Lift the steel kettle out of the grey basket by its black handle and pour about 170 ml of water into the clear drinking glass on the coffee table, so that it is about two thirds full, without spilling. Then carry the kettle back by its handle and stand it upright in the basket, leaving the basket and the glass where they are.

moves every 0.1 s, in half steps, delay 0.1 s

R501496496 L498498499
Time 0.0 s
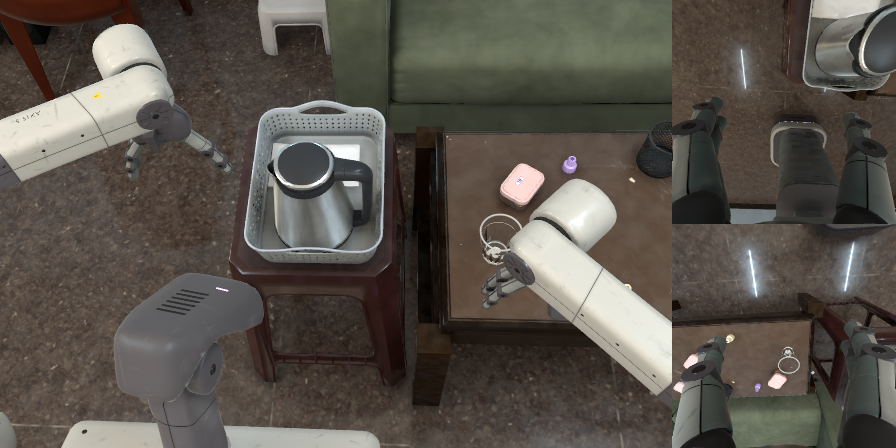C560 R557740352500600500400500507126t500425646i512574647m488574647e598682264 L421717404500600500600500493126t500575645i512426647m488426647e348657340

R499488494 L498488496e499518512
R499470492503500500500e506514505 L498468493503500500500e490536520
R499450492e508518506 L498446493e490536520
R502438491e504478501 L498436493e502534517
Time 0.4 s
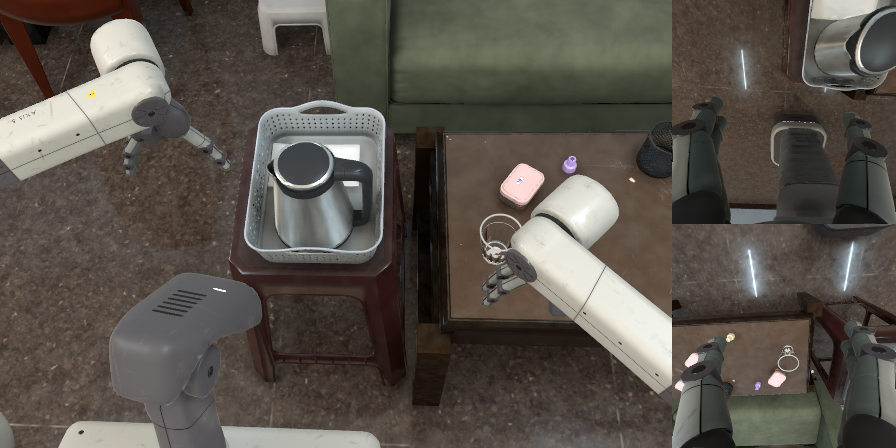C560 R557736352500600501400500507126t500425646i512574647m488574647e598683264 L422713404500600501600500493126t500575645i512426647m488426647e346661342

R503446490e496424499 L497444498e514536518
R501454496e486374495 L499456502e520530513
R498468499e484366501 L498474503e524528508
R498488499498500499500e485398509 L498496503497500500500e525540510
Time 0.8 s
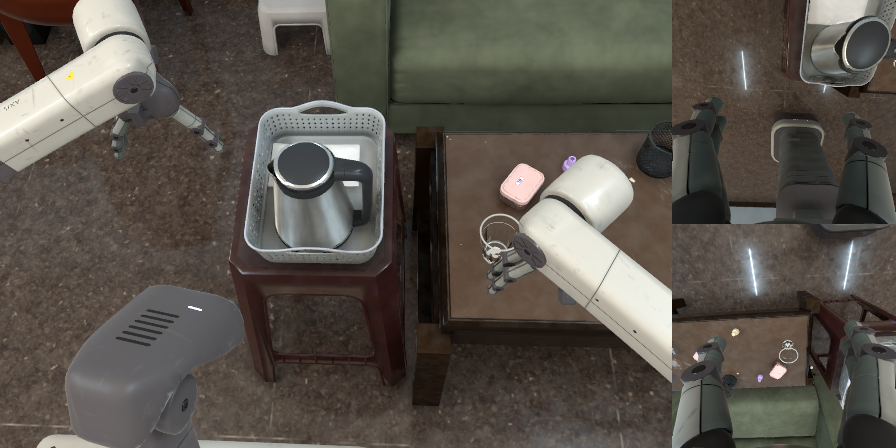C560 R557726351500600501400500507126t500425646i512574647m488574647e598670262 L422701403500600501600500493126t500575645i512426647m488426647e347666344

R500500500 L498506503e521542509
hold
hold
hold
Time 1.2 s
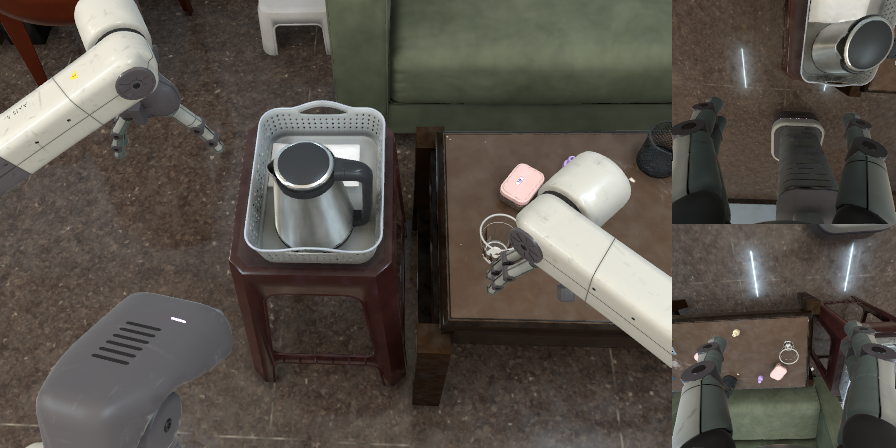C560 R557726352501600500400501507126t500425646i512574647m488574647e596657264 L421703404500600499600500493126t500575645i512426647m488426647e350673345

hold
R498494493500500500500 Le502490501
Le500472497
Le498458493
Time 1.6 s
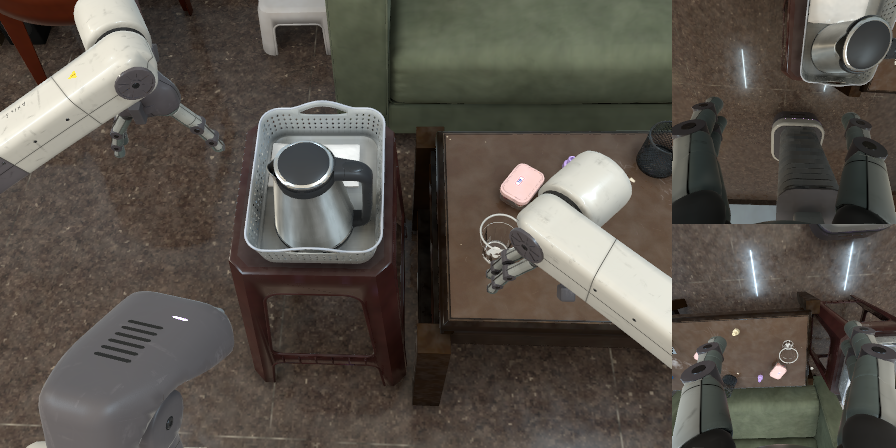C560 R557726352501600500400500507126t500425646i512574647m488574647e596658263 L421702404500600500600500493126t500575645i512426647m488426647e350672345

Le499452492
Lt500498500i500502500m500502500e501458493
R502494497 L504500495499504494500t500493500i500507500m500507500
R505490496 L512502494500510490500t500488500i500512500m500512500
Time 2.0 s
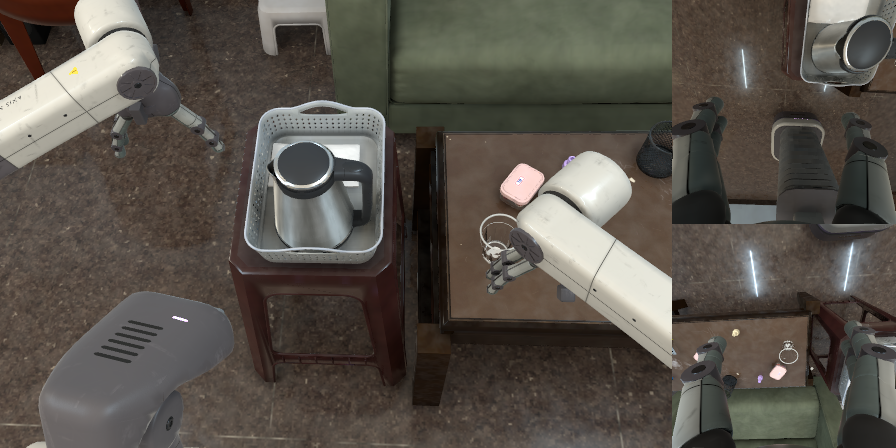C560 R557726351501600500400501507126t500425646i512574647m488574647e596658263 L421702404500600500600500493126t500574646i512427647m488427647e349663343

R508486496 L529512489500522477500t500489500i500511500m500511500e493514499
R511482496 L545516484502532468500t500491500i500511500m500511500e487524497
R515480494 L554520479502536461500t500493500i500511500m500511500e484546501
R518480494 L560524478503538457500t500495500i500511500m500511500e484562501
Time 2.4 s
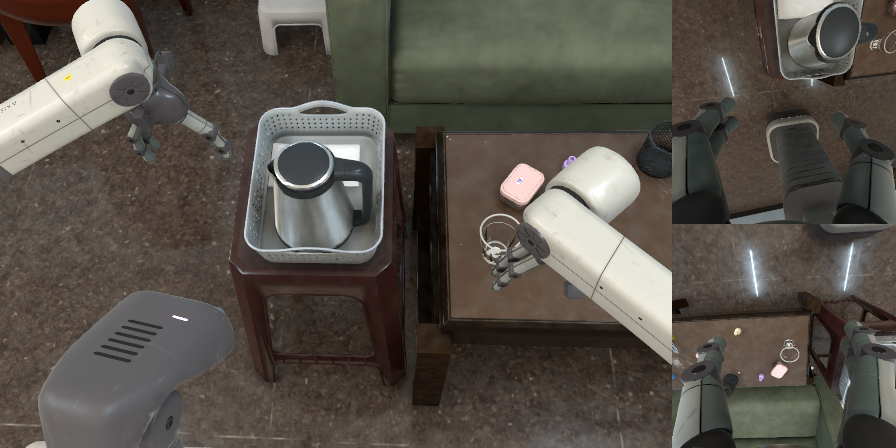C560 R559723351500600500400500507126t500425646i512574647m488574647e597659262 L429705402517599499596484476103t500561646i512441647m488441647e346664342

R518480496 L560524481506538454500t500495500i500511500m500511500
R518476496500500500500 L560520481510536452500t500494500i500511500m500511500
R516480492 L560524478511532450500t500492500i500511500m500511500
R518478494 L562524479514530450500t500491500i500511500m500511500
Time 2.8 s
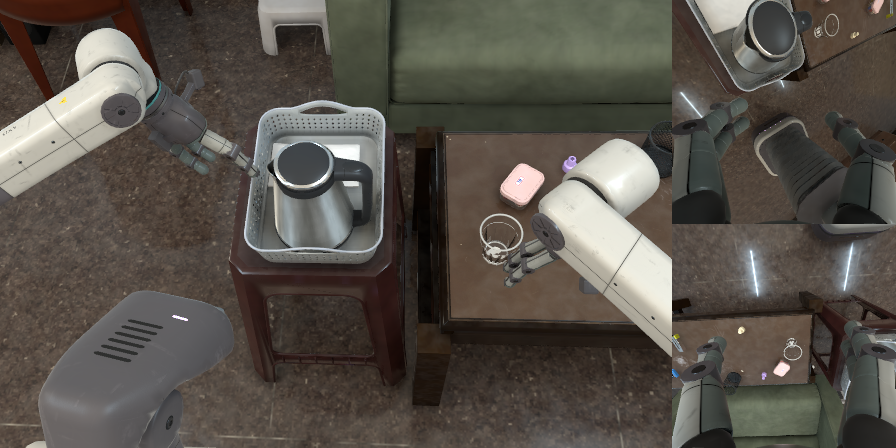C560 R563720351500600500400500507126t500425646i512574647m488574647e597662261 L443711398547588495576457451083t500554646i512454647m488454647e342676341

R516478495 L562522479516526449500t500491500i500512500m500512500
R518478494 L562524479518522448500t500491500i500512500m500512500
R518480494 L560524481519518446500t500491500i500512500m500512500e491568485
R518480494 L562526479522514446500t500491500i500506500m500506500e495572484
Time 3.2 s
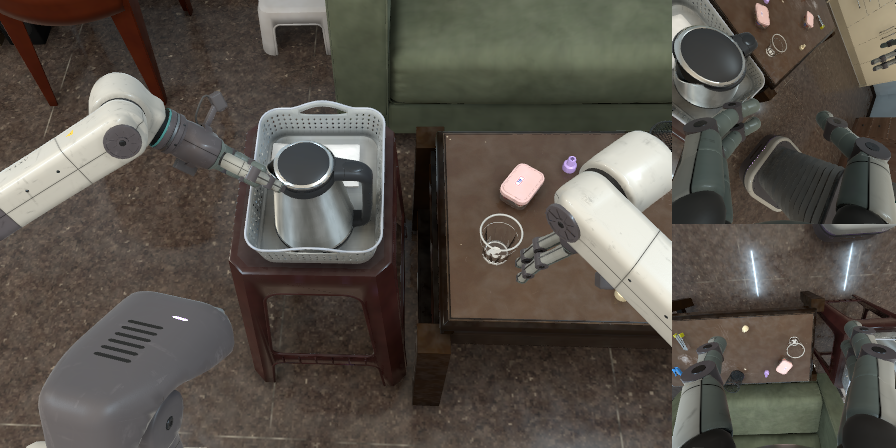C560 R566716351500600500400500507126t500425646i512574647m488574647e598664259 L457715394574567493547442434059t500544646i512467647m488467647e339689339

R518480494 L560526481525508446500t500489500i500505500m500505500e500578480
R518478494 L562526479526502447500t500488500
R516478492 L562526479529496446500t500496499i500505499m500505499
R516480492 L560528481529490449500t500498500i500501500m500501500
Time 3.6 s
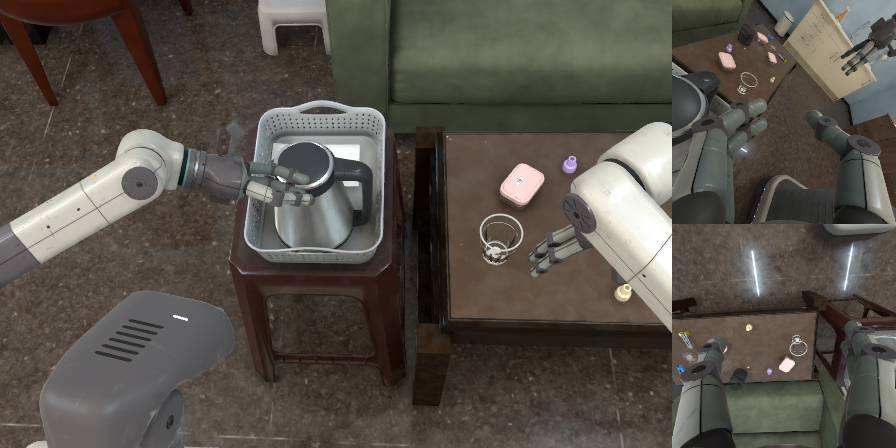C560 R570712351500600500400500507126t500425646i512574647m488574647e598667259 L471721390593536498521442421041t500531646i512473647m488473647e339704334

R518480494 L559530483531482451500t500497500
R518480494 L558530484530474452500t500496500
R518478494 L555530485529466459500i500499500m500499500
R516478492 L552530485528460464500e544574466
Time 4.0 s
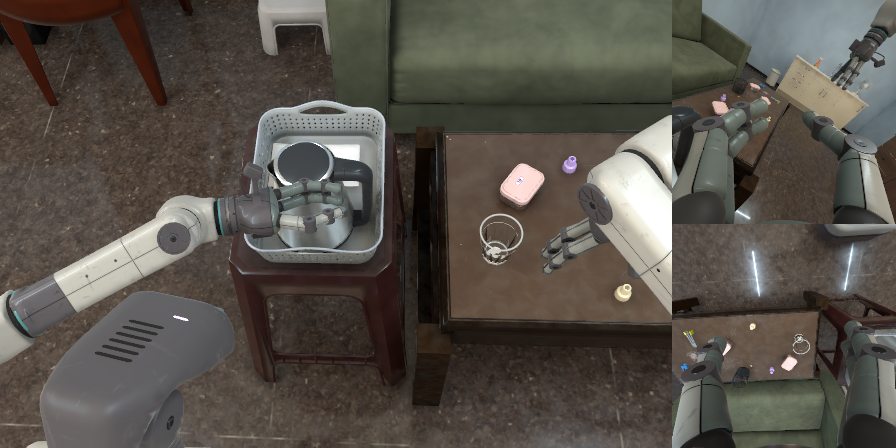C560 R574709351500600500400500507126t500425646i512574647m488574647e598668258 L483726388599502515515454412037t500529646i512474647m488474647e343724327

R516480492 L548528487526456470500e544544489
R516480492e497478498 L543530490522450474500e551534499
R516480495e495468494 L538528497519446482500e561536499
R515482494e494466495 L534534496517444488500
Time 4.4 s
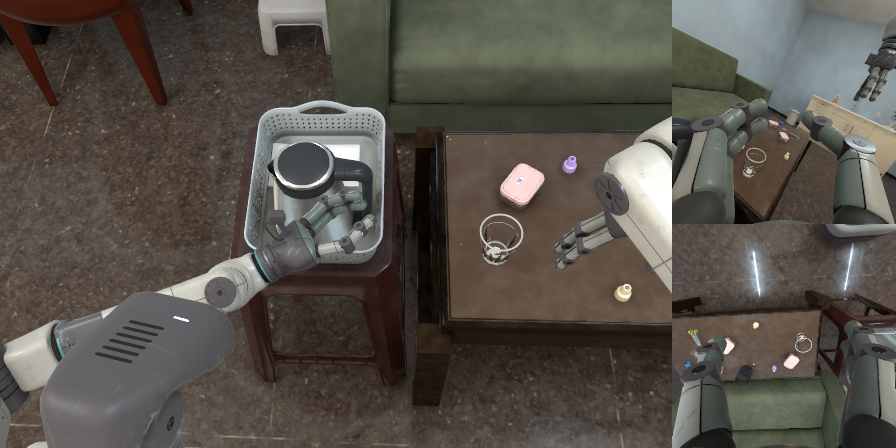C560 R577705350500600500400500507126t500425646i512574647m488574647e598667258 L493733387587478544535465413037t500528646i512474647m488474647e351734324

R509486495e495474496 L526532500512442497500
R505490494 L523532503509440502500
L518530506504440508500
R499498494 L514534508499442512500
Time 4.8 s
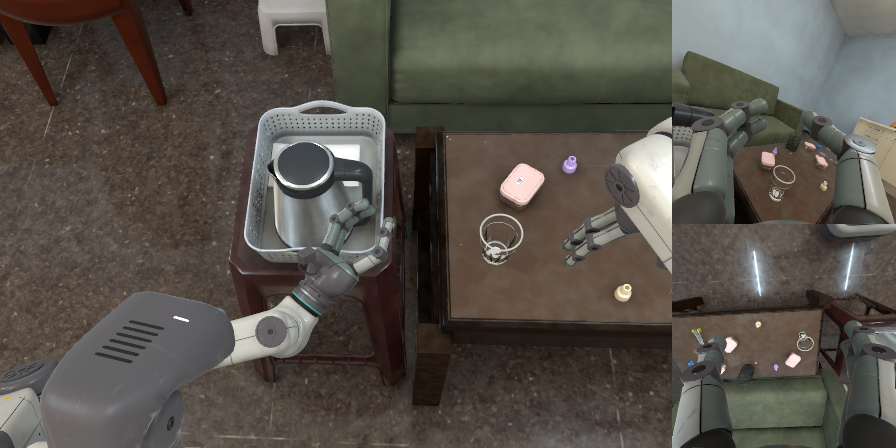C560 R579703350500600500400500507126t500425646i512574647m488574647e598663257 L498740388563472573567471431037t500528646i512474647m488474647e367744320

L506532512495442516500e590528476
L502532517491444521500
L498534519488448526500
L494534521485450526500
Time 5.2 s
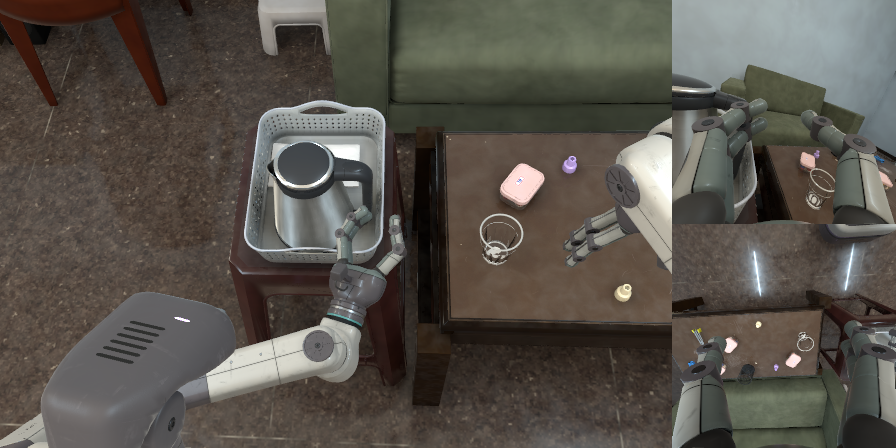C560 R579703350500600500400500507126t500425646i512574647m488574647e598662257 L499748392532482593591480464037t500528646i512474647m488474647e384751314

L490532520484456528500
L488528519483462525500
L489520514485472519500
L493512509490482513500e536490503
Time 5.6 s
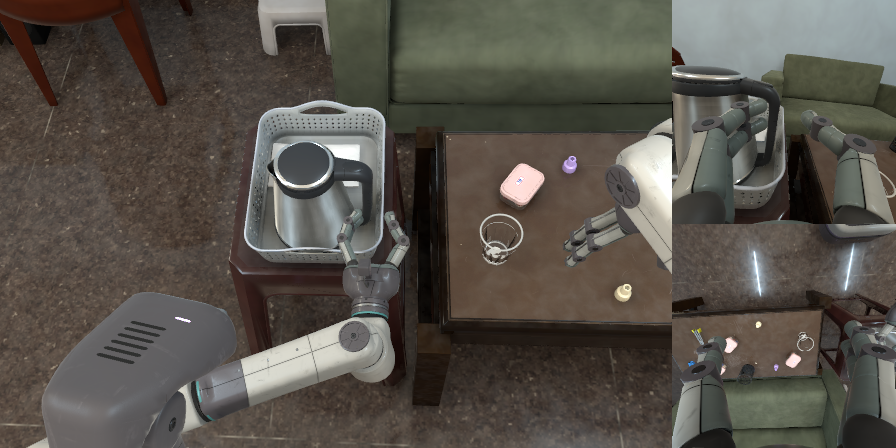C560 R579703350500600500400500507126t500425646i512574647m488574647e597662257 L496755396505496600600495494037t500528646i512474647m488474647e399752310

L496504505495492506500
hold
hold
L498496499500500500500
hold
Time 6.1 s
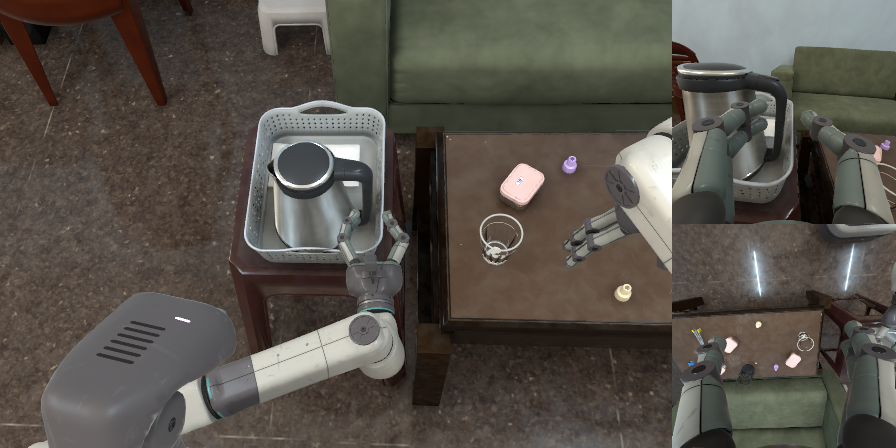C560 R579703350500600500400500507126t500425646i512574647m488574647e597662257 L496757397500499600600500500037t500528646i512474647m488474647e403751310

R499496494
R498494493
R496494492
hold
R499496494
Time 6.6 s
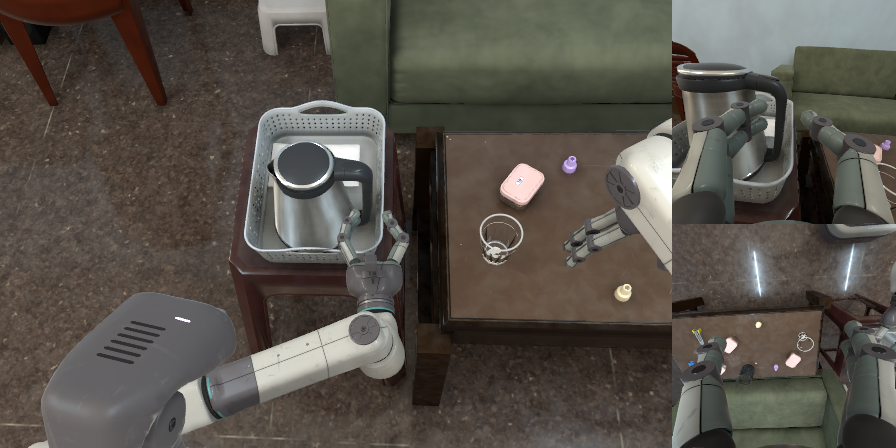C560 R579703350500600500400500507126t500425646i512574647m488574647e598663256 L496757397500499600600500500037t500528646i512474647m488474647e404751310

hold
hold
L498502506
L496510515
L496520528
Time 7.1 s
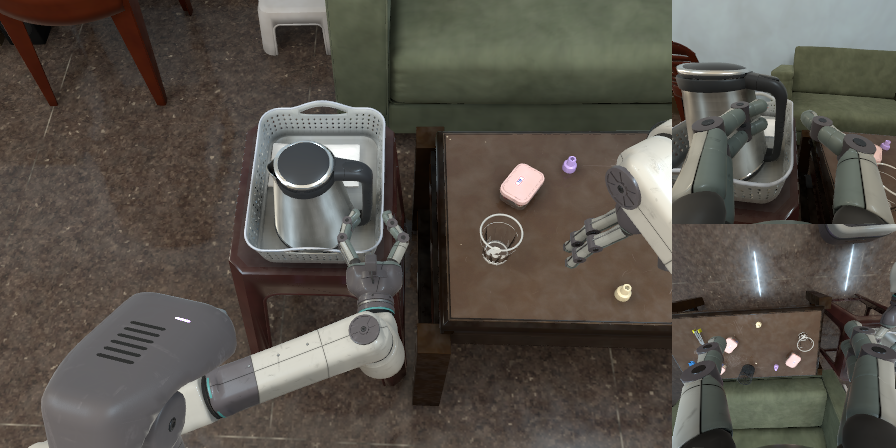C560 R579703350500600500400500507126t500425646i512574647m488574647e598663256 L496757398500499600600500500037t500528646i512474647m488474647e404751310

L496526538500498500500
L497524546
L498518549
L498510549e519478525
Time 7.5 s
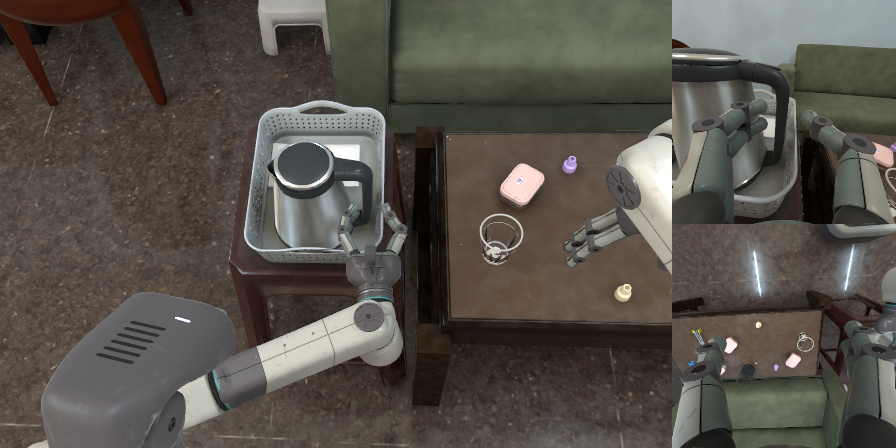C560 R579703350500600500400500507126t500425646i512574647m488574647e598663256 L495762405499499600600500501037t500528646i512474647m488474647e407749312

L496504548e518476526
L498498539
L498496529
L498496519
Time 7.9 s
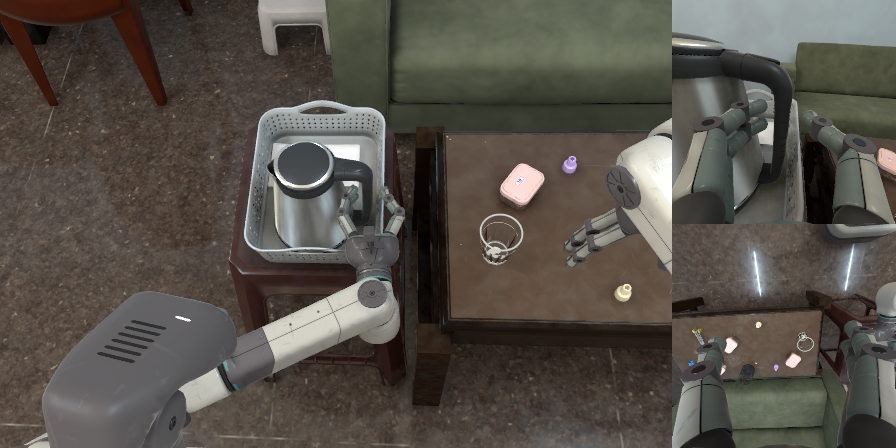C560 R579703350500600500400500507126t500425646i512574647m488574647e598663256 L495764415499499600600500501037t500528646i512474647m488474647e410745316

L499496512
L498496506
hold
hold
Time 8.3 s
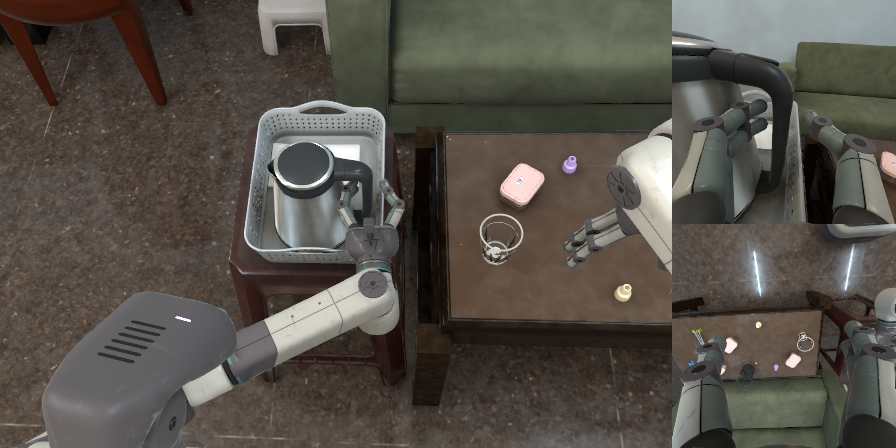C560 R579703350500600500400500507126t500425646i512574647m488574647e598663256 L495764419499499600600500501037t500528646i512474647m488474647e411743317

L498496496
Lt500497500i500503500m500503500
Lt500495500i500505500m500505500
Lt500495500i500505500m500505500
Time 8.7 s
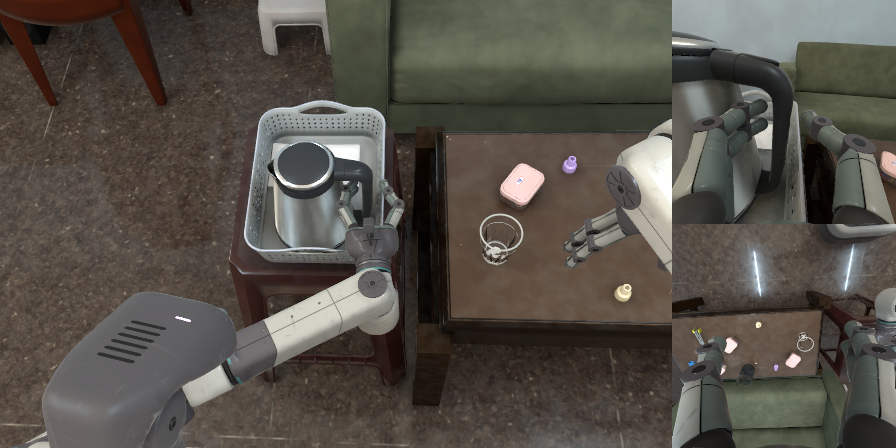C560 R579703350500600500400500507126t500425646i512574647m488574647e598663256 L495764418499500600600500501035t500527646i512475647m488475647e411744317

Lt500495500i500505500m500505500
Lt500495500i500505500m500505500
Lt500495500i500505500m500505500
Lt500495500i500505500m500505500
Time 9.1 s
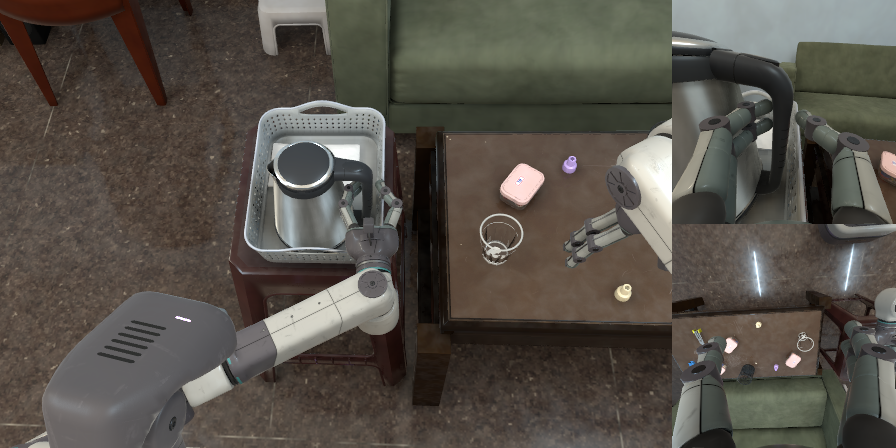C560 R579703350500600500400500507126t500425646i512574647m488574647e598663256 L495764418499500600600500501023t500520646i512480647m488481647e411744317

Lt500495500i500501500m500501500
Lt500495500
Lt500499499i500502499m500502499
L498496499t500492497i500509497m500509497
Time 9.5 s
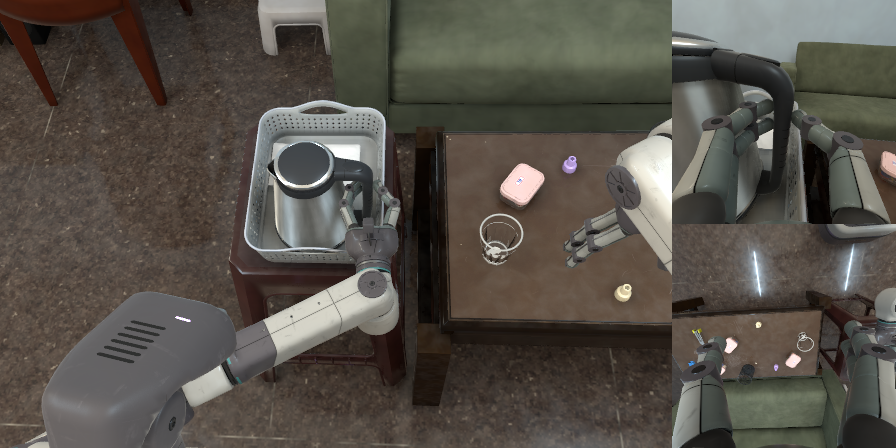C560 R579703350500600500400500507126t500425646i512574647m488574647e598663256 L495764418499500600600500501017t500516646i512481647m488481647e411744317

Lt500484492i500516494m500516494
Lt500478489i500520492m500520492
hold
hold
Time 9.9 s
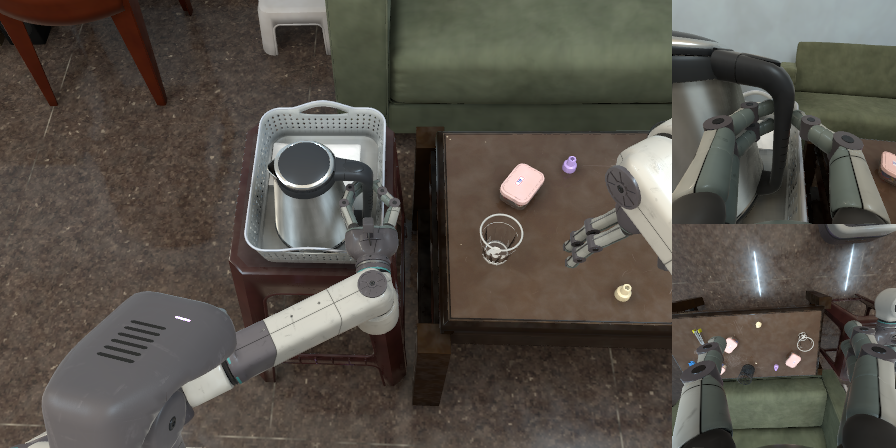C560 R579703350500600500400500507126t500425646i512574647m488574647e598663256 L495764418499500600600500501014t500515645i512484646m488484646e411744317

hold
hold
L498494496
L496492495
L497492498
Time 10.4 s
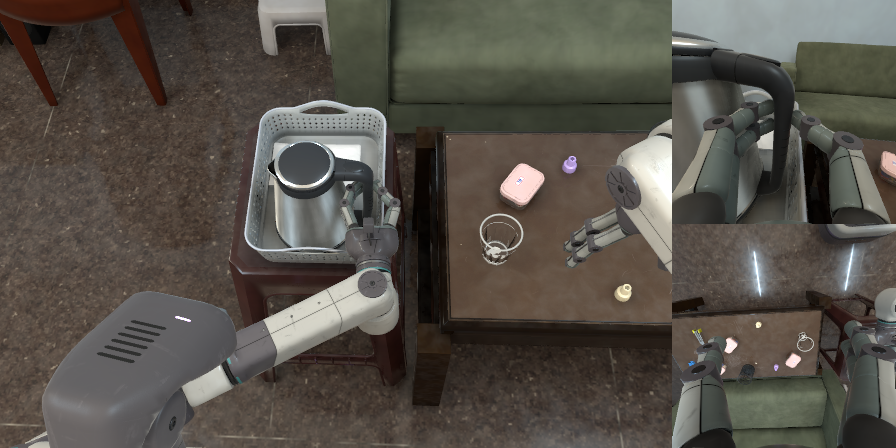C560 R579703350500600500400500507126t500425646i512574647m488574647e598663256 L495764418499500600600500501014t500515645i512484646m488484646e411744317

hold
hold
hold
L497492498501500508500
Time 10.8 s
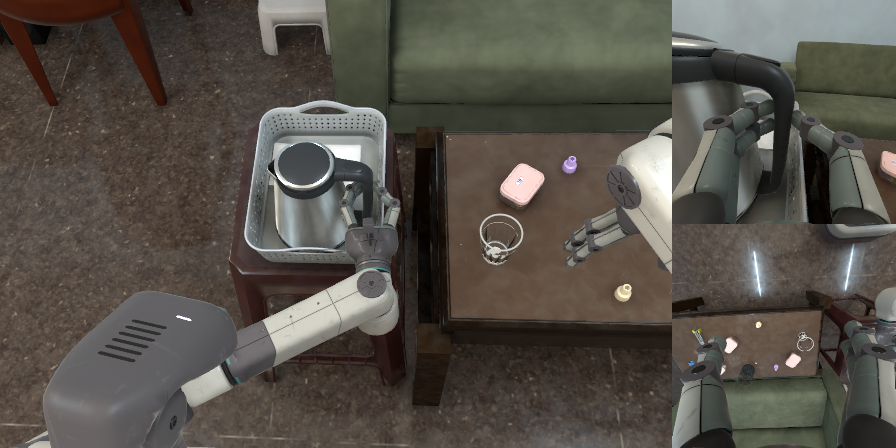C560 R579703350500600500400500507126t500425646i512574647m488574647e598663256 L495764418499500600600500501014t500515645i512484646m488484646e411744317

L497492498502500517500
L498492499504500528500
L498490499503500535500
L498490499504500541500e501488516
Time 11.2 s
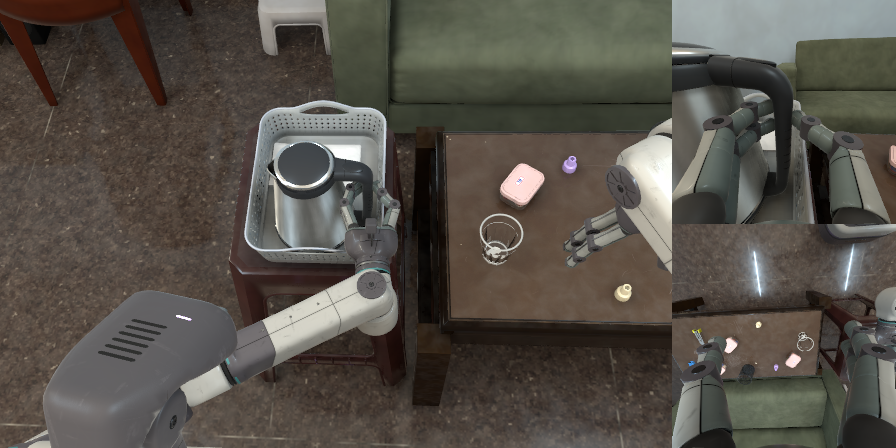C560 R579703350500600500400500507126t500425646i512574647m488574647e598663256 L495764418499499600599510501013t500515645i512483647m488485646e411744317

L497486498504500541500i500521491m500515494e498486516
L497474498504500541500e496488515
L497456498503500538500i500522491m500511495e492490514
L500424497505500526500e485488519
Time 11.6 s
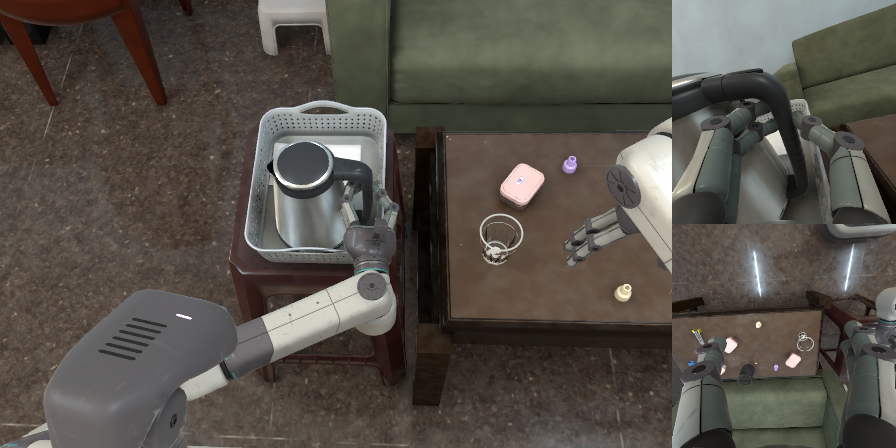C560 R579703350500600500400500507126t500425646i512574647m488574647e598663256 L495763418500497600593536501015t500516645i512479647m488489645e409742320

L498398499503500515500t500475488m500507497e484486523
L501378498e486482525
L504386495e496480522
L525408484e516480515
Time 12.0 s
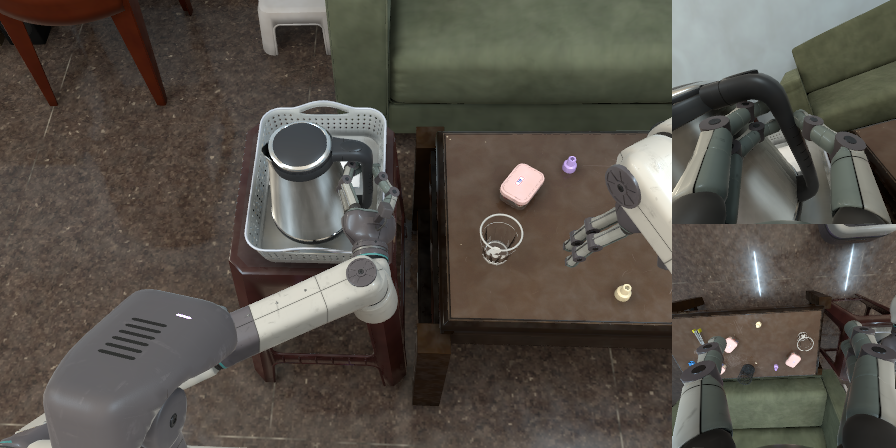C560 R579702350500600500400500507126t500425646i512574647m488574647e598663256 L495745418501496600590544501017t500518646i512479647m488490645e405741323

L552436469501504508500e541480506
L578460452502508507500e556482496
L586476445501510506500e559484490
L582480440501514506500e550488488
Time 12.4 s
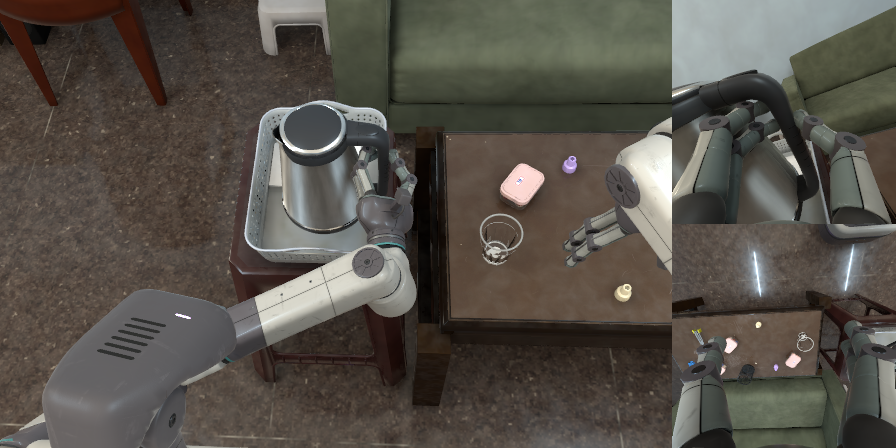C560 R579703350500600500400500507126t500425646i512574647m488574647e598663256 L504732413503496600590544499017t500518645i512479647m488489645e411738324

L579476437502518501500m500506498e541492486
L575468436499522494500e530492488
L573470432497526490500e524496488
L568474432496530489500e515500491
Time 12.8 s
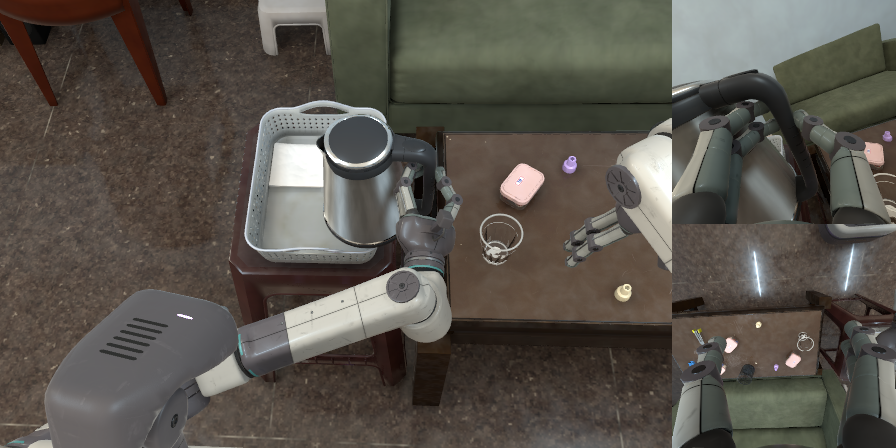C560 R579703350500600500400500507126t500425646i512574647m488574647e598663256 L522729401515496599591539488017t500518645i512479647m488489645e419737320

L566480432494532488500e509504492
L556486437493532487500e502504494
L550492442493532487500e497506498
L545496449493534487500e490504500
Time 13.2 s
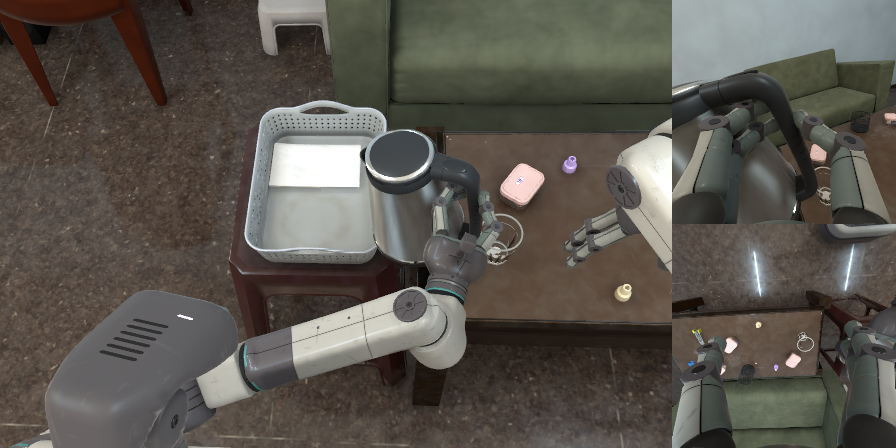C560 R579703350500600500400500507126t500425646i512574647m488574647e598663256 L536726387535498594591524466017t500518645i512478647m488489645e421738318

L541502454491534488500e489504501
L536504457490532487500e488502503
L533508460487532487500e487502507
L531512466487532487500e486500512
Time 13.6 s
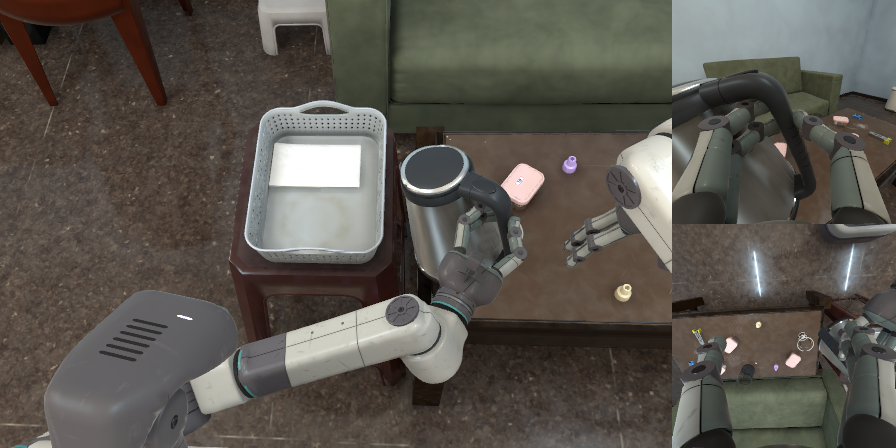C560 R579703350500600500400500507126t500425646i512574647m488574647e598663256 L546728377556500583583508444016t500517645i512478647m488489646e418740317

L528514471487532487500e486496515
L527514475484532488500i500525490e486492517
L526514480484532488500e490488520
L525518484481532488500e493484522
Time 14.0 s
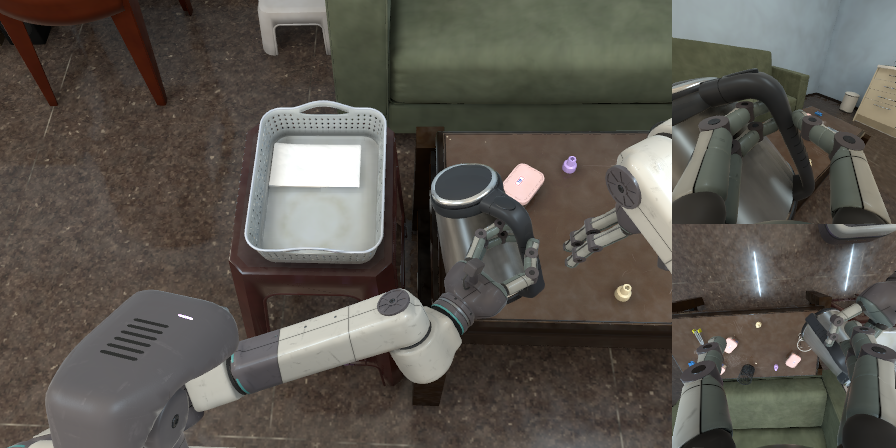C560 R579703350500600500400500507126t500425646i512574647m488574647e598663256 L553733371573502568568491427016t500516645i512478648m488488646e415741318

L524518488480530487500e496476528
L523516493478526486500e499464537
L522514494477524487500e504456544
L520518498474522488500m500510496e508454542
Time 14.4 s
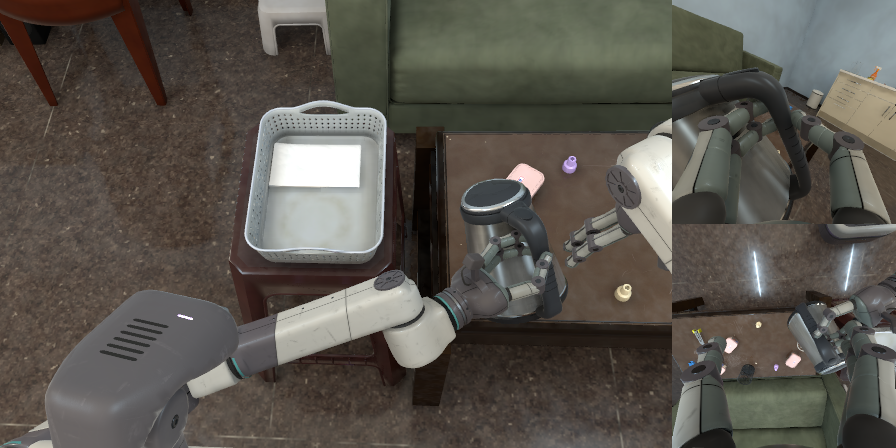C560 R579703350500600500400500507126t500425646i512574647m488574647e598663256 L559738368586503551550471418016t500515645i512477648m488487646e414738322

L520514500471520488500t500479490i500527489e513460533
L520514503470516487500i500530487m500511496e521468519
L518508504469512488500e525478507
L514506505467508490500e524484501
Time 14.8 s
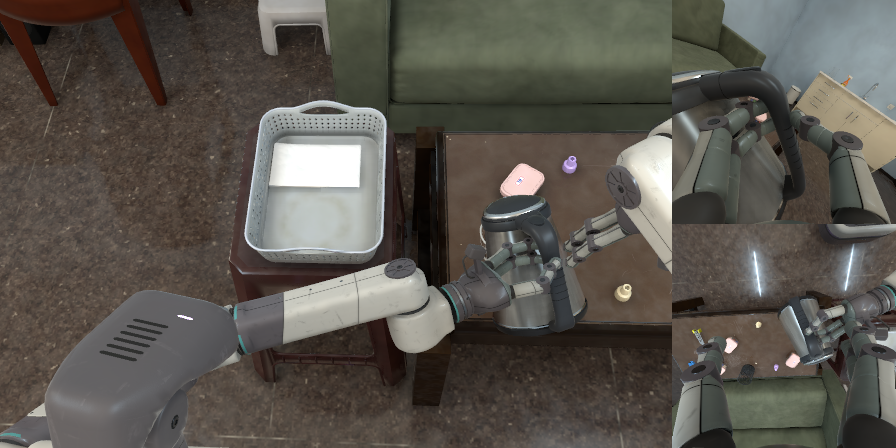C560 R579703350500600500400500507126t500425646i512574647m488574647e598663256 L564743368592503539535449421015t500514644i512478648m488485646e416730328

L511502506469506491500m500513495e524488498
L509500505473504492500e521494496
L506496505473502492500t500482491m500516494e519496495
L505494504478500493500e516498495
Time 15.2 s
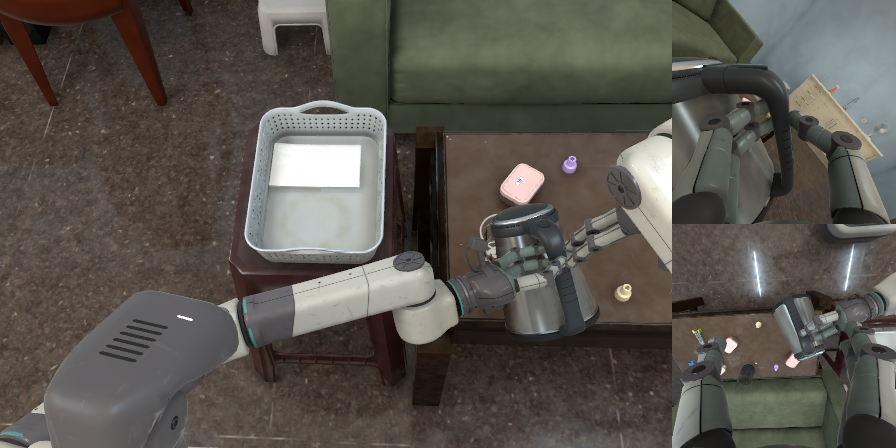C560 R579703350500600500400500507126t500425646i512574647m488574647e598663256 L567746369594504534527430433014t500512644i512479647m488483647e420727329

L503492502481500495500
L503492500488500496500
L499490502494500498500
L497494498497500498500
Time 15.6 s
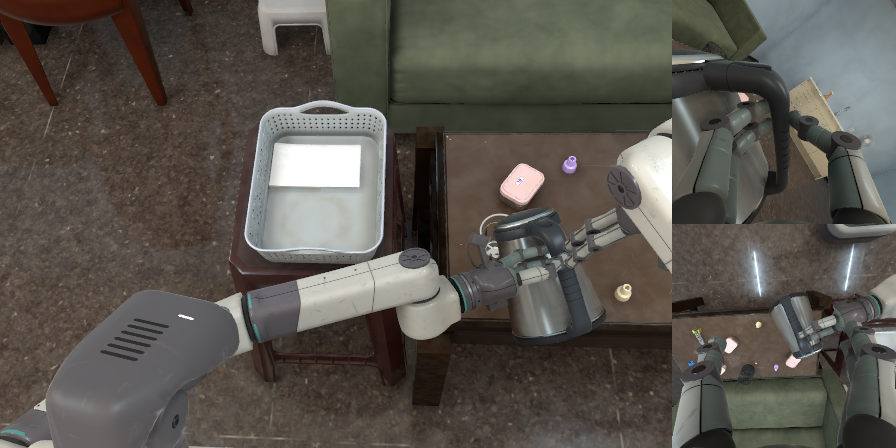C560 R579703350500600500400500507126t500425646i512574647m488574647e598663256 L569747370594505534524421444014t500512644i512480647m488483647e421725330

Li500527488m500519493
L497492498501500496500
L497490498
hold
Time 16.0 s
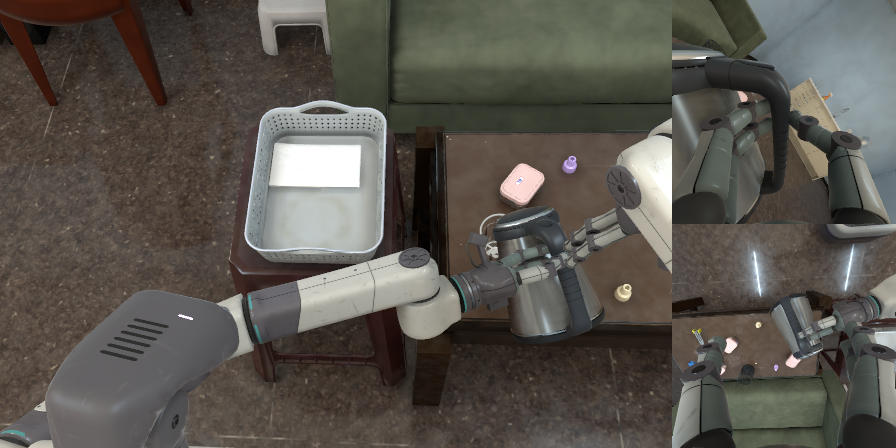C560 R579703350500600500400500507126t500425646i512574647m488574647e598663256 L568747371594504534523420445014t500512644i512480647m488482647e421726329

L498488496500500497500
hold
hold
Lt500483492
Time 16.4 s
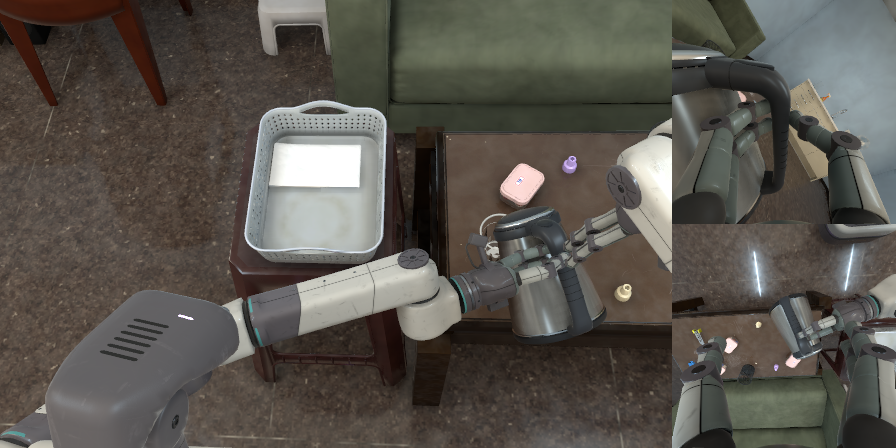C560 R579703350500600500400500507126t500425646i512574647m488574647e598663256 L569747370594503534522419445014t500512644i512480647m488482647e421727328

hold
hold
hold
hold
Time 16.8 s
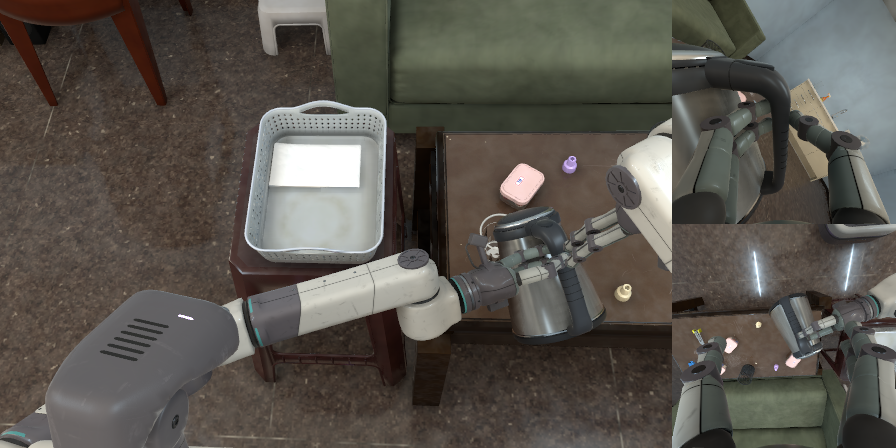C560 R579703350500600500400500507126t500425646i512574647m488574647e598663256 L569747370594503534522419445014t500512644i512480647m488482647e421727328

hold
L497490498500500497500
L496490502495500496500
L495492509488500493500
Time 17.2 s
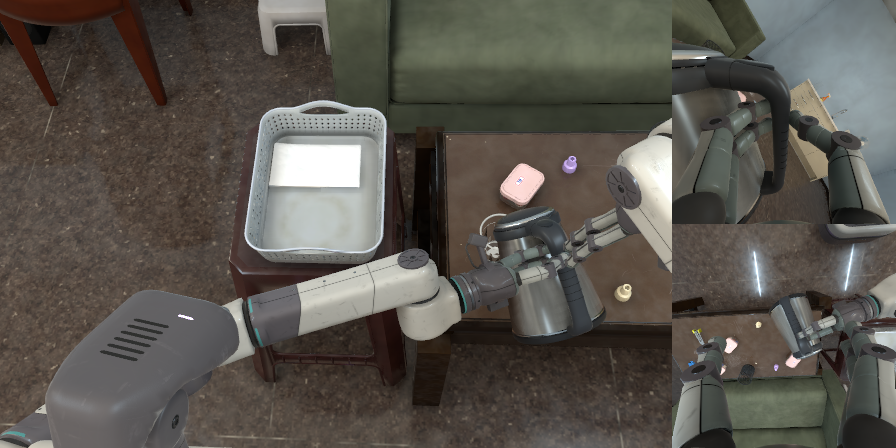C560 R579703350500600500400500507126t500425646i512574647m488574647e598663256 L568747370594503534522419445014t500512644i512481647m488482647e421727328

L492496517480500490500
L490500523473500489500
L488502526471500488500
L490500525471500488500t500484492m500521492
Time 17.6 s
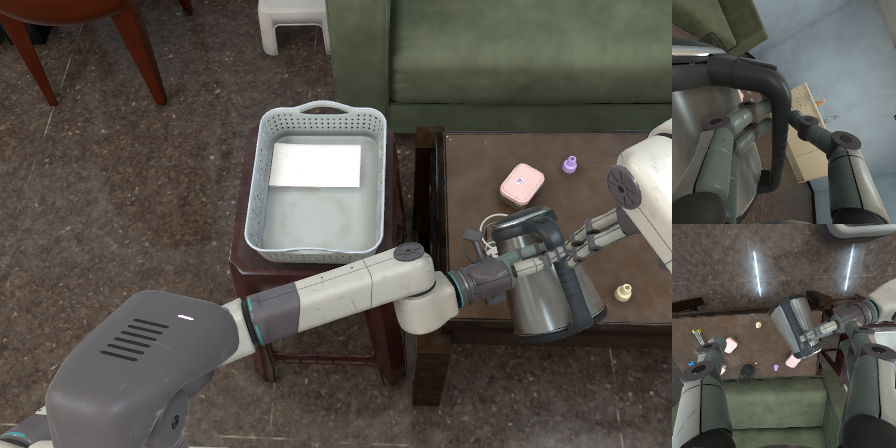C560 R579703350500600500400500507126t500425646i512574647m488574647e598663256 L568748374594503533518412457014t500512644i512481647m488481647e422726328

L493500522470498489500
L495496519471498488500i500524489m500523491
L499494512477500490500
L498494506485500493500
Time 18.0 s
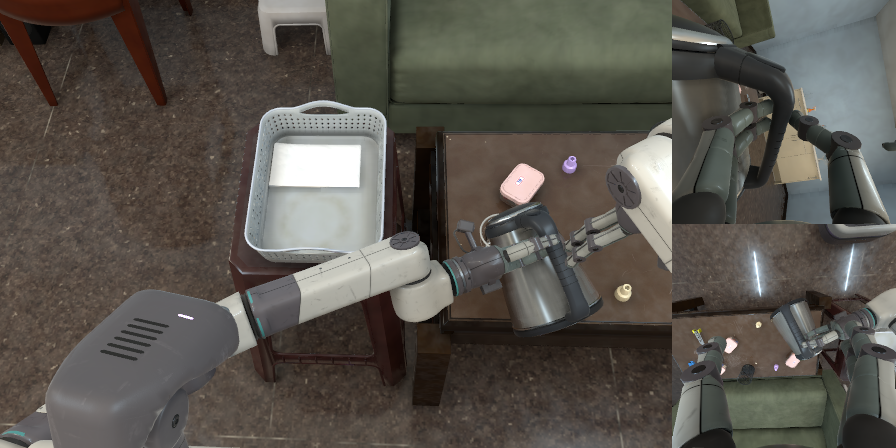C560 R579703350500600500400500507126t500425646i512574647m488574647e598663256 L567750380594503534511404475014t500512644i512483646m488479648e423725328

Lm500526490
L496492499
hold
L497490498497500498500
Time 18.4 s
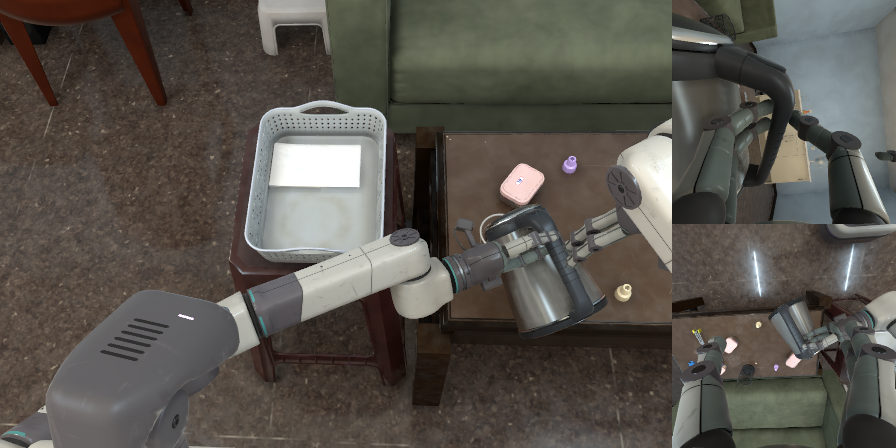C560 R579703350500600500400500507126t500425646i512574647m488574647e598663256 L567751381594503534509402481014t500512644i512483646m488479648e424724328

hold
hold
hold
hold
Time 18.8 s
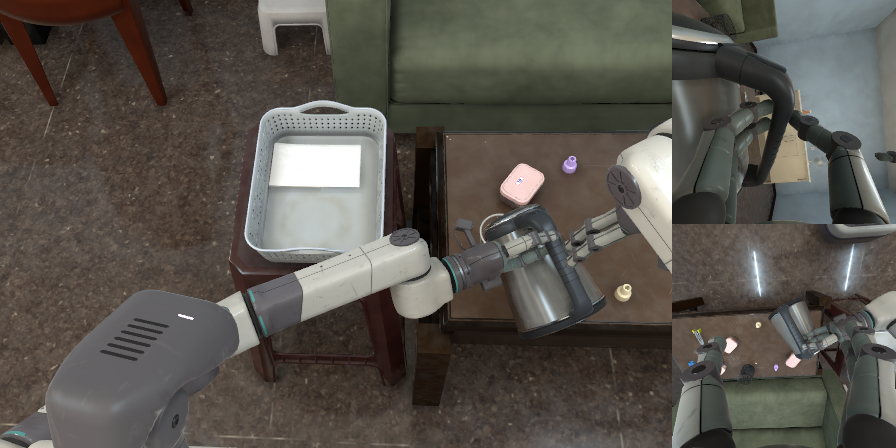C560 R579703350500600500400500507126t500425646i512574647m488574647e598663256 L567751381594503534509402482014t500512644i512483646m488479648e424724328

L495490496
L495488496
hold
hold
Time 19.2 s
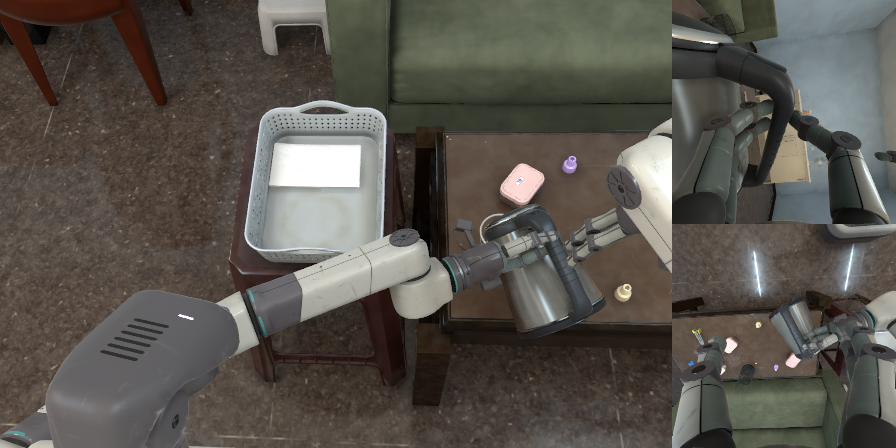C560 R579703350500600500400500507126t500425646i512574647m488574647e598663256 L567751380594503534509402482014t500512644i512483646m488479648e424725329

hold
hold
Lt500485493m500526489
hold
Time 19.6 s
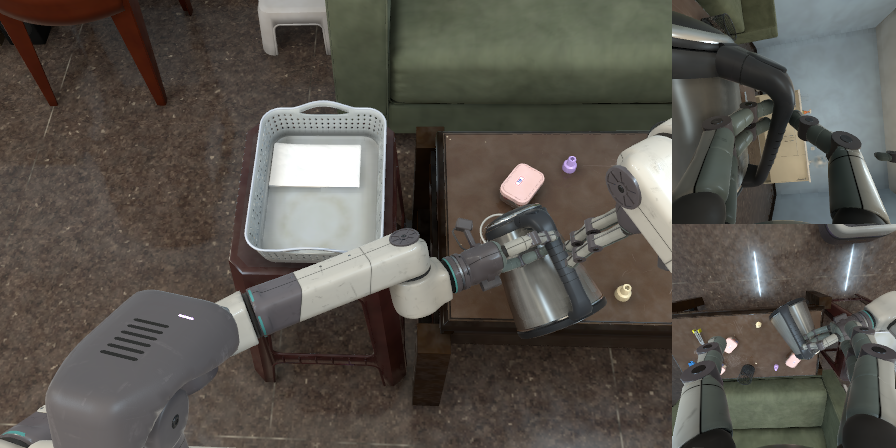C560 R579703350500600500400500507126t500425646i512574647m488574647e598663256 L567751381594503534509402482014t500512644i512483646m488479648e424724329

hold
hold
hold
hold
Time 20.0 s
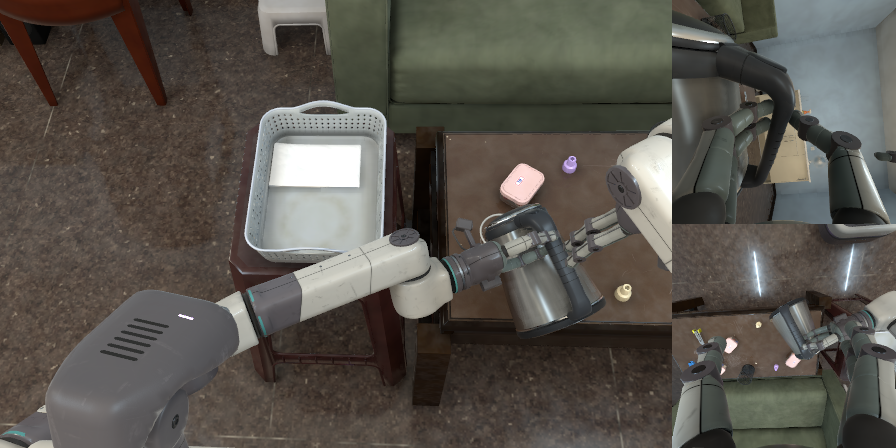C560 R579703350500600500400500507126t500425646i512574647m488574647e598663256 L567751381594503534509402482014t500513644i512483646m488479648e424724329

hold
hold
L496492502488500493500
L494494505479500491500
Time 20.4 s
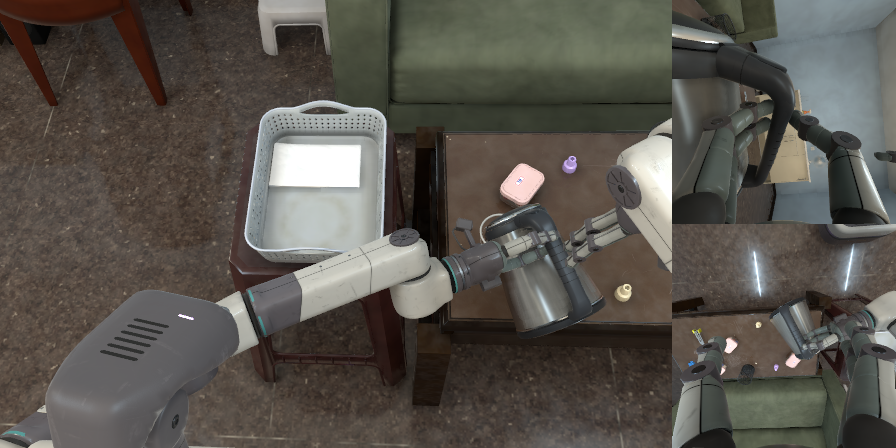C560 R579703350500600500400500507126t500425646i512574647m488574647e598663256 L567751381594503534509402482014t500513644i512483646m488479648e424724329

L494492508477500490500i500522490m500527489
L493486509482500491500
L494484508485500493500
L492484507486498495500
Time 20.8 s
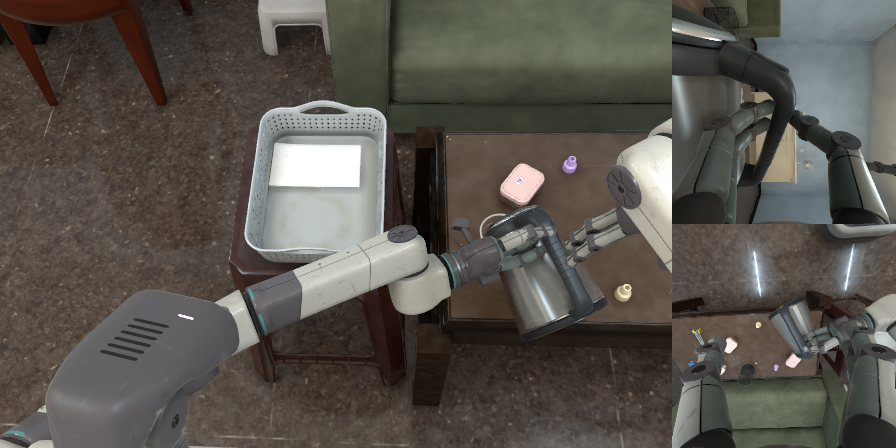C560 R579703350500600500400500507126t500425646i512574647m488574647e598663256 L566751383594502533504400495015t500513644i512483646m488478648e424724329

L492484507486498495500
L494486505488500496500
L495484504491500495500
L496486502491500495500
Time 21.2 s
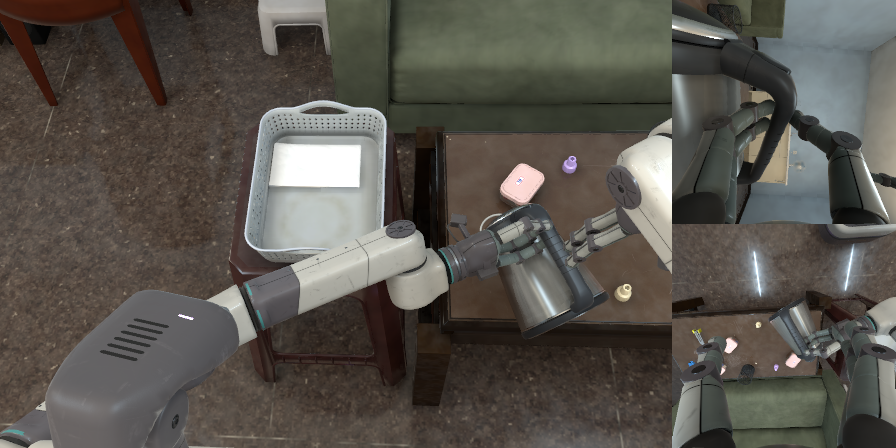C560 R579703350500600500400500507126t500425646i512574647m488574647e598663256 L565750384594503534502400502015t500513645i512484646m488478648e424722330

Li500520491m500528488
hold
hold
hold
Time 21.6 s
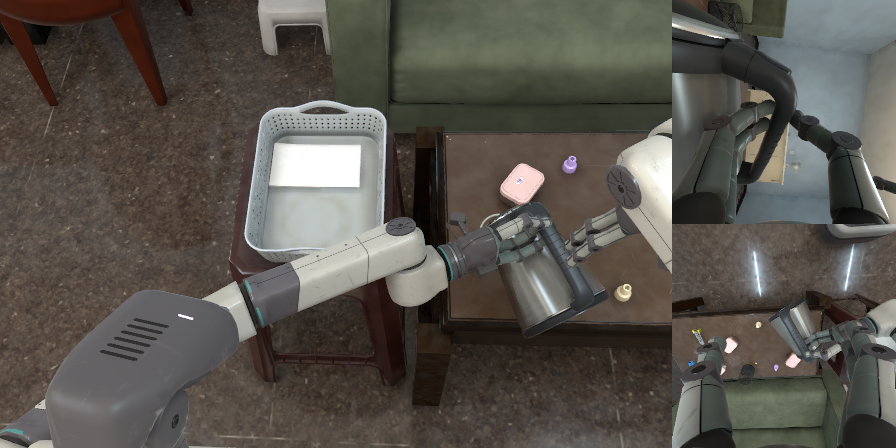C560 R579703350500600500400500507126t500425646i512574647m488574647e598663256 L565749385594503534501400505015t500513645i512484646m488478648e424722331

hold
hold
hold
hold
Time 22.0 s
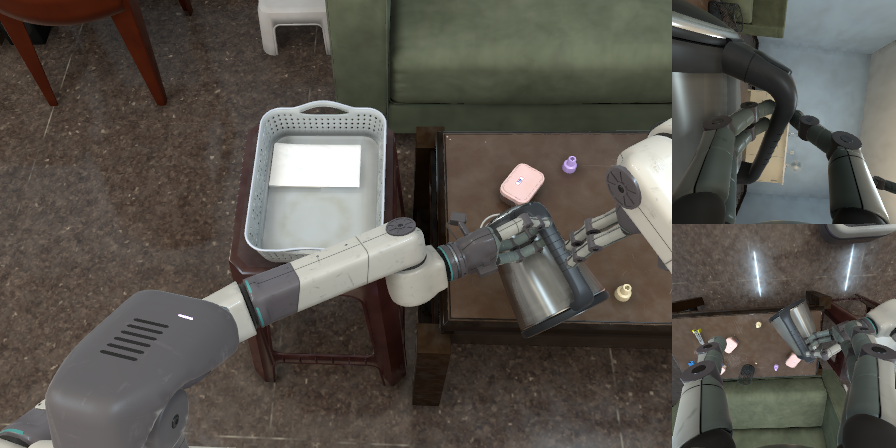C560 R579703350500600500400500507126t500425646i512574647m488574647e598663256 L565749385594503534501400505015t500513645i512484646m488478648e424722331

Lm500530487
hold
hold
hold
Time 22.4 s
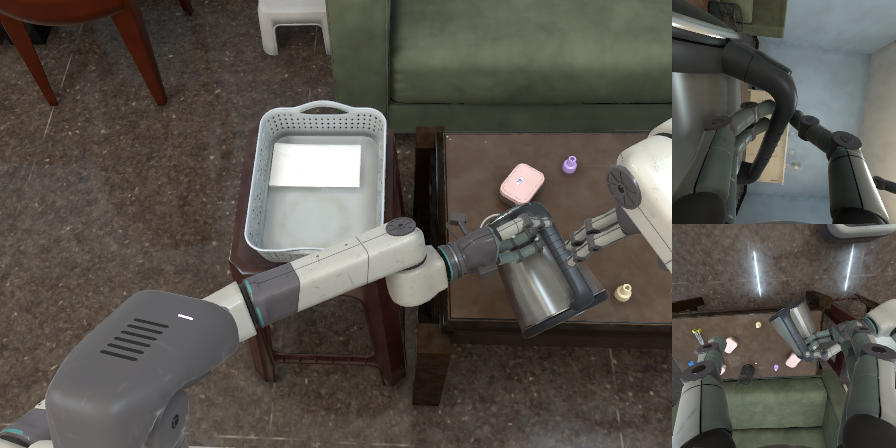C560 R579703350500600500400500507126t500425646i512574647m488574647e598663256 L565749385594503534501400505015t500513645i512484646m488478648e424722331

hold
hold
hold
hold
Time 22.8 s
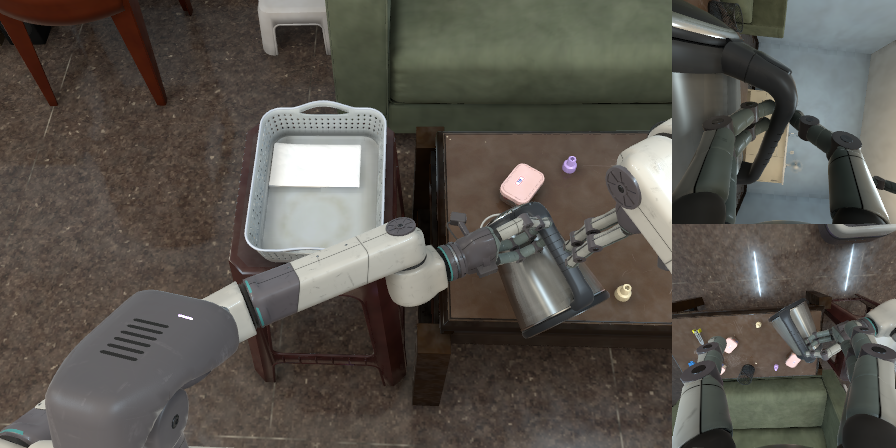C560 R579703350500600500400500507126t500425646i512574647m488574647e598663256 L565749385594503534501400505015t500513645i512484646m488478648e424722331

hold
hold
hold
hold
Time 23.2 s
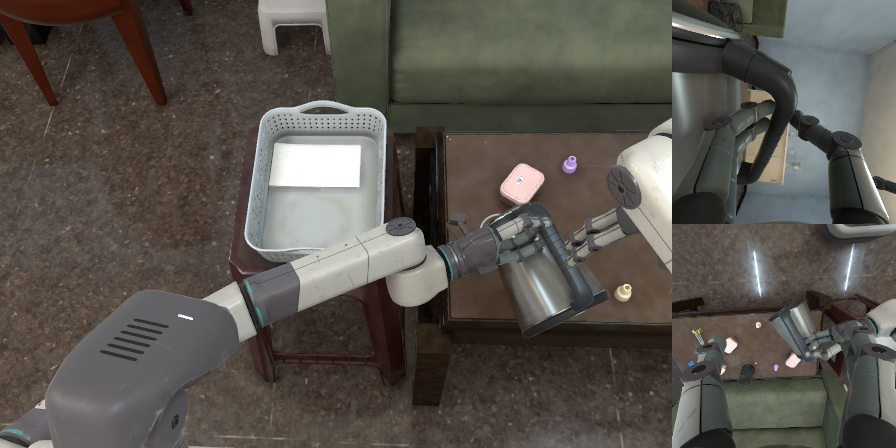C560 R579703350500600500400500507126t500425646i512574647m488574647e598663256 L565749385594503534501400505015t500513645i512484646m488478648e424722331

hold
hold
hold
hold
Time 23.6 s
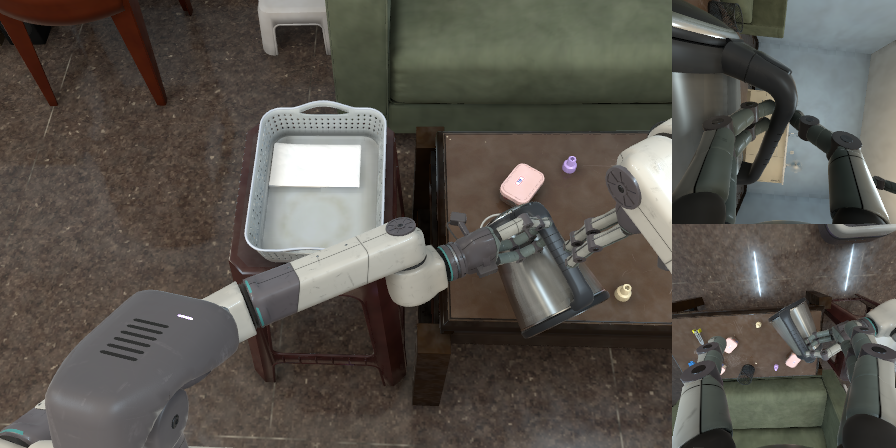C560 R579703350500600500400500507126t500425646i512574647m488574647e598663256 L565749385594503534501400505015t500513645i512484646m488478648e424722331

hold
Lt500485494i500519492
hold
hold
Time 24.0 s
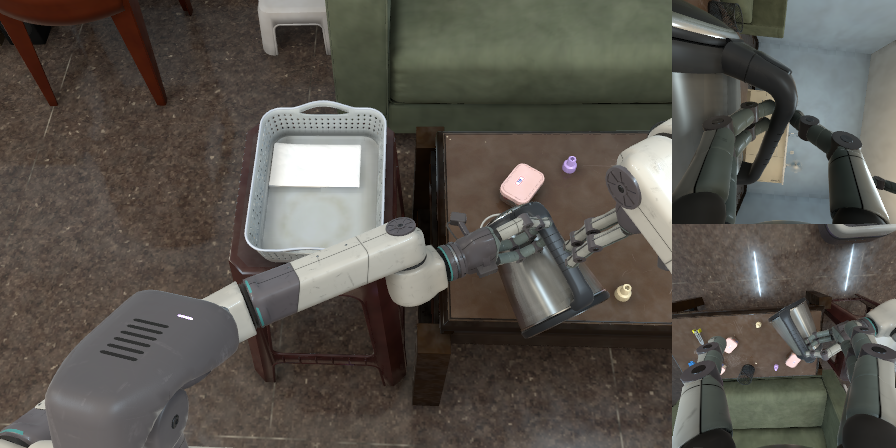C560 R579703350500600500400500507126t500425646i512574647m488574647e598663256 L565749385594503534501400505015t500513645i512484646m488478648e424722331

L499494489507500501500
L502496481519500505500
L504496475528500509500
L505490474533502510500
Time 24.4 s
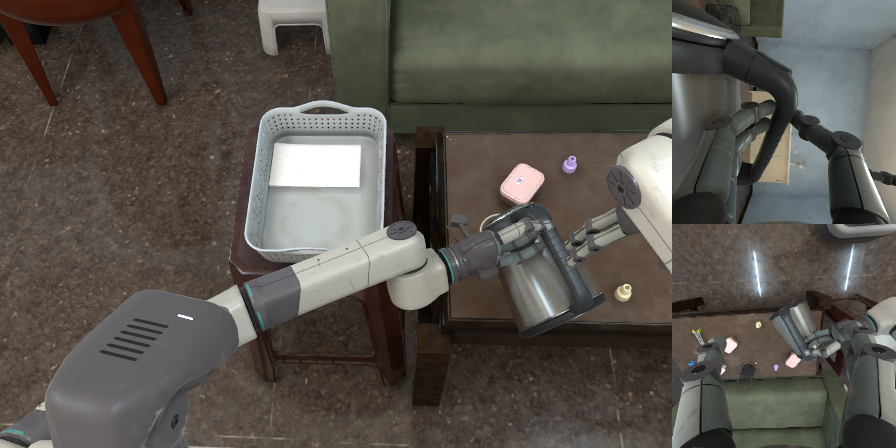C560 R579703350500600500400500507126t500425646i512574647m488574647e598663256 L565750383594503534504400498015t500514645i512484646m488478647e423723330

L506484472536502513500e502496501
L506478472534500511500e501486508
L505472471535500510500
L502476471537500511500
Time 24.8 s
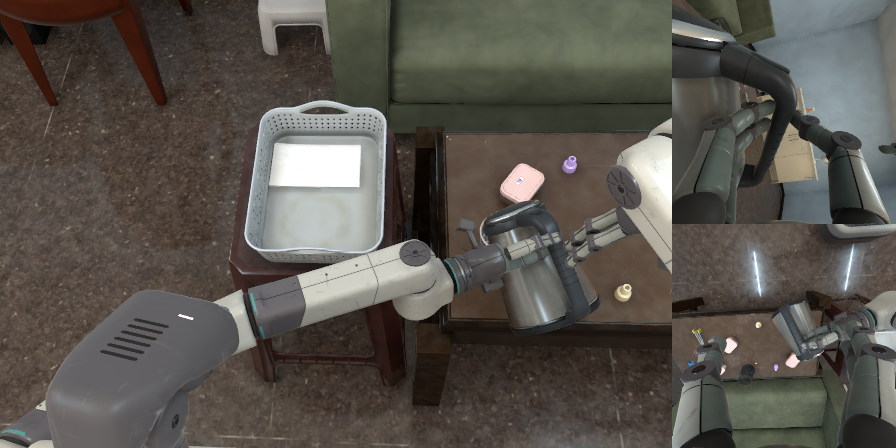C560 R579703350500600500400500507126t500425646i512574647m488574647e598663256 L567749378594503533512405473015t500514645i512484646m488480647e423723330

L493478477539500512500t500483492
L483478479540498514500
L477472484537494514500
L474470485536492513500
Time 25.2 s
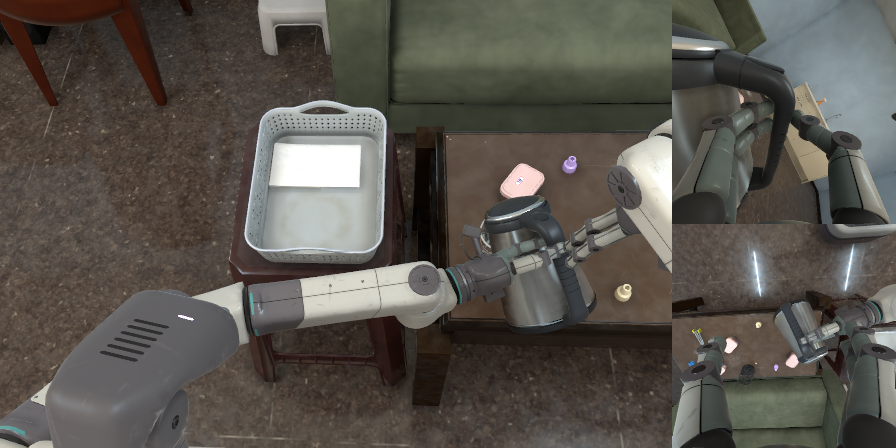C560 R579703350500600500400500507126t500425646i512574647m488574647e598663256 L567746374594502534521417448014t500514645i512483646m488482647e420719334

L474466488536490513500
L474468488536486515500m500524489
L475464490536484515500e498464516
L475466493533482516500e501468511
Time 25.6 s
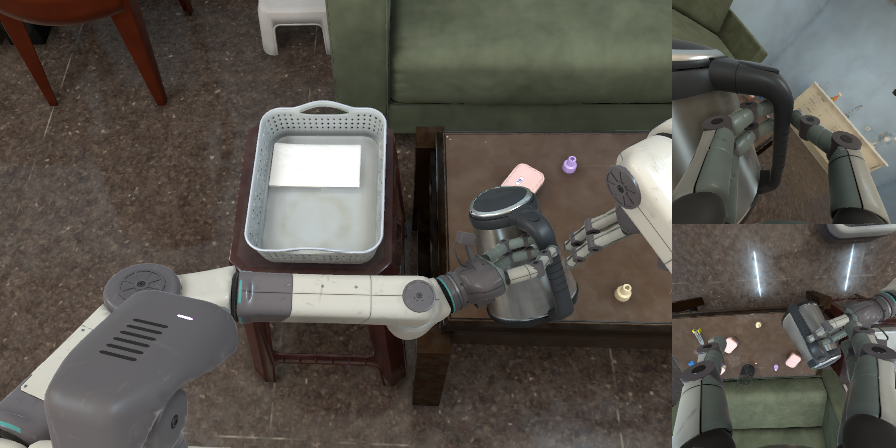C560 R579703350500600500400500507126t500425646i512574647m488574647e598663256 L562741371591502542533435432014t500514645i512483646m488484646e417710340

L475466496531480516500e507468511
L474464498529476515500i500522492m500520491e508478506
L472466501528474516500e504502498
L474464505526472518500e502522491
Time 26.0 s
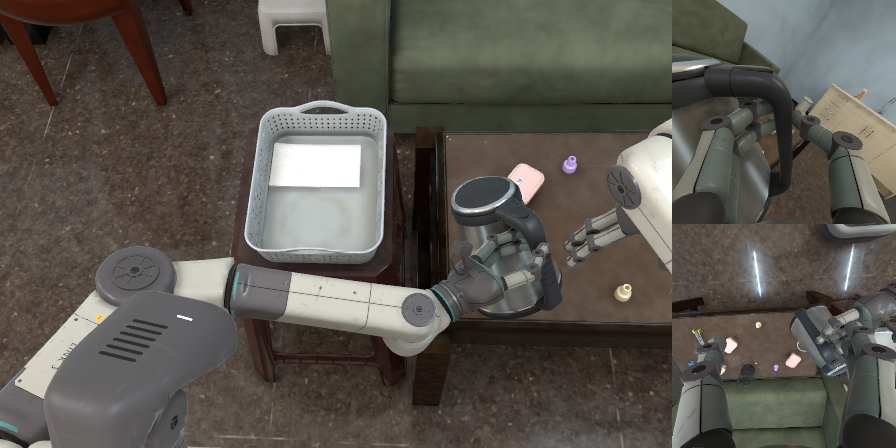C560 R579703350500600500400500507126t500425646i512574647m488574647e598663256 L557736371584502555549454426014t500515645i512482646m488486646e416704343

L473466509525470520500e503532487
L471470511522470520500i500522491m500518491e507536485
L471470515522470520500e508538481
L471472518522470520500e511540476
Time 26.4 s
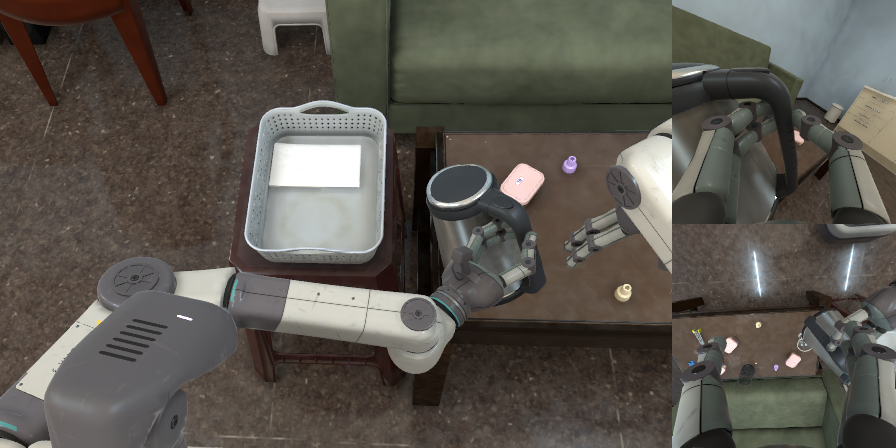C560 R579703350500600500400500507126t500425646i512574647m488574647e598663256 L551730373571502571568473432014t500515645i512481647m488487645e416710341

L468474521521470522500e514538473
L469476524520470523500t500480491m500516493e515538471
L464478530519470525500e515536471
L460482535518470526500e515536471
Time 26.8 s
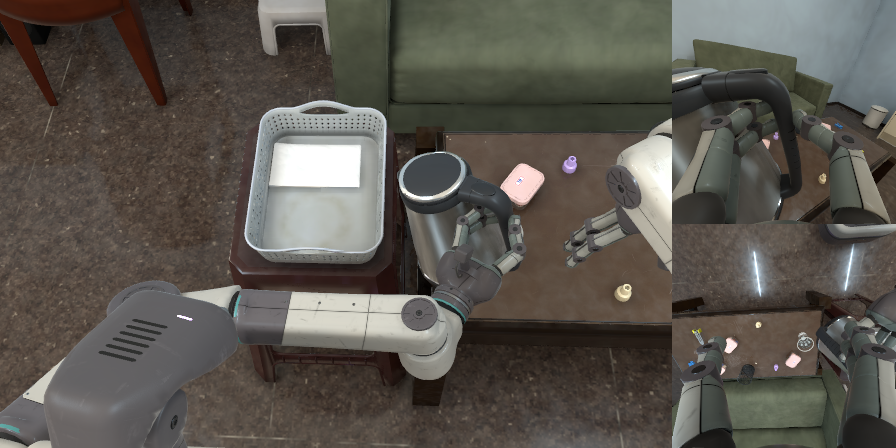C560 R579703350500600500400500507126t500425646i512574647m488574647e598663256 L544727379554501584584490447015t500516646i512481647m488488645e417719336

L455486541518470526500e513524477
L453490544516470528500m500513494
L446494549515470529500
L439500556512470530500
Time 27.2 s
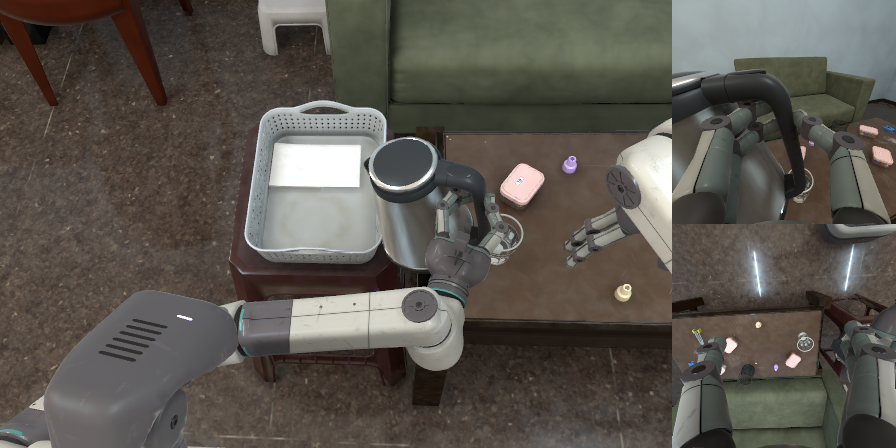C560 R579703350500600500400500507126t500425646i512574647m488574647e598663256 L535725388534500594594509466015t500517646i512481647m488489645e419725331

L433508560511472529500
L425514564509472530500e491486515
L421516563508476529500t500477490m500511495e481488518
L418514560508480529500e472492519
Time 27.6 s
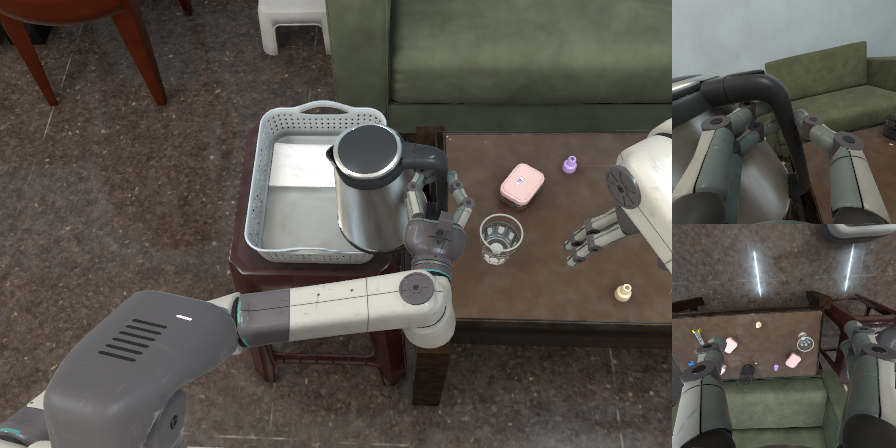C560 R579703350500600500400500507126t500425646i512574647m488574647e598663256 L522728400515499599595527486015t500518646i512481647m488490644e417723333

L417508555506484525500e462500516
L415498551505486516500m500509496e454516507
L425494541503492510500
L439494529501496508500
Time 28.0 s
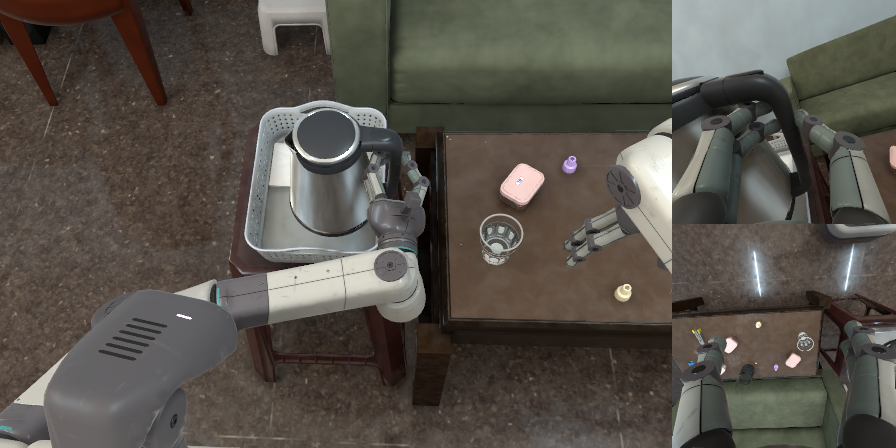C560 R579703350500600500400500507126t500425646i512574647m488574647e598663256 L504731413502496600592538499016t500518646i512481647m488490644e409725336

L457490520
L473490512503498510500
L488492503
Lt500476489i500523490m500508497
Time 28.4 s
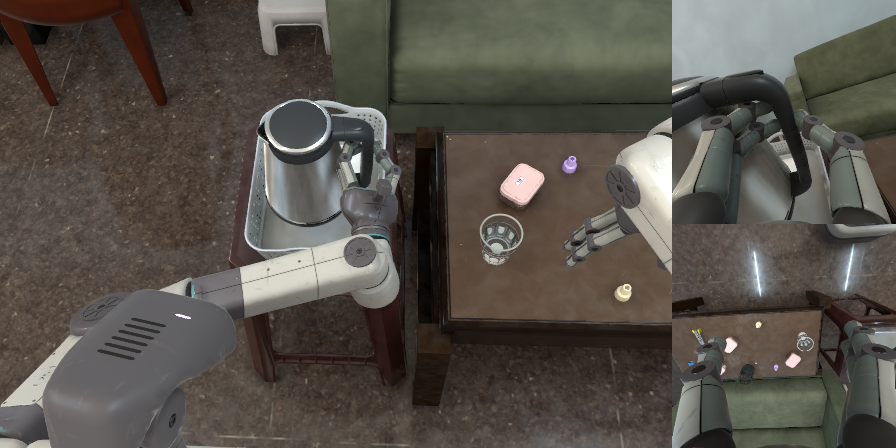C560 R579703350500600500400500507126t500425646i512574647m488574647e598663256 L495732418501496600592539501016t500518646i512481647m488490644e401726337

hold
hold
L498492499501500508500
hold
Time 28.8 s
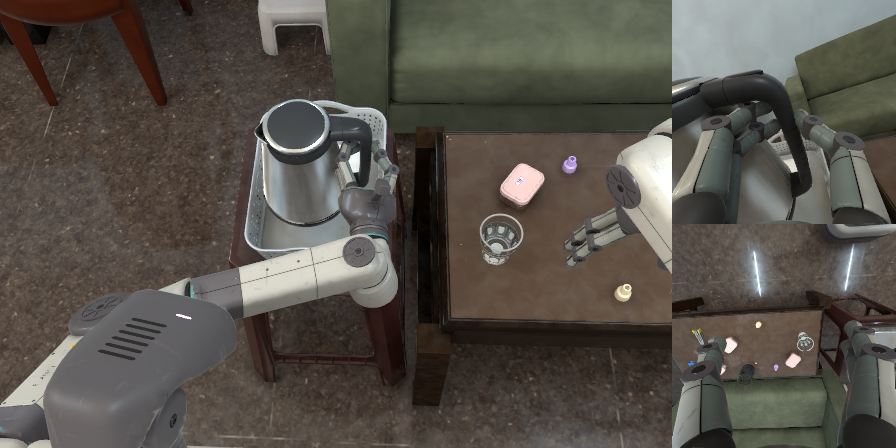C560 R579703350500600500400500507126t500425646i512574647m488574647e598663256 L495732418500496600592540502016t500518646i512481647m488490644e401726337

L497500498t500476488m500507497
L496514495499502507500
L495538494496508505500e489510494
L493558492495514504500e478516493
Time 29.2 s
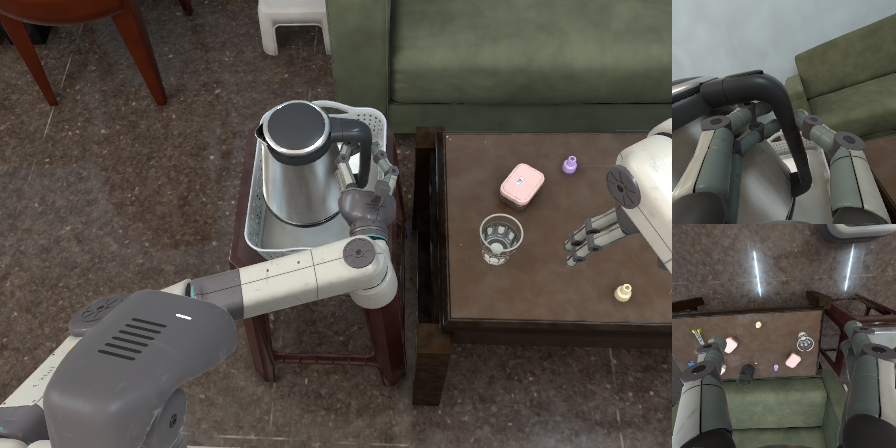C560 R579703350500600500400500507126t500425646i512574647m488574647e598663256 L494733418501496600592540501016t500518646i512481647m488490644e401727336

L493568492495514504500e482518491
L494572495m500506498e497518488
L498566496e513514487
L500560497e519512485
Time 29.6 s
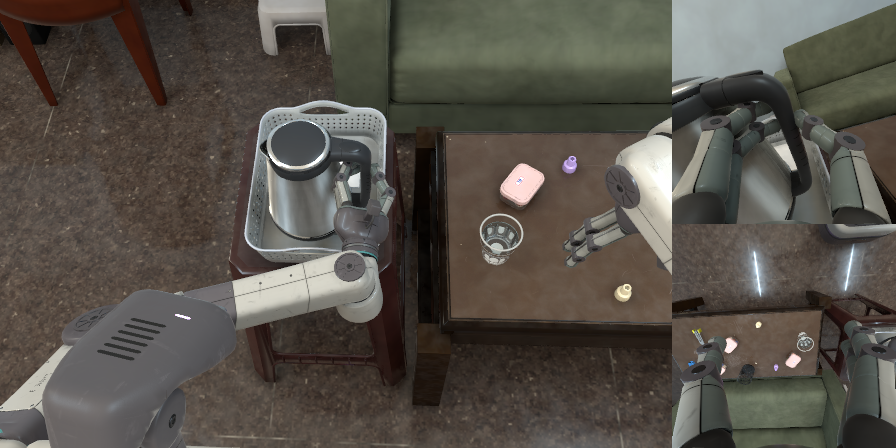C560 R579703350500600500400500507126t500425646i512574647m488574647e598663256 L494748417508500600592538492016t500518646i512480647m488490645e397731334

L500546497e518510486
L497530498e515504491
L498520496e511502496
L500512497e511500499
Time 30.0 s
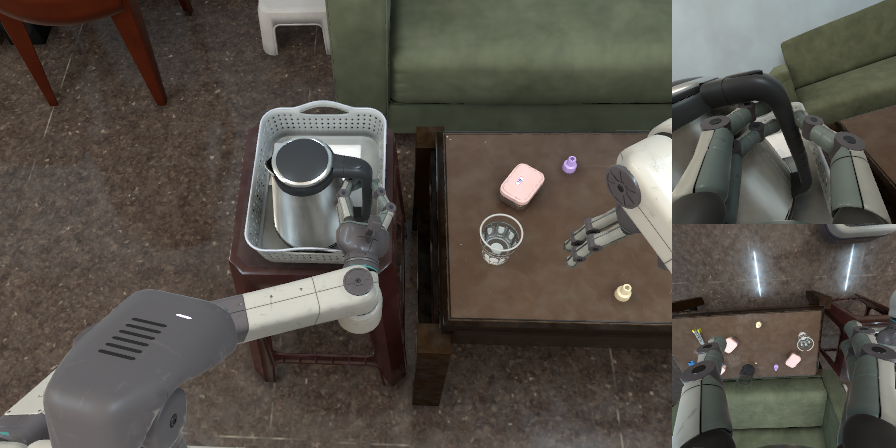C560 R579703350500600500400500507126t500425646i512574647m488574647e598663256 L494760417509500600592538492016t500518646i512480647m488490645e400734331

L500506497e510498497
L498502499e508496499
Le507496501
Lt500475489i500524490m500505499
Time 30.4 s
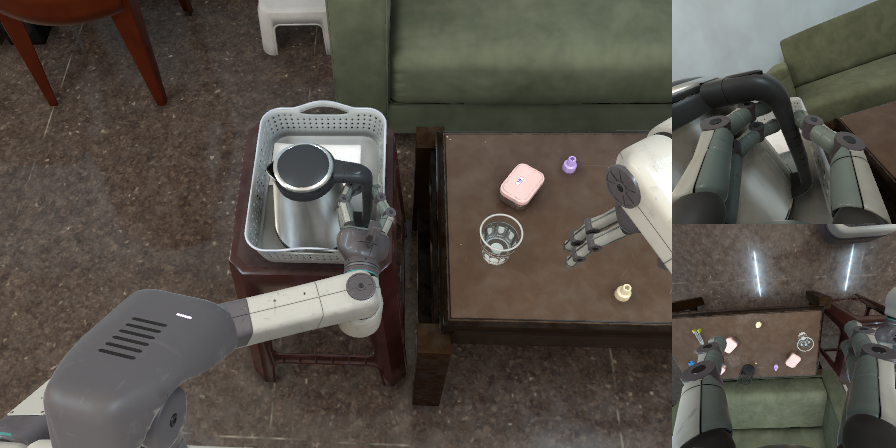C560 R579703350500600500400500507126t500425646i512574647m488574647e598663256 L494764417509500600592538492016t500518646i512480647m488490645e401735330

hold
hold
L497492498
L497494498
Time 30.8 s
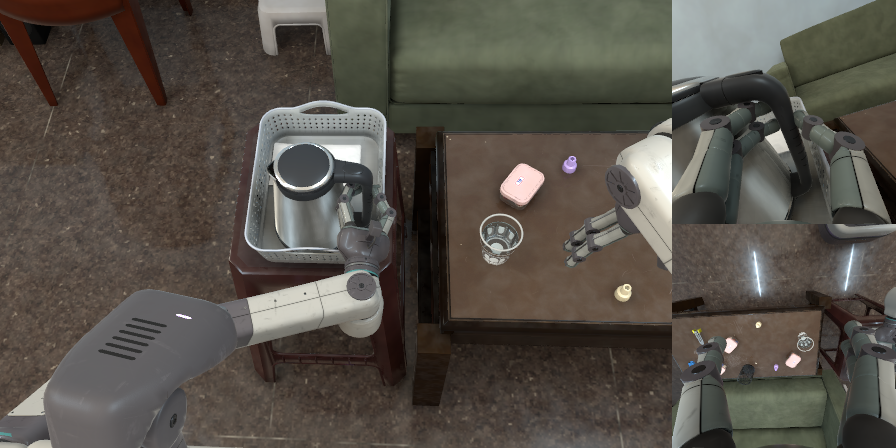C560 R579703350500600500400500507126t500425646i512574647m488574647e598663256 L494764417509500600592538492016t500518646i512480647m488490645e401735330

hold
hold
L498498499499502489500t500481492i500519493m500504499
L498498499498502476500t500493498i500507498m500501500
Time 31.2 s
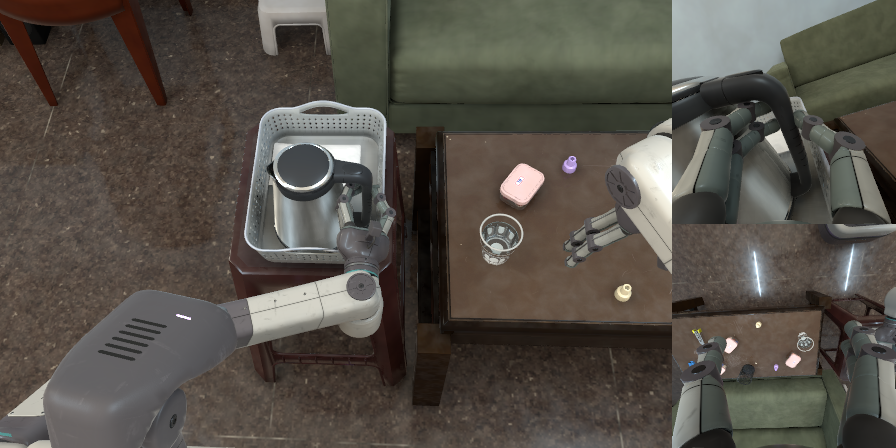C560 R579703350500600500400500507126t500425646i512574647m488574647e598663256 L494764417509500600592538492016t500518646i512480647m488489645e401735330

L497498498499500472500t500501500i500499500m500500499e508504493
L497500498498500470500t500502500i500498500m500500499
L498500499497500468500t500503500i500497500m500500499
L497500498498500470500t500503500i500496500m500499500
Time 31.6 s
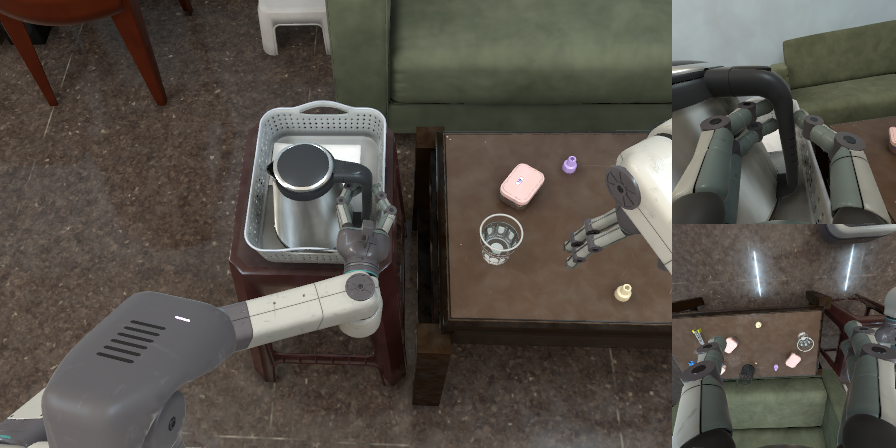C560 R579703350500600500400500507126t500425646i512574647m488574647e598663256 L494764417509500600598518491018t500519646i512480647m488487646e401736329

L500498497500500477500t500506500i500494500m500494500
L500498497498500486500t500507499i500493500m500487500
Li500496499m500487500
L497494498500500497500i500499500m500492501
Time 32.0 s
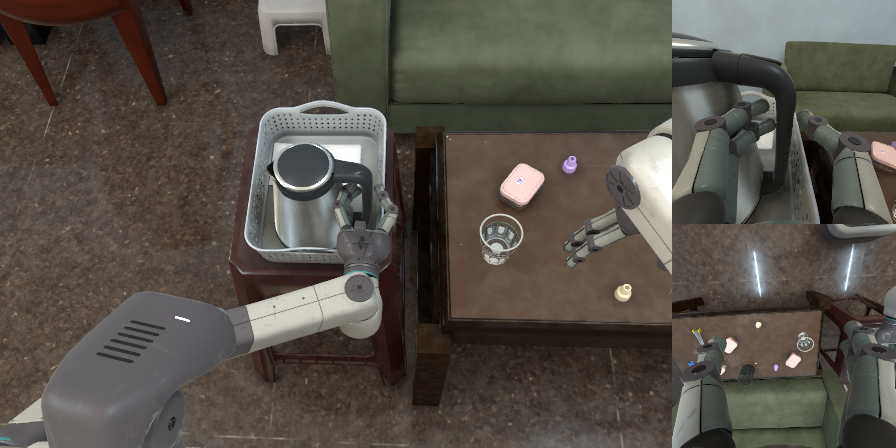C560 R579703350500600500400500507126t500425646i512574647m488574647e598663256 L494764417509500600600501491029t500524646i512475647m488482646e401738327

L495496491t500501500
L495496481i500501500e494500501
L494496462e488506496
L493494447e483512492
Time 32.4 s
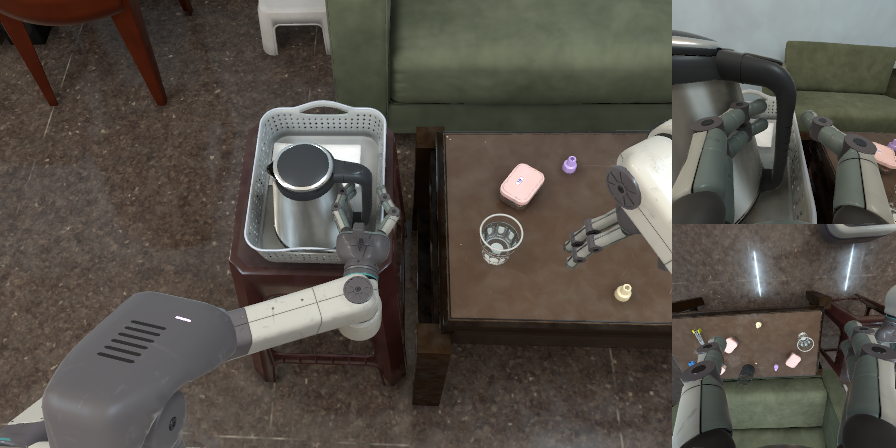C560 R579703350500600500400500507126t500425646i512574647m488574647e598663256 L494764415509500600600500491036t500527645i512473647m488474647e400739327

L494494429e478518486
L493490421e478520483
L493484418e479520481
L490482421e481516482
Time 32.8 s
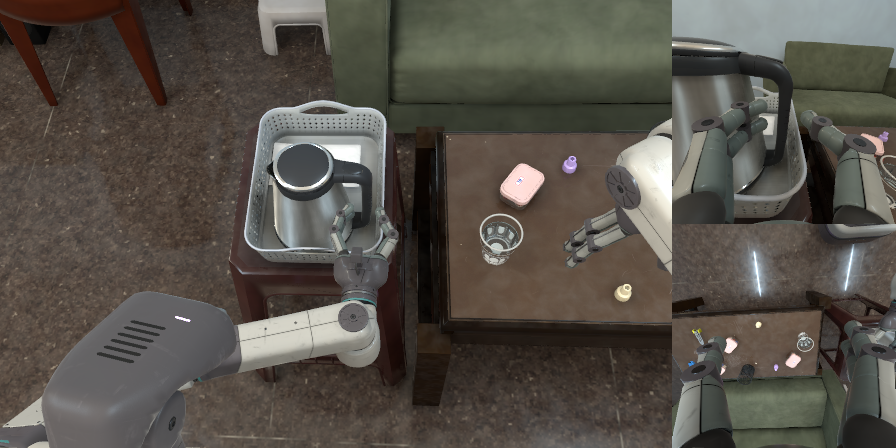C560 R579703350500600500400500507126t500425646i512574647m488574647e598663256 L493764402509500600600500491036t500527645i512474647m488474647e395742324

L491476430e484512488
L493476441
L495478458
L497482475
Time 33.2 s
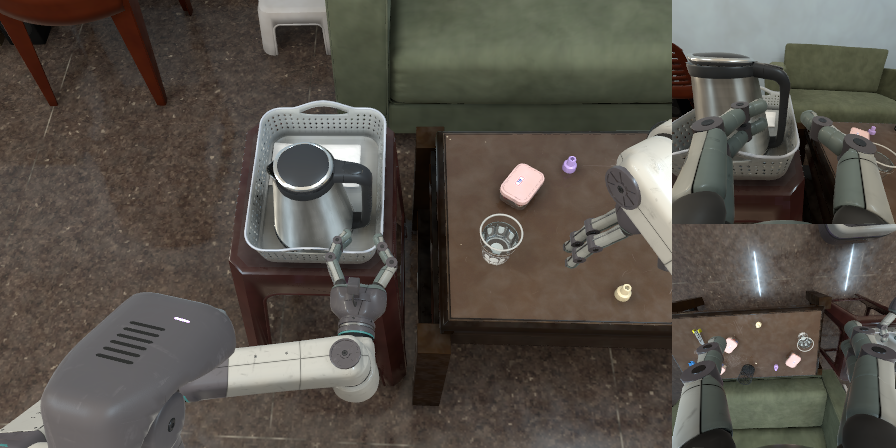C560 R579703350500600500400500507126t500425646i512574647m488574647e598663256 L491760388509500600600500491036t500527645i512474647m488474647e391745321

L497488488
hold
hold
hold
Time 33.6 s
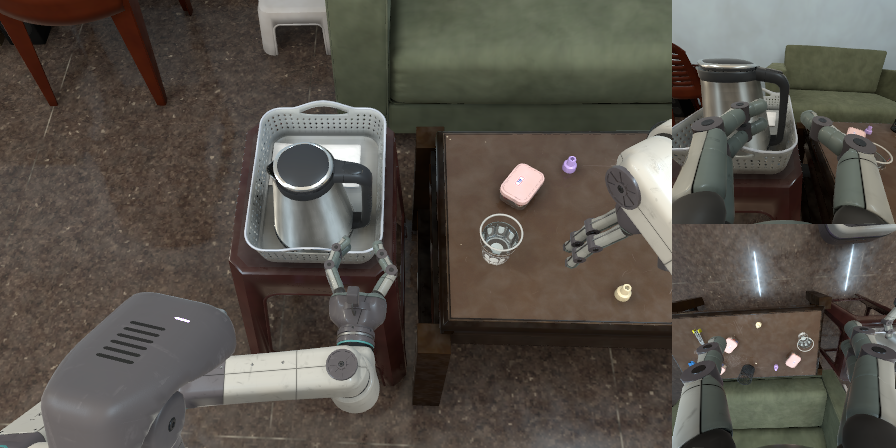C560 R579703350500600500400500507126t500425646i512574647m488574647e598663256 L491758384509500600600500491036t500527645i512474647m488474647e390746320

hold
hold
L500498500
hold
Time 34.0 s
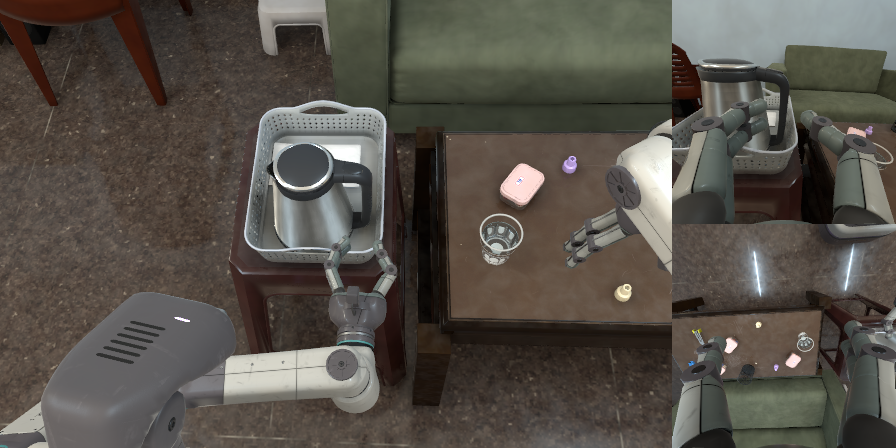C560 R579703350500600500400500507126t500425646i512574647m488574647e598663256 L491758385509500600600500491036t500527645i512474647m488474647e390746320

hold
L498496499
hold
hold
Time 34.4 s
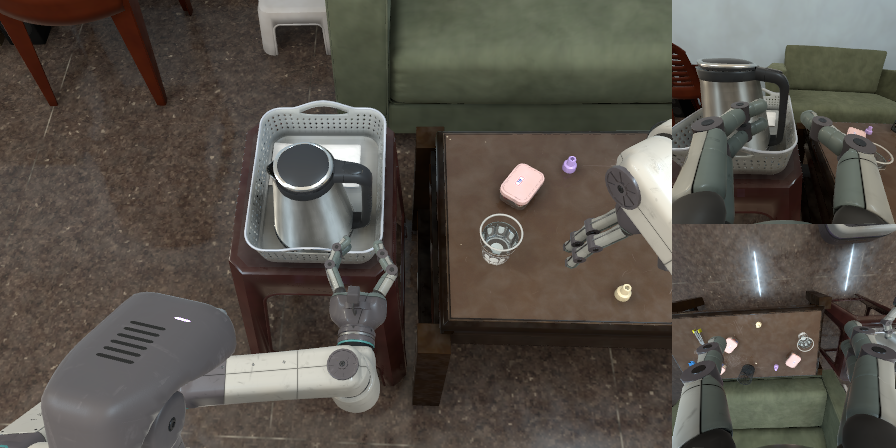C560 R579703350500600500400500507126t500425646i512574647m488574647e598663256 L491758385509500600600500491036t500527645i512474647m488474647e390746320

hold
hold
hold
hold
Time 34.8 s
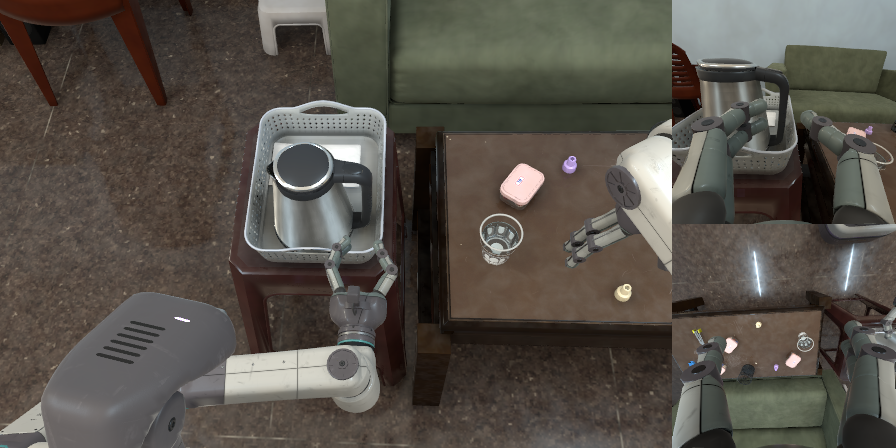C560 R579703350500600500400500507126t500425646i512574647m488574647e598663256 L491758385509500600600500491036t500527645i512474647m488474647e390746320

hold
hold
hold
hold
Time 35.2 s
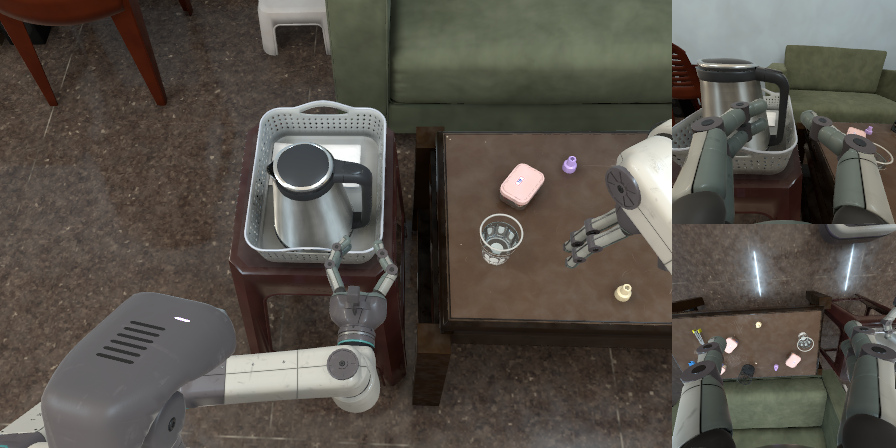C560 R579703350500600500400500507126t500425646i512574647m488574647e598663256 L491758385509500600600500491036t500527645i512474647m488474647e390746320

hold
hold
hold
hold
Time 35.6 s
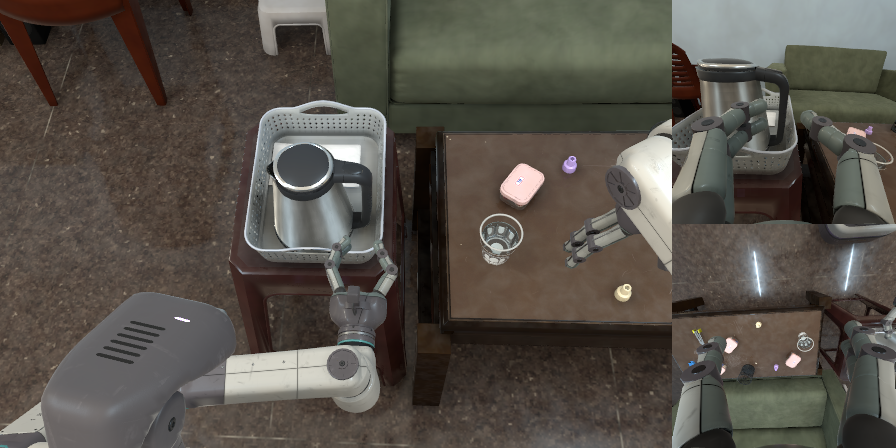C560 R579703350500600500400500507126t500425646i512574647m488574647e598663256 L491758385509500600600500491036t500527645i512474647m488474647e390746320

done
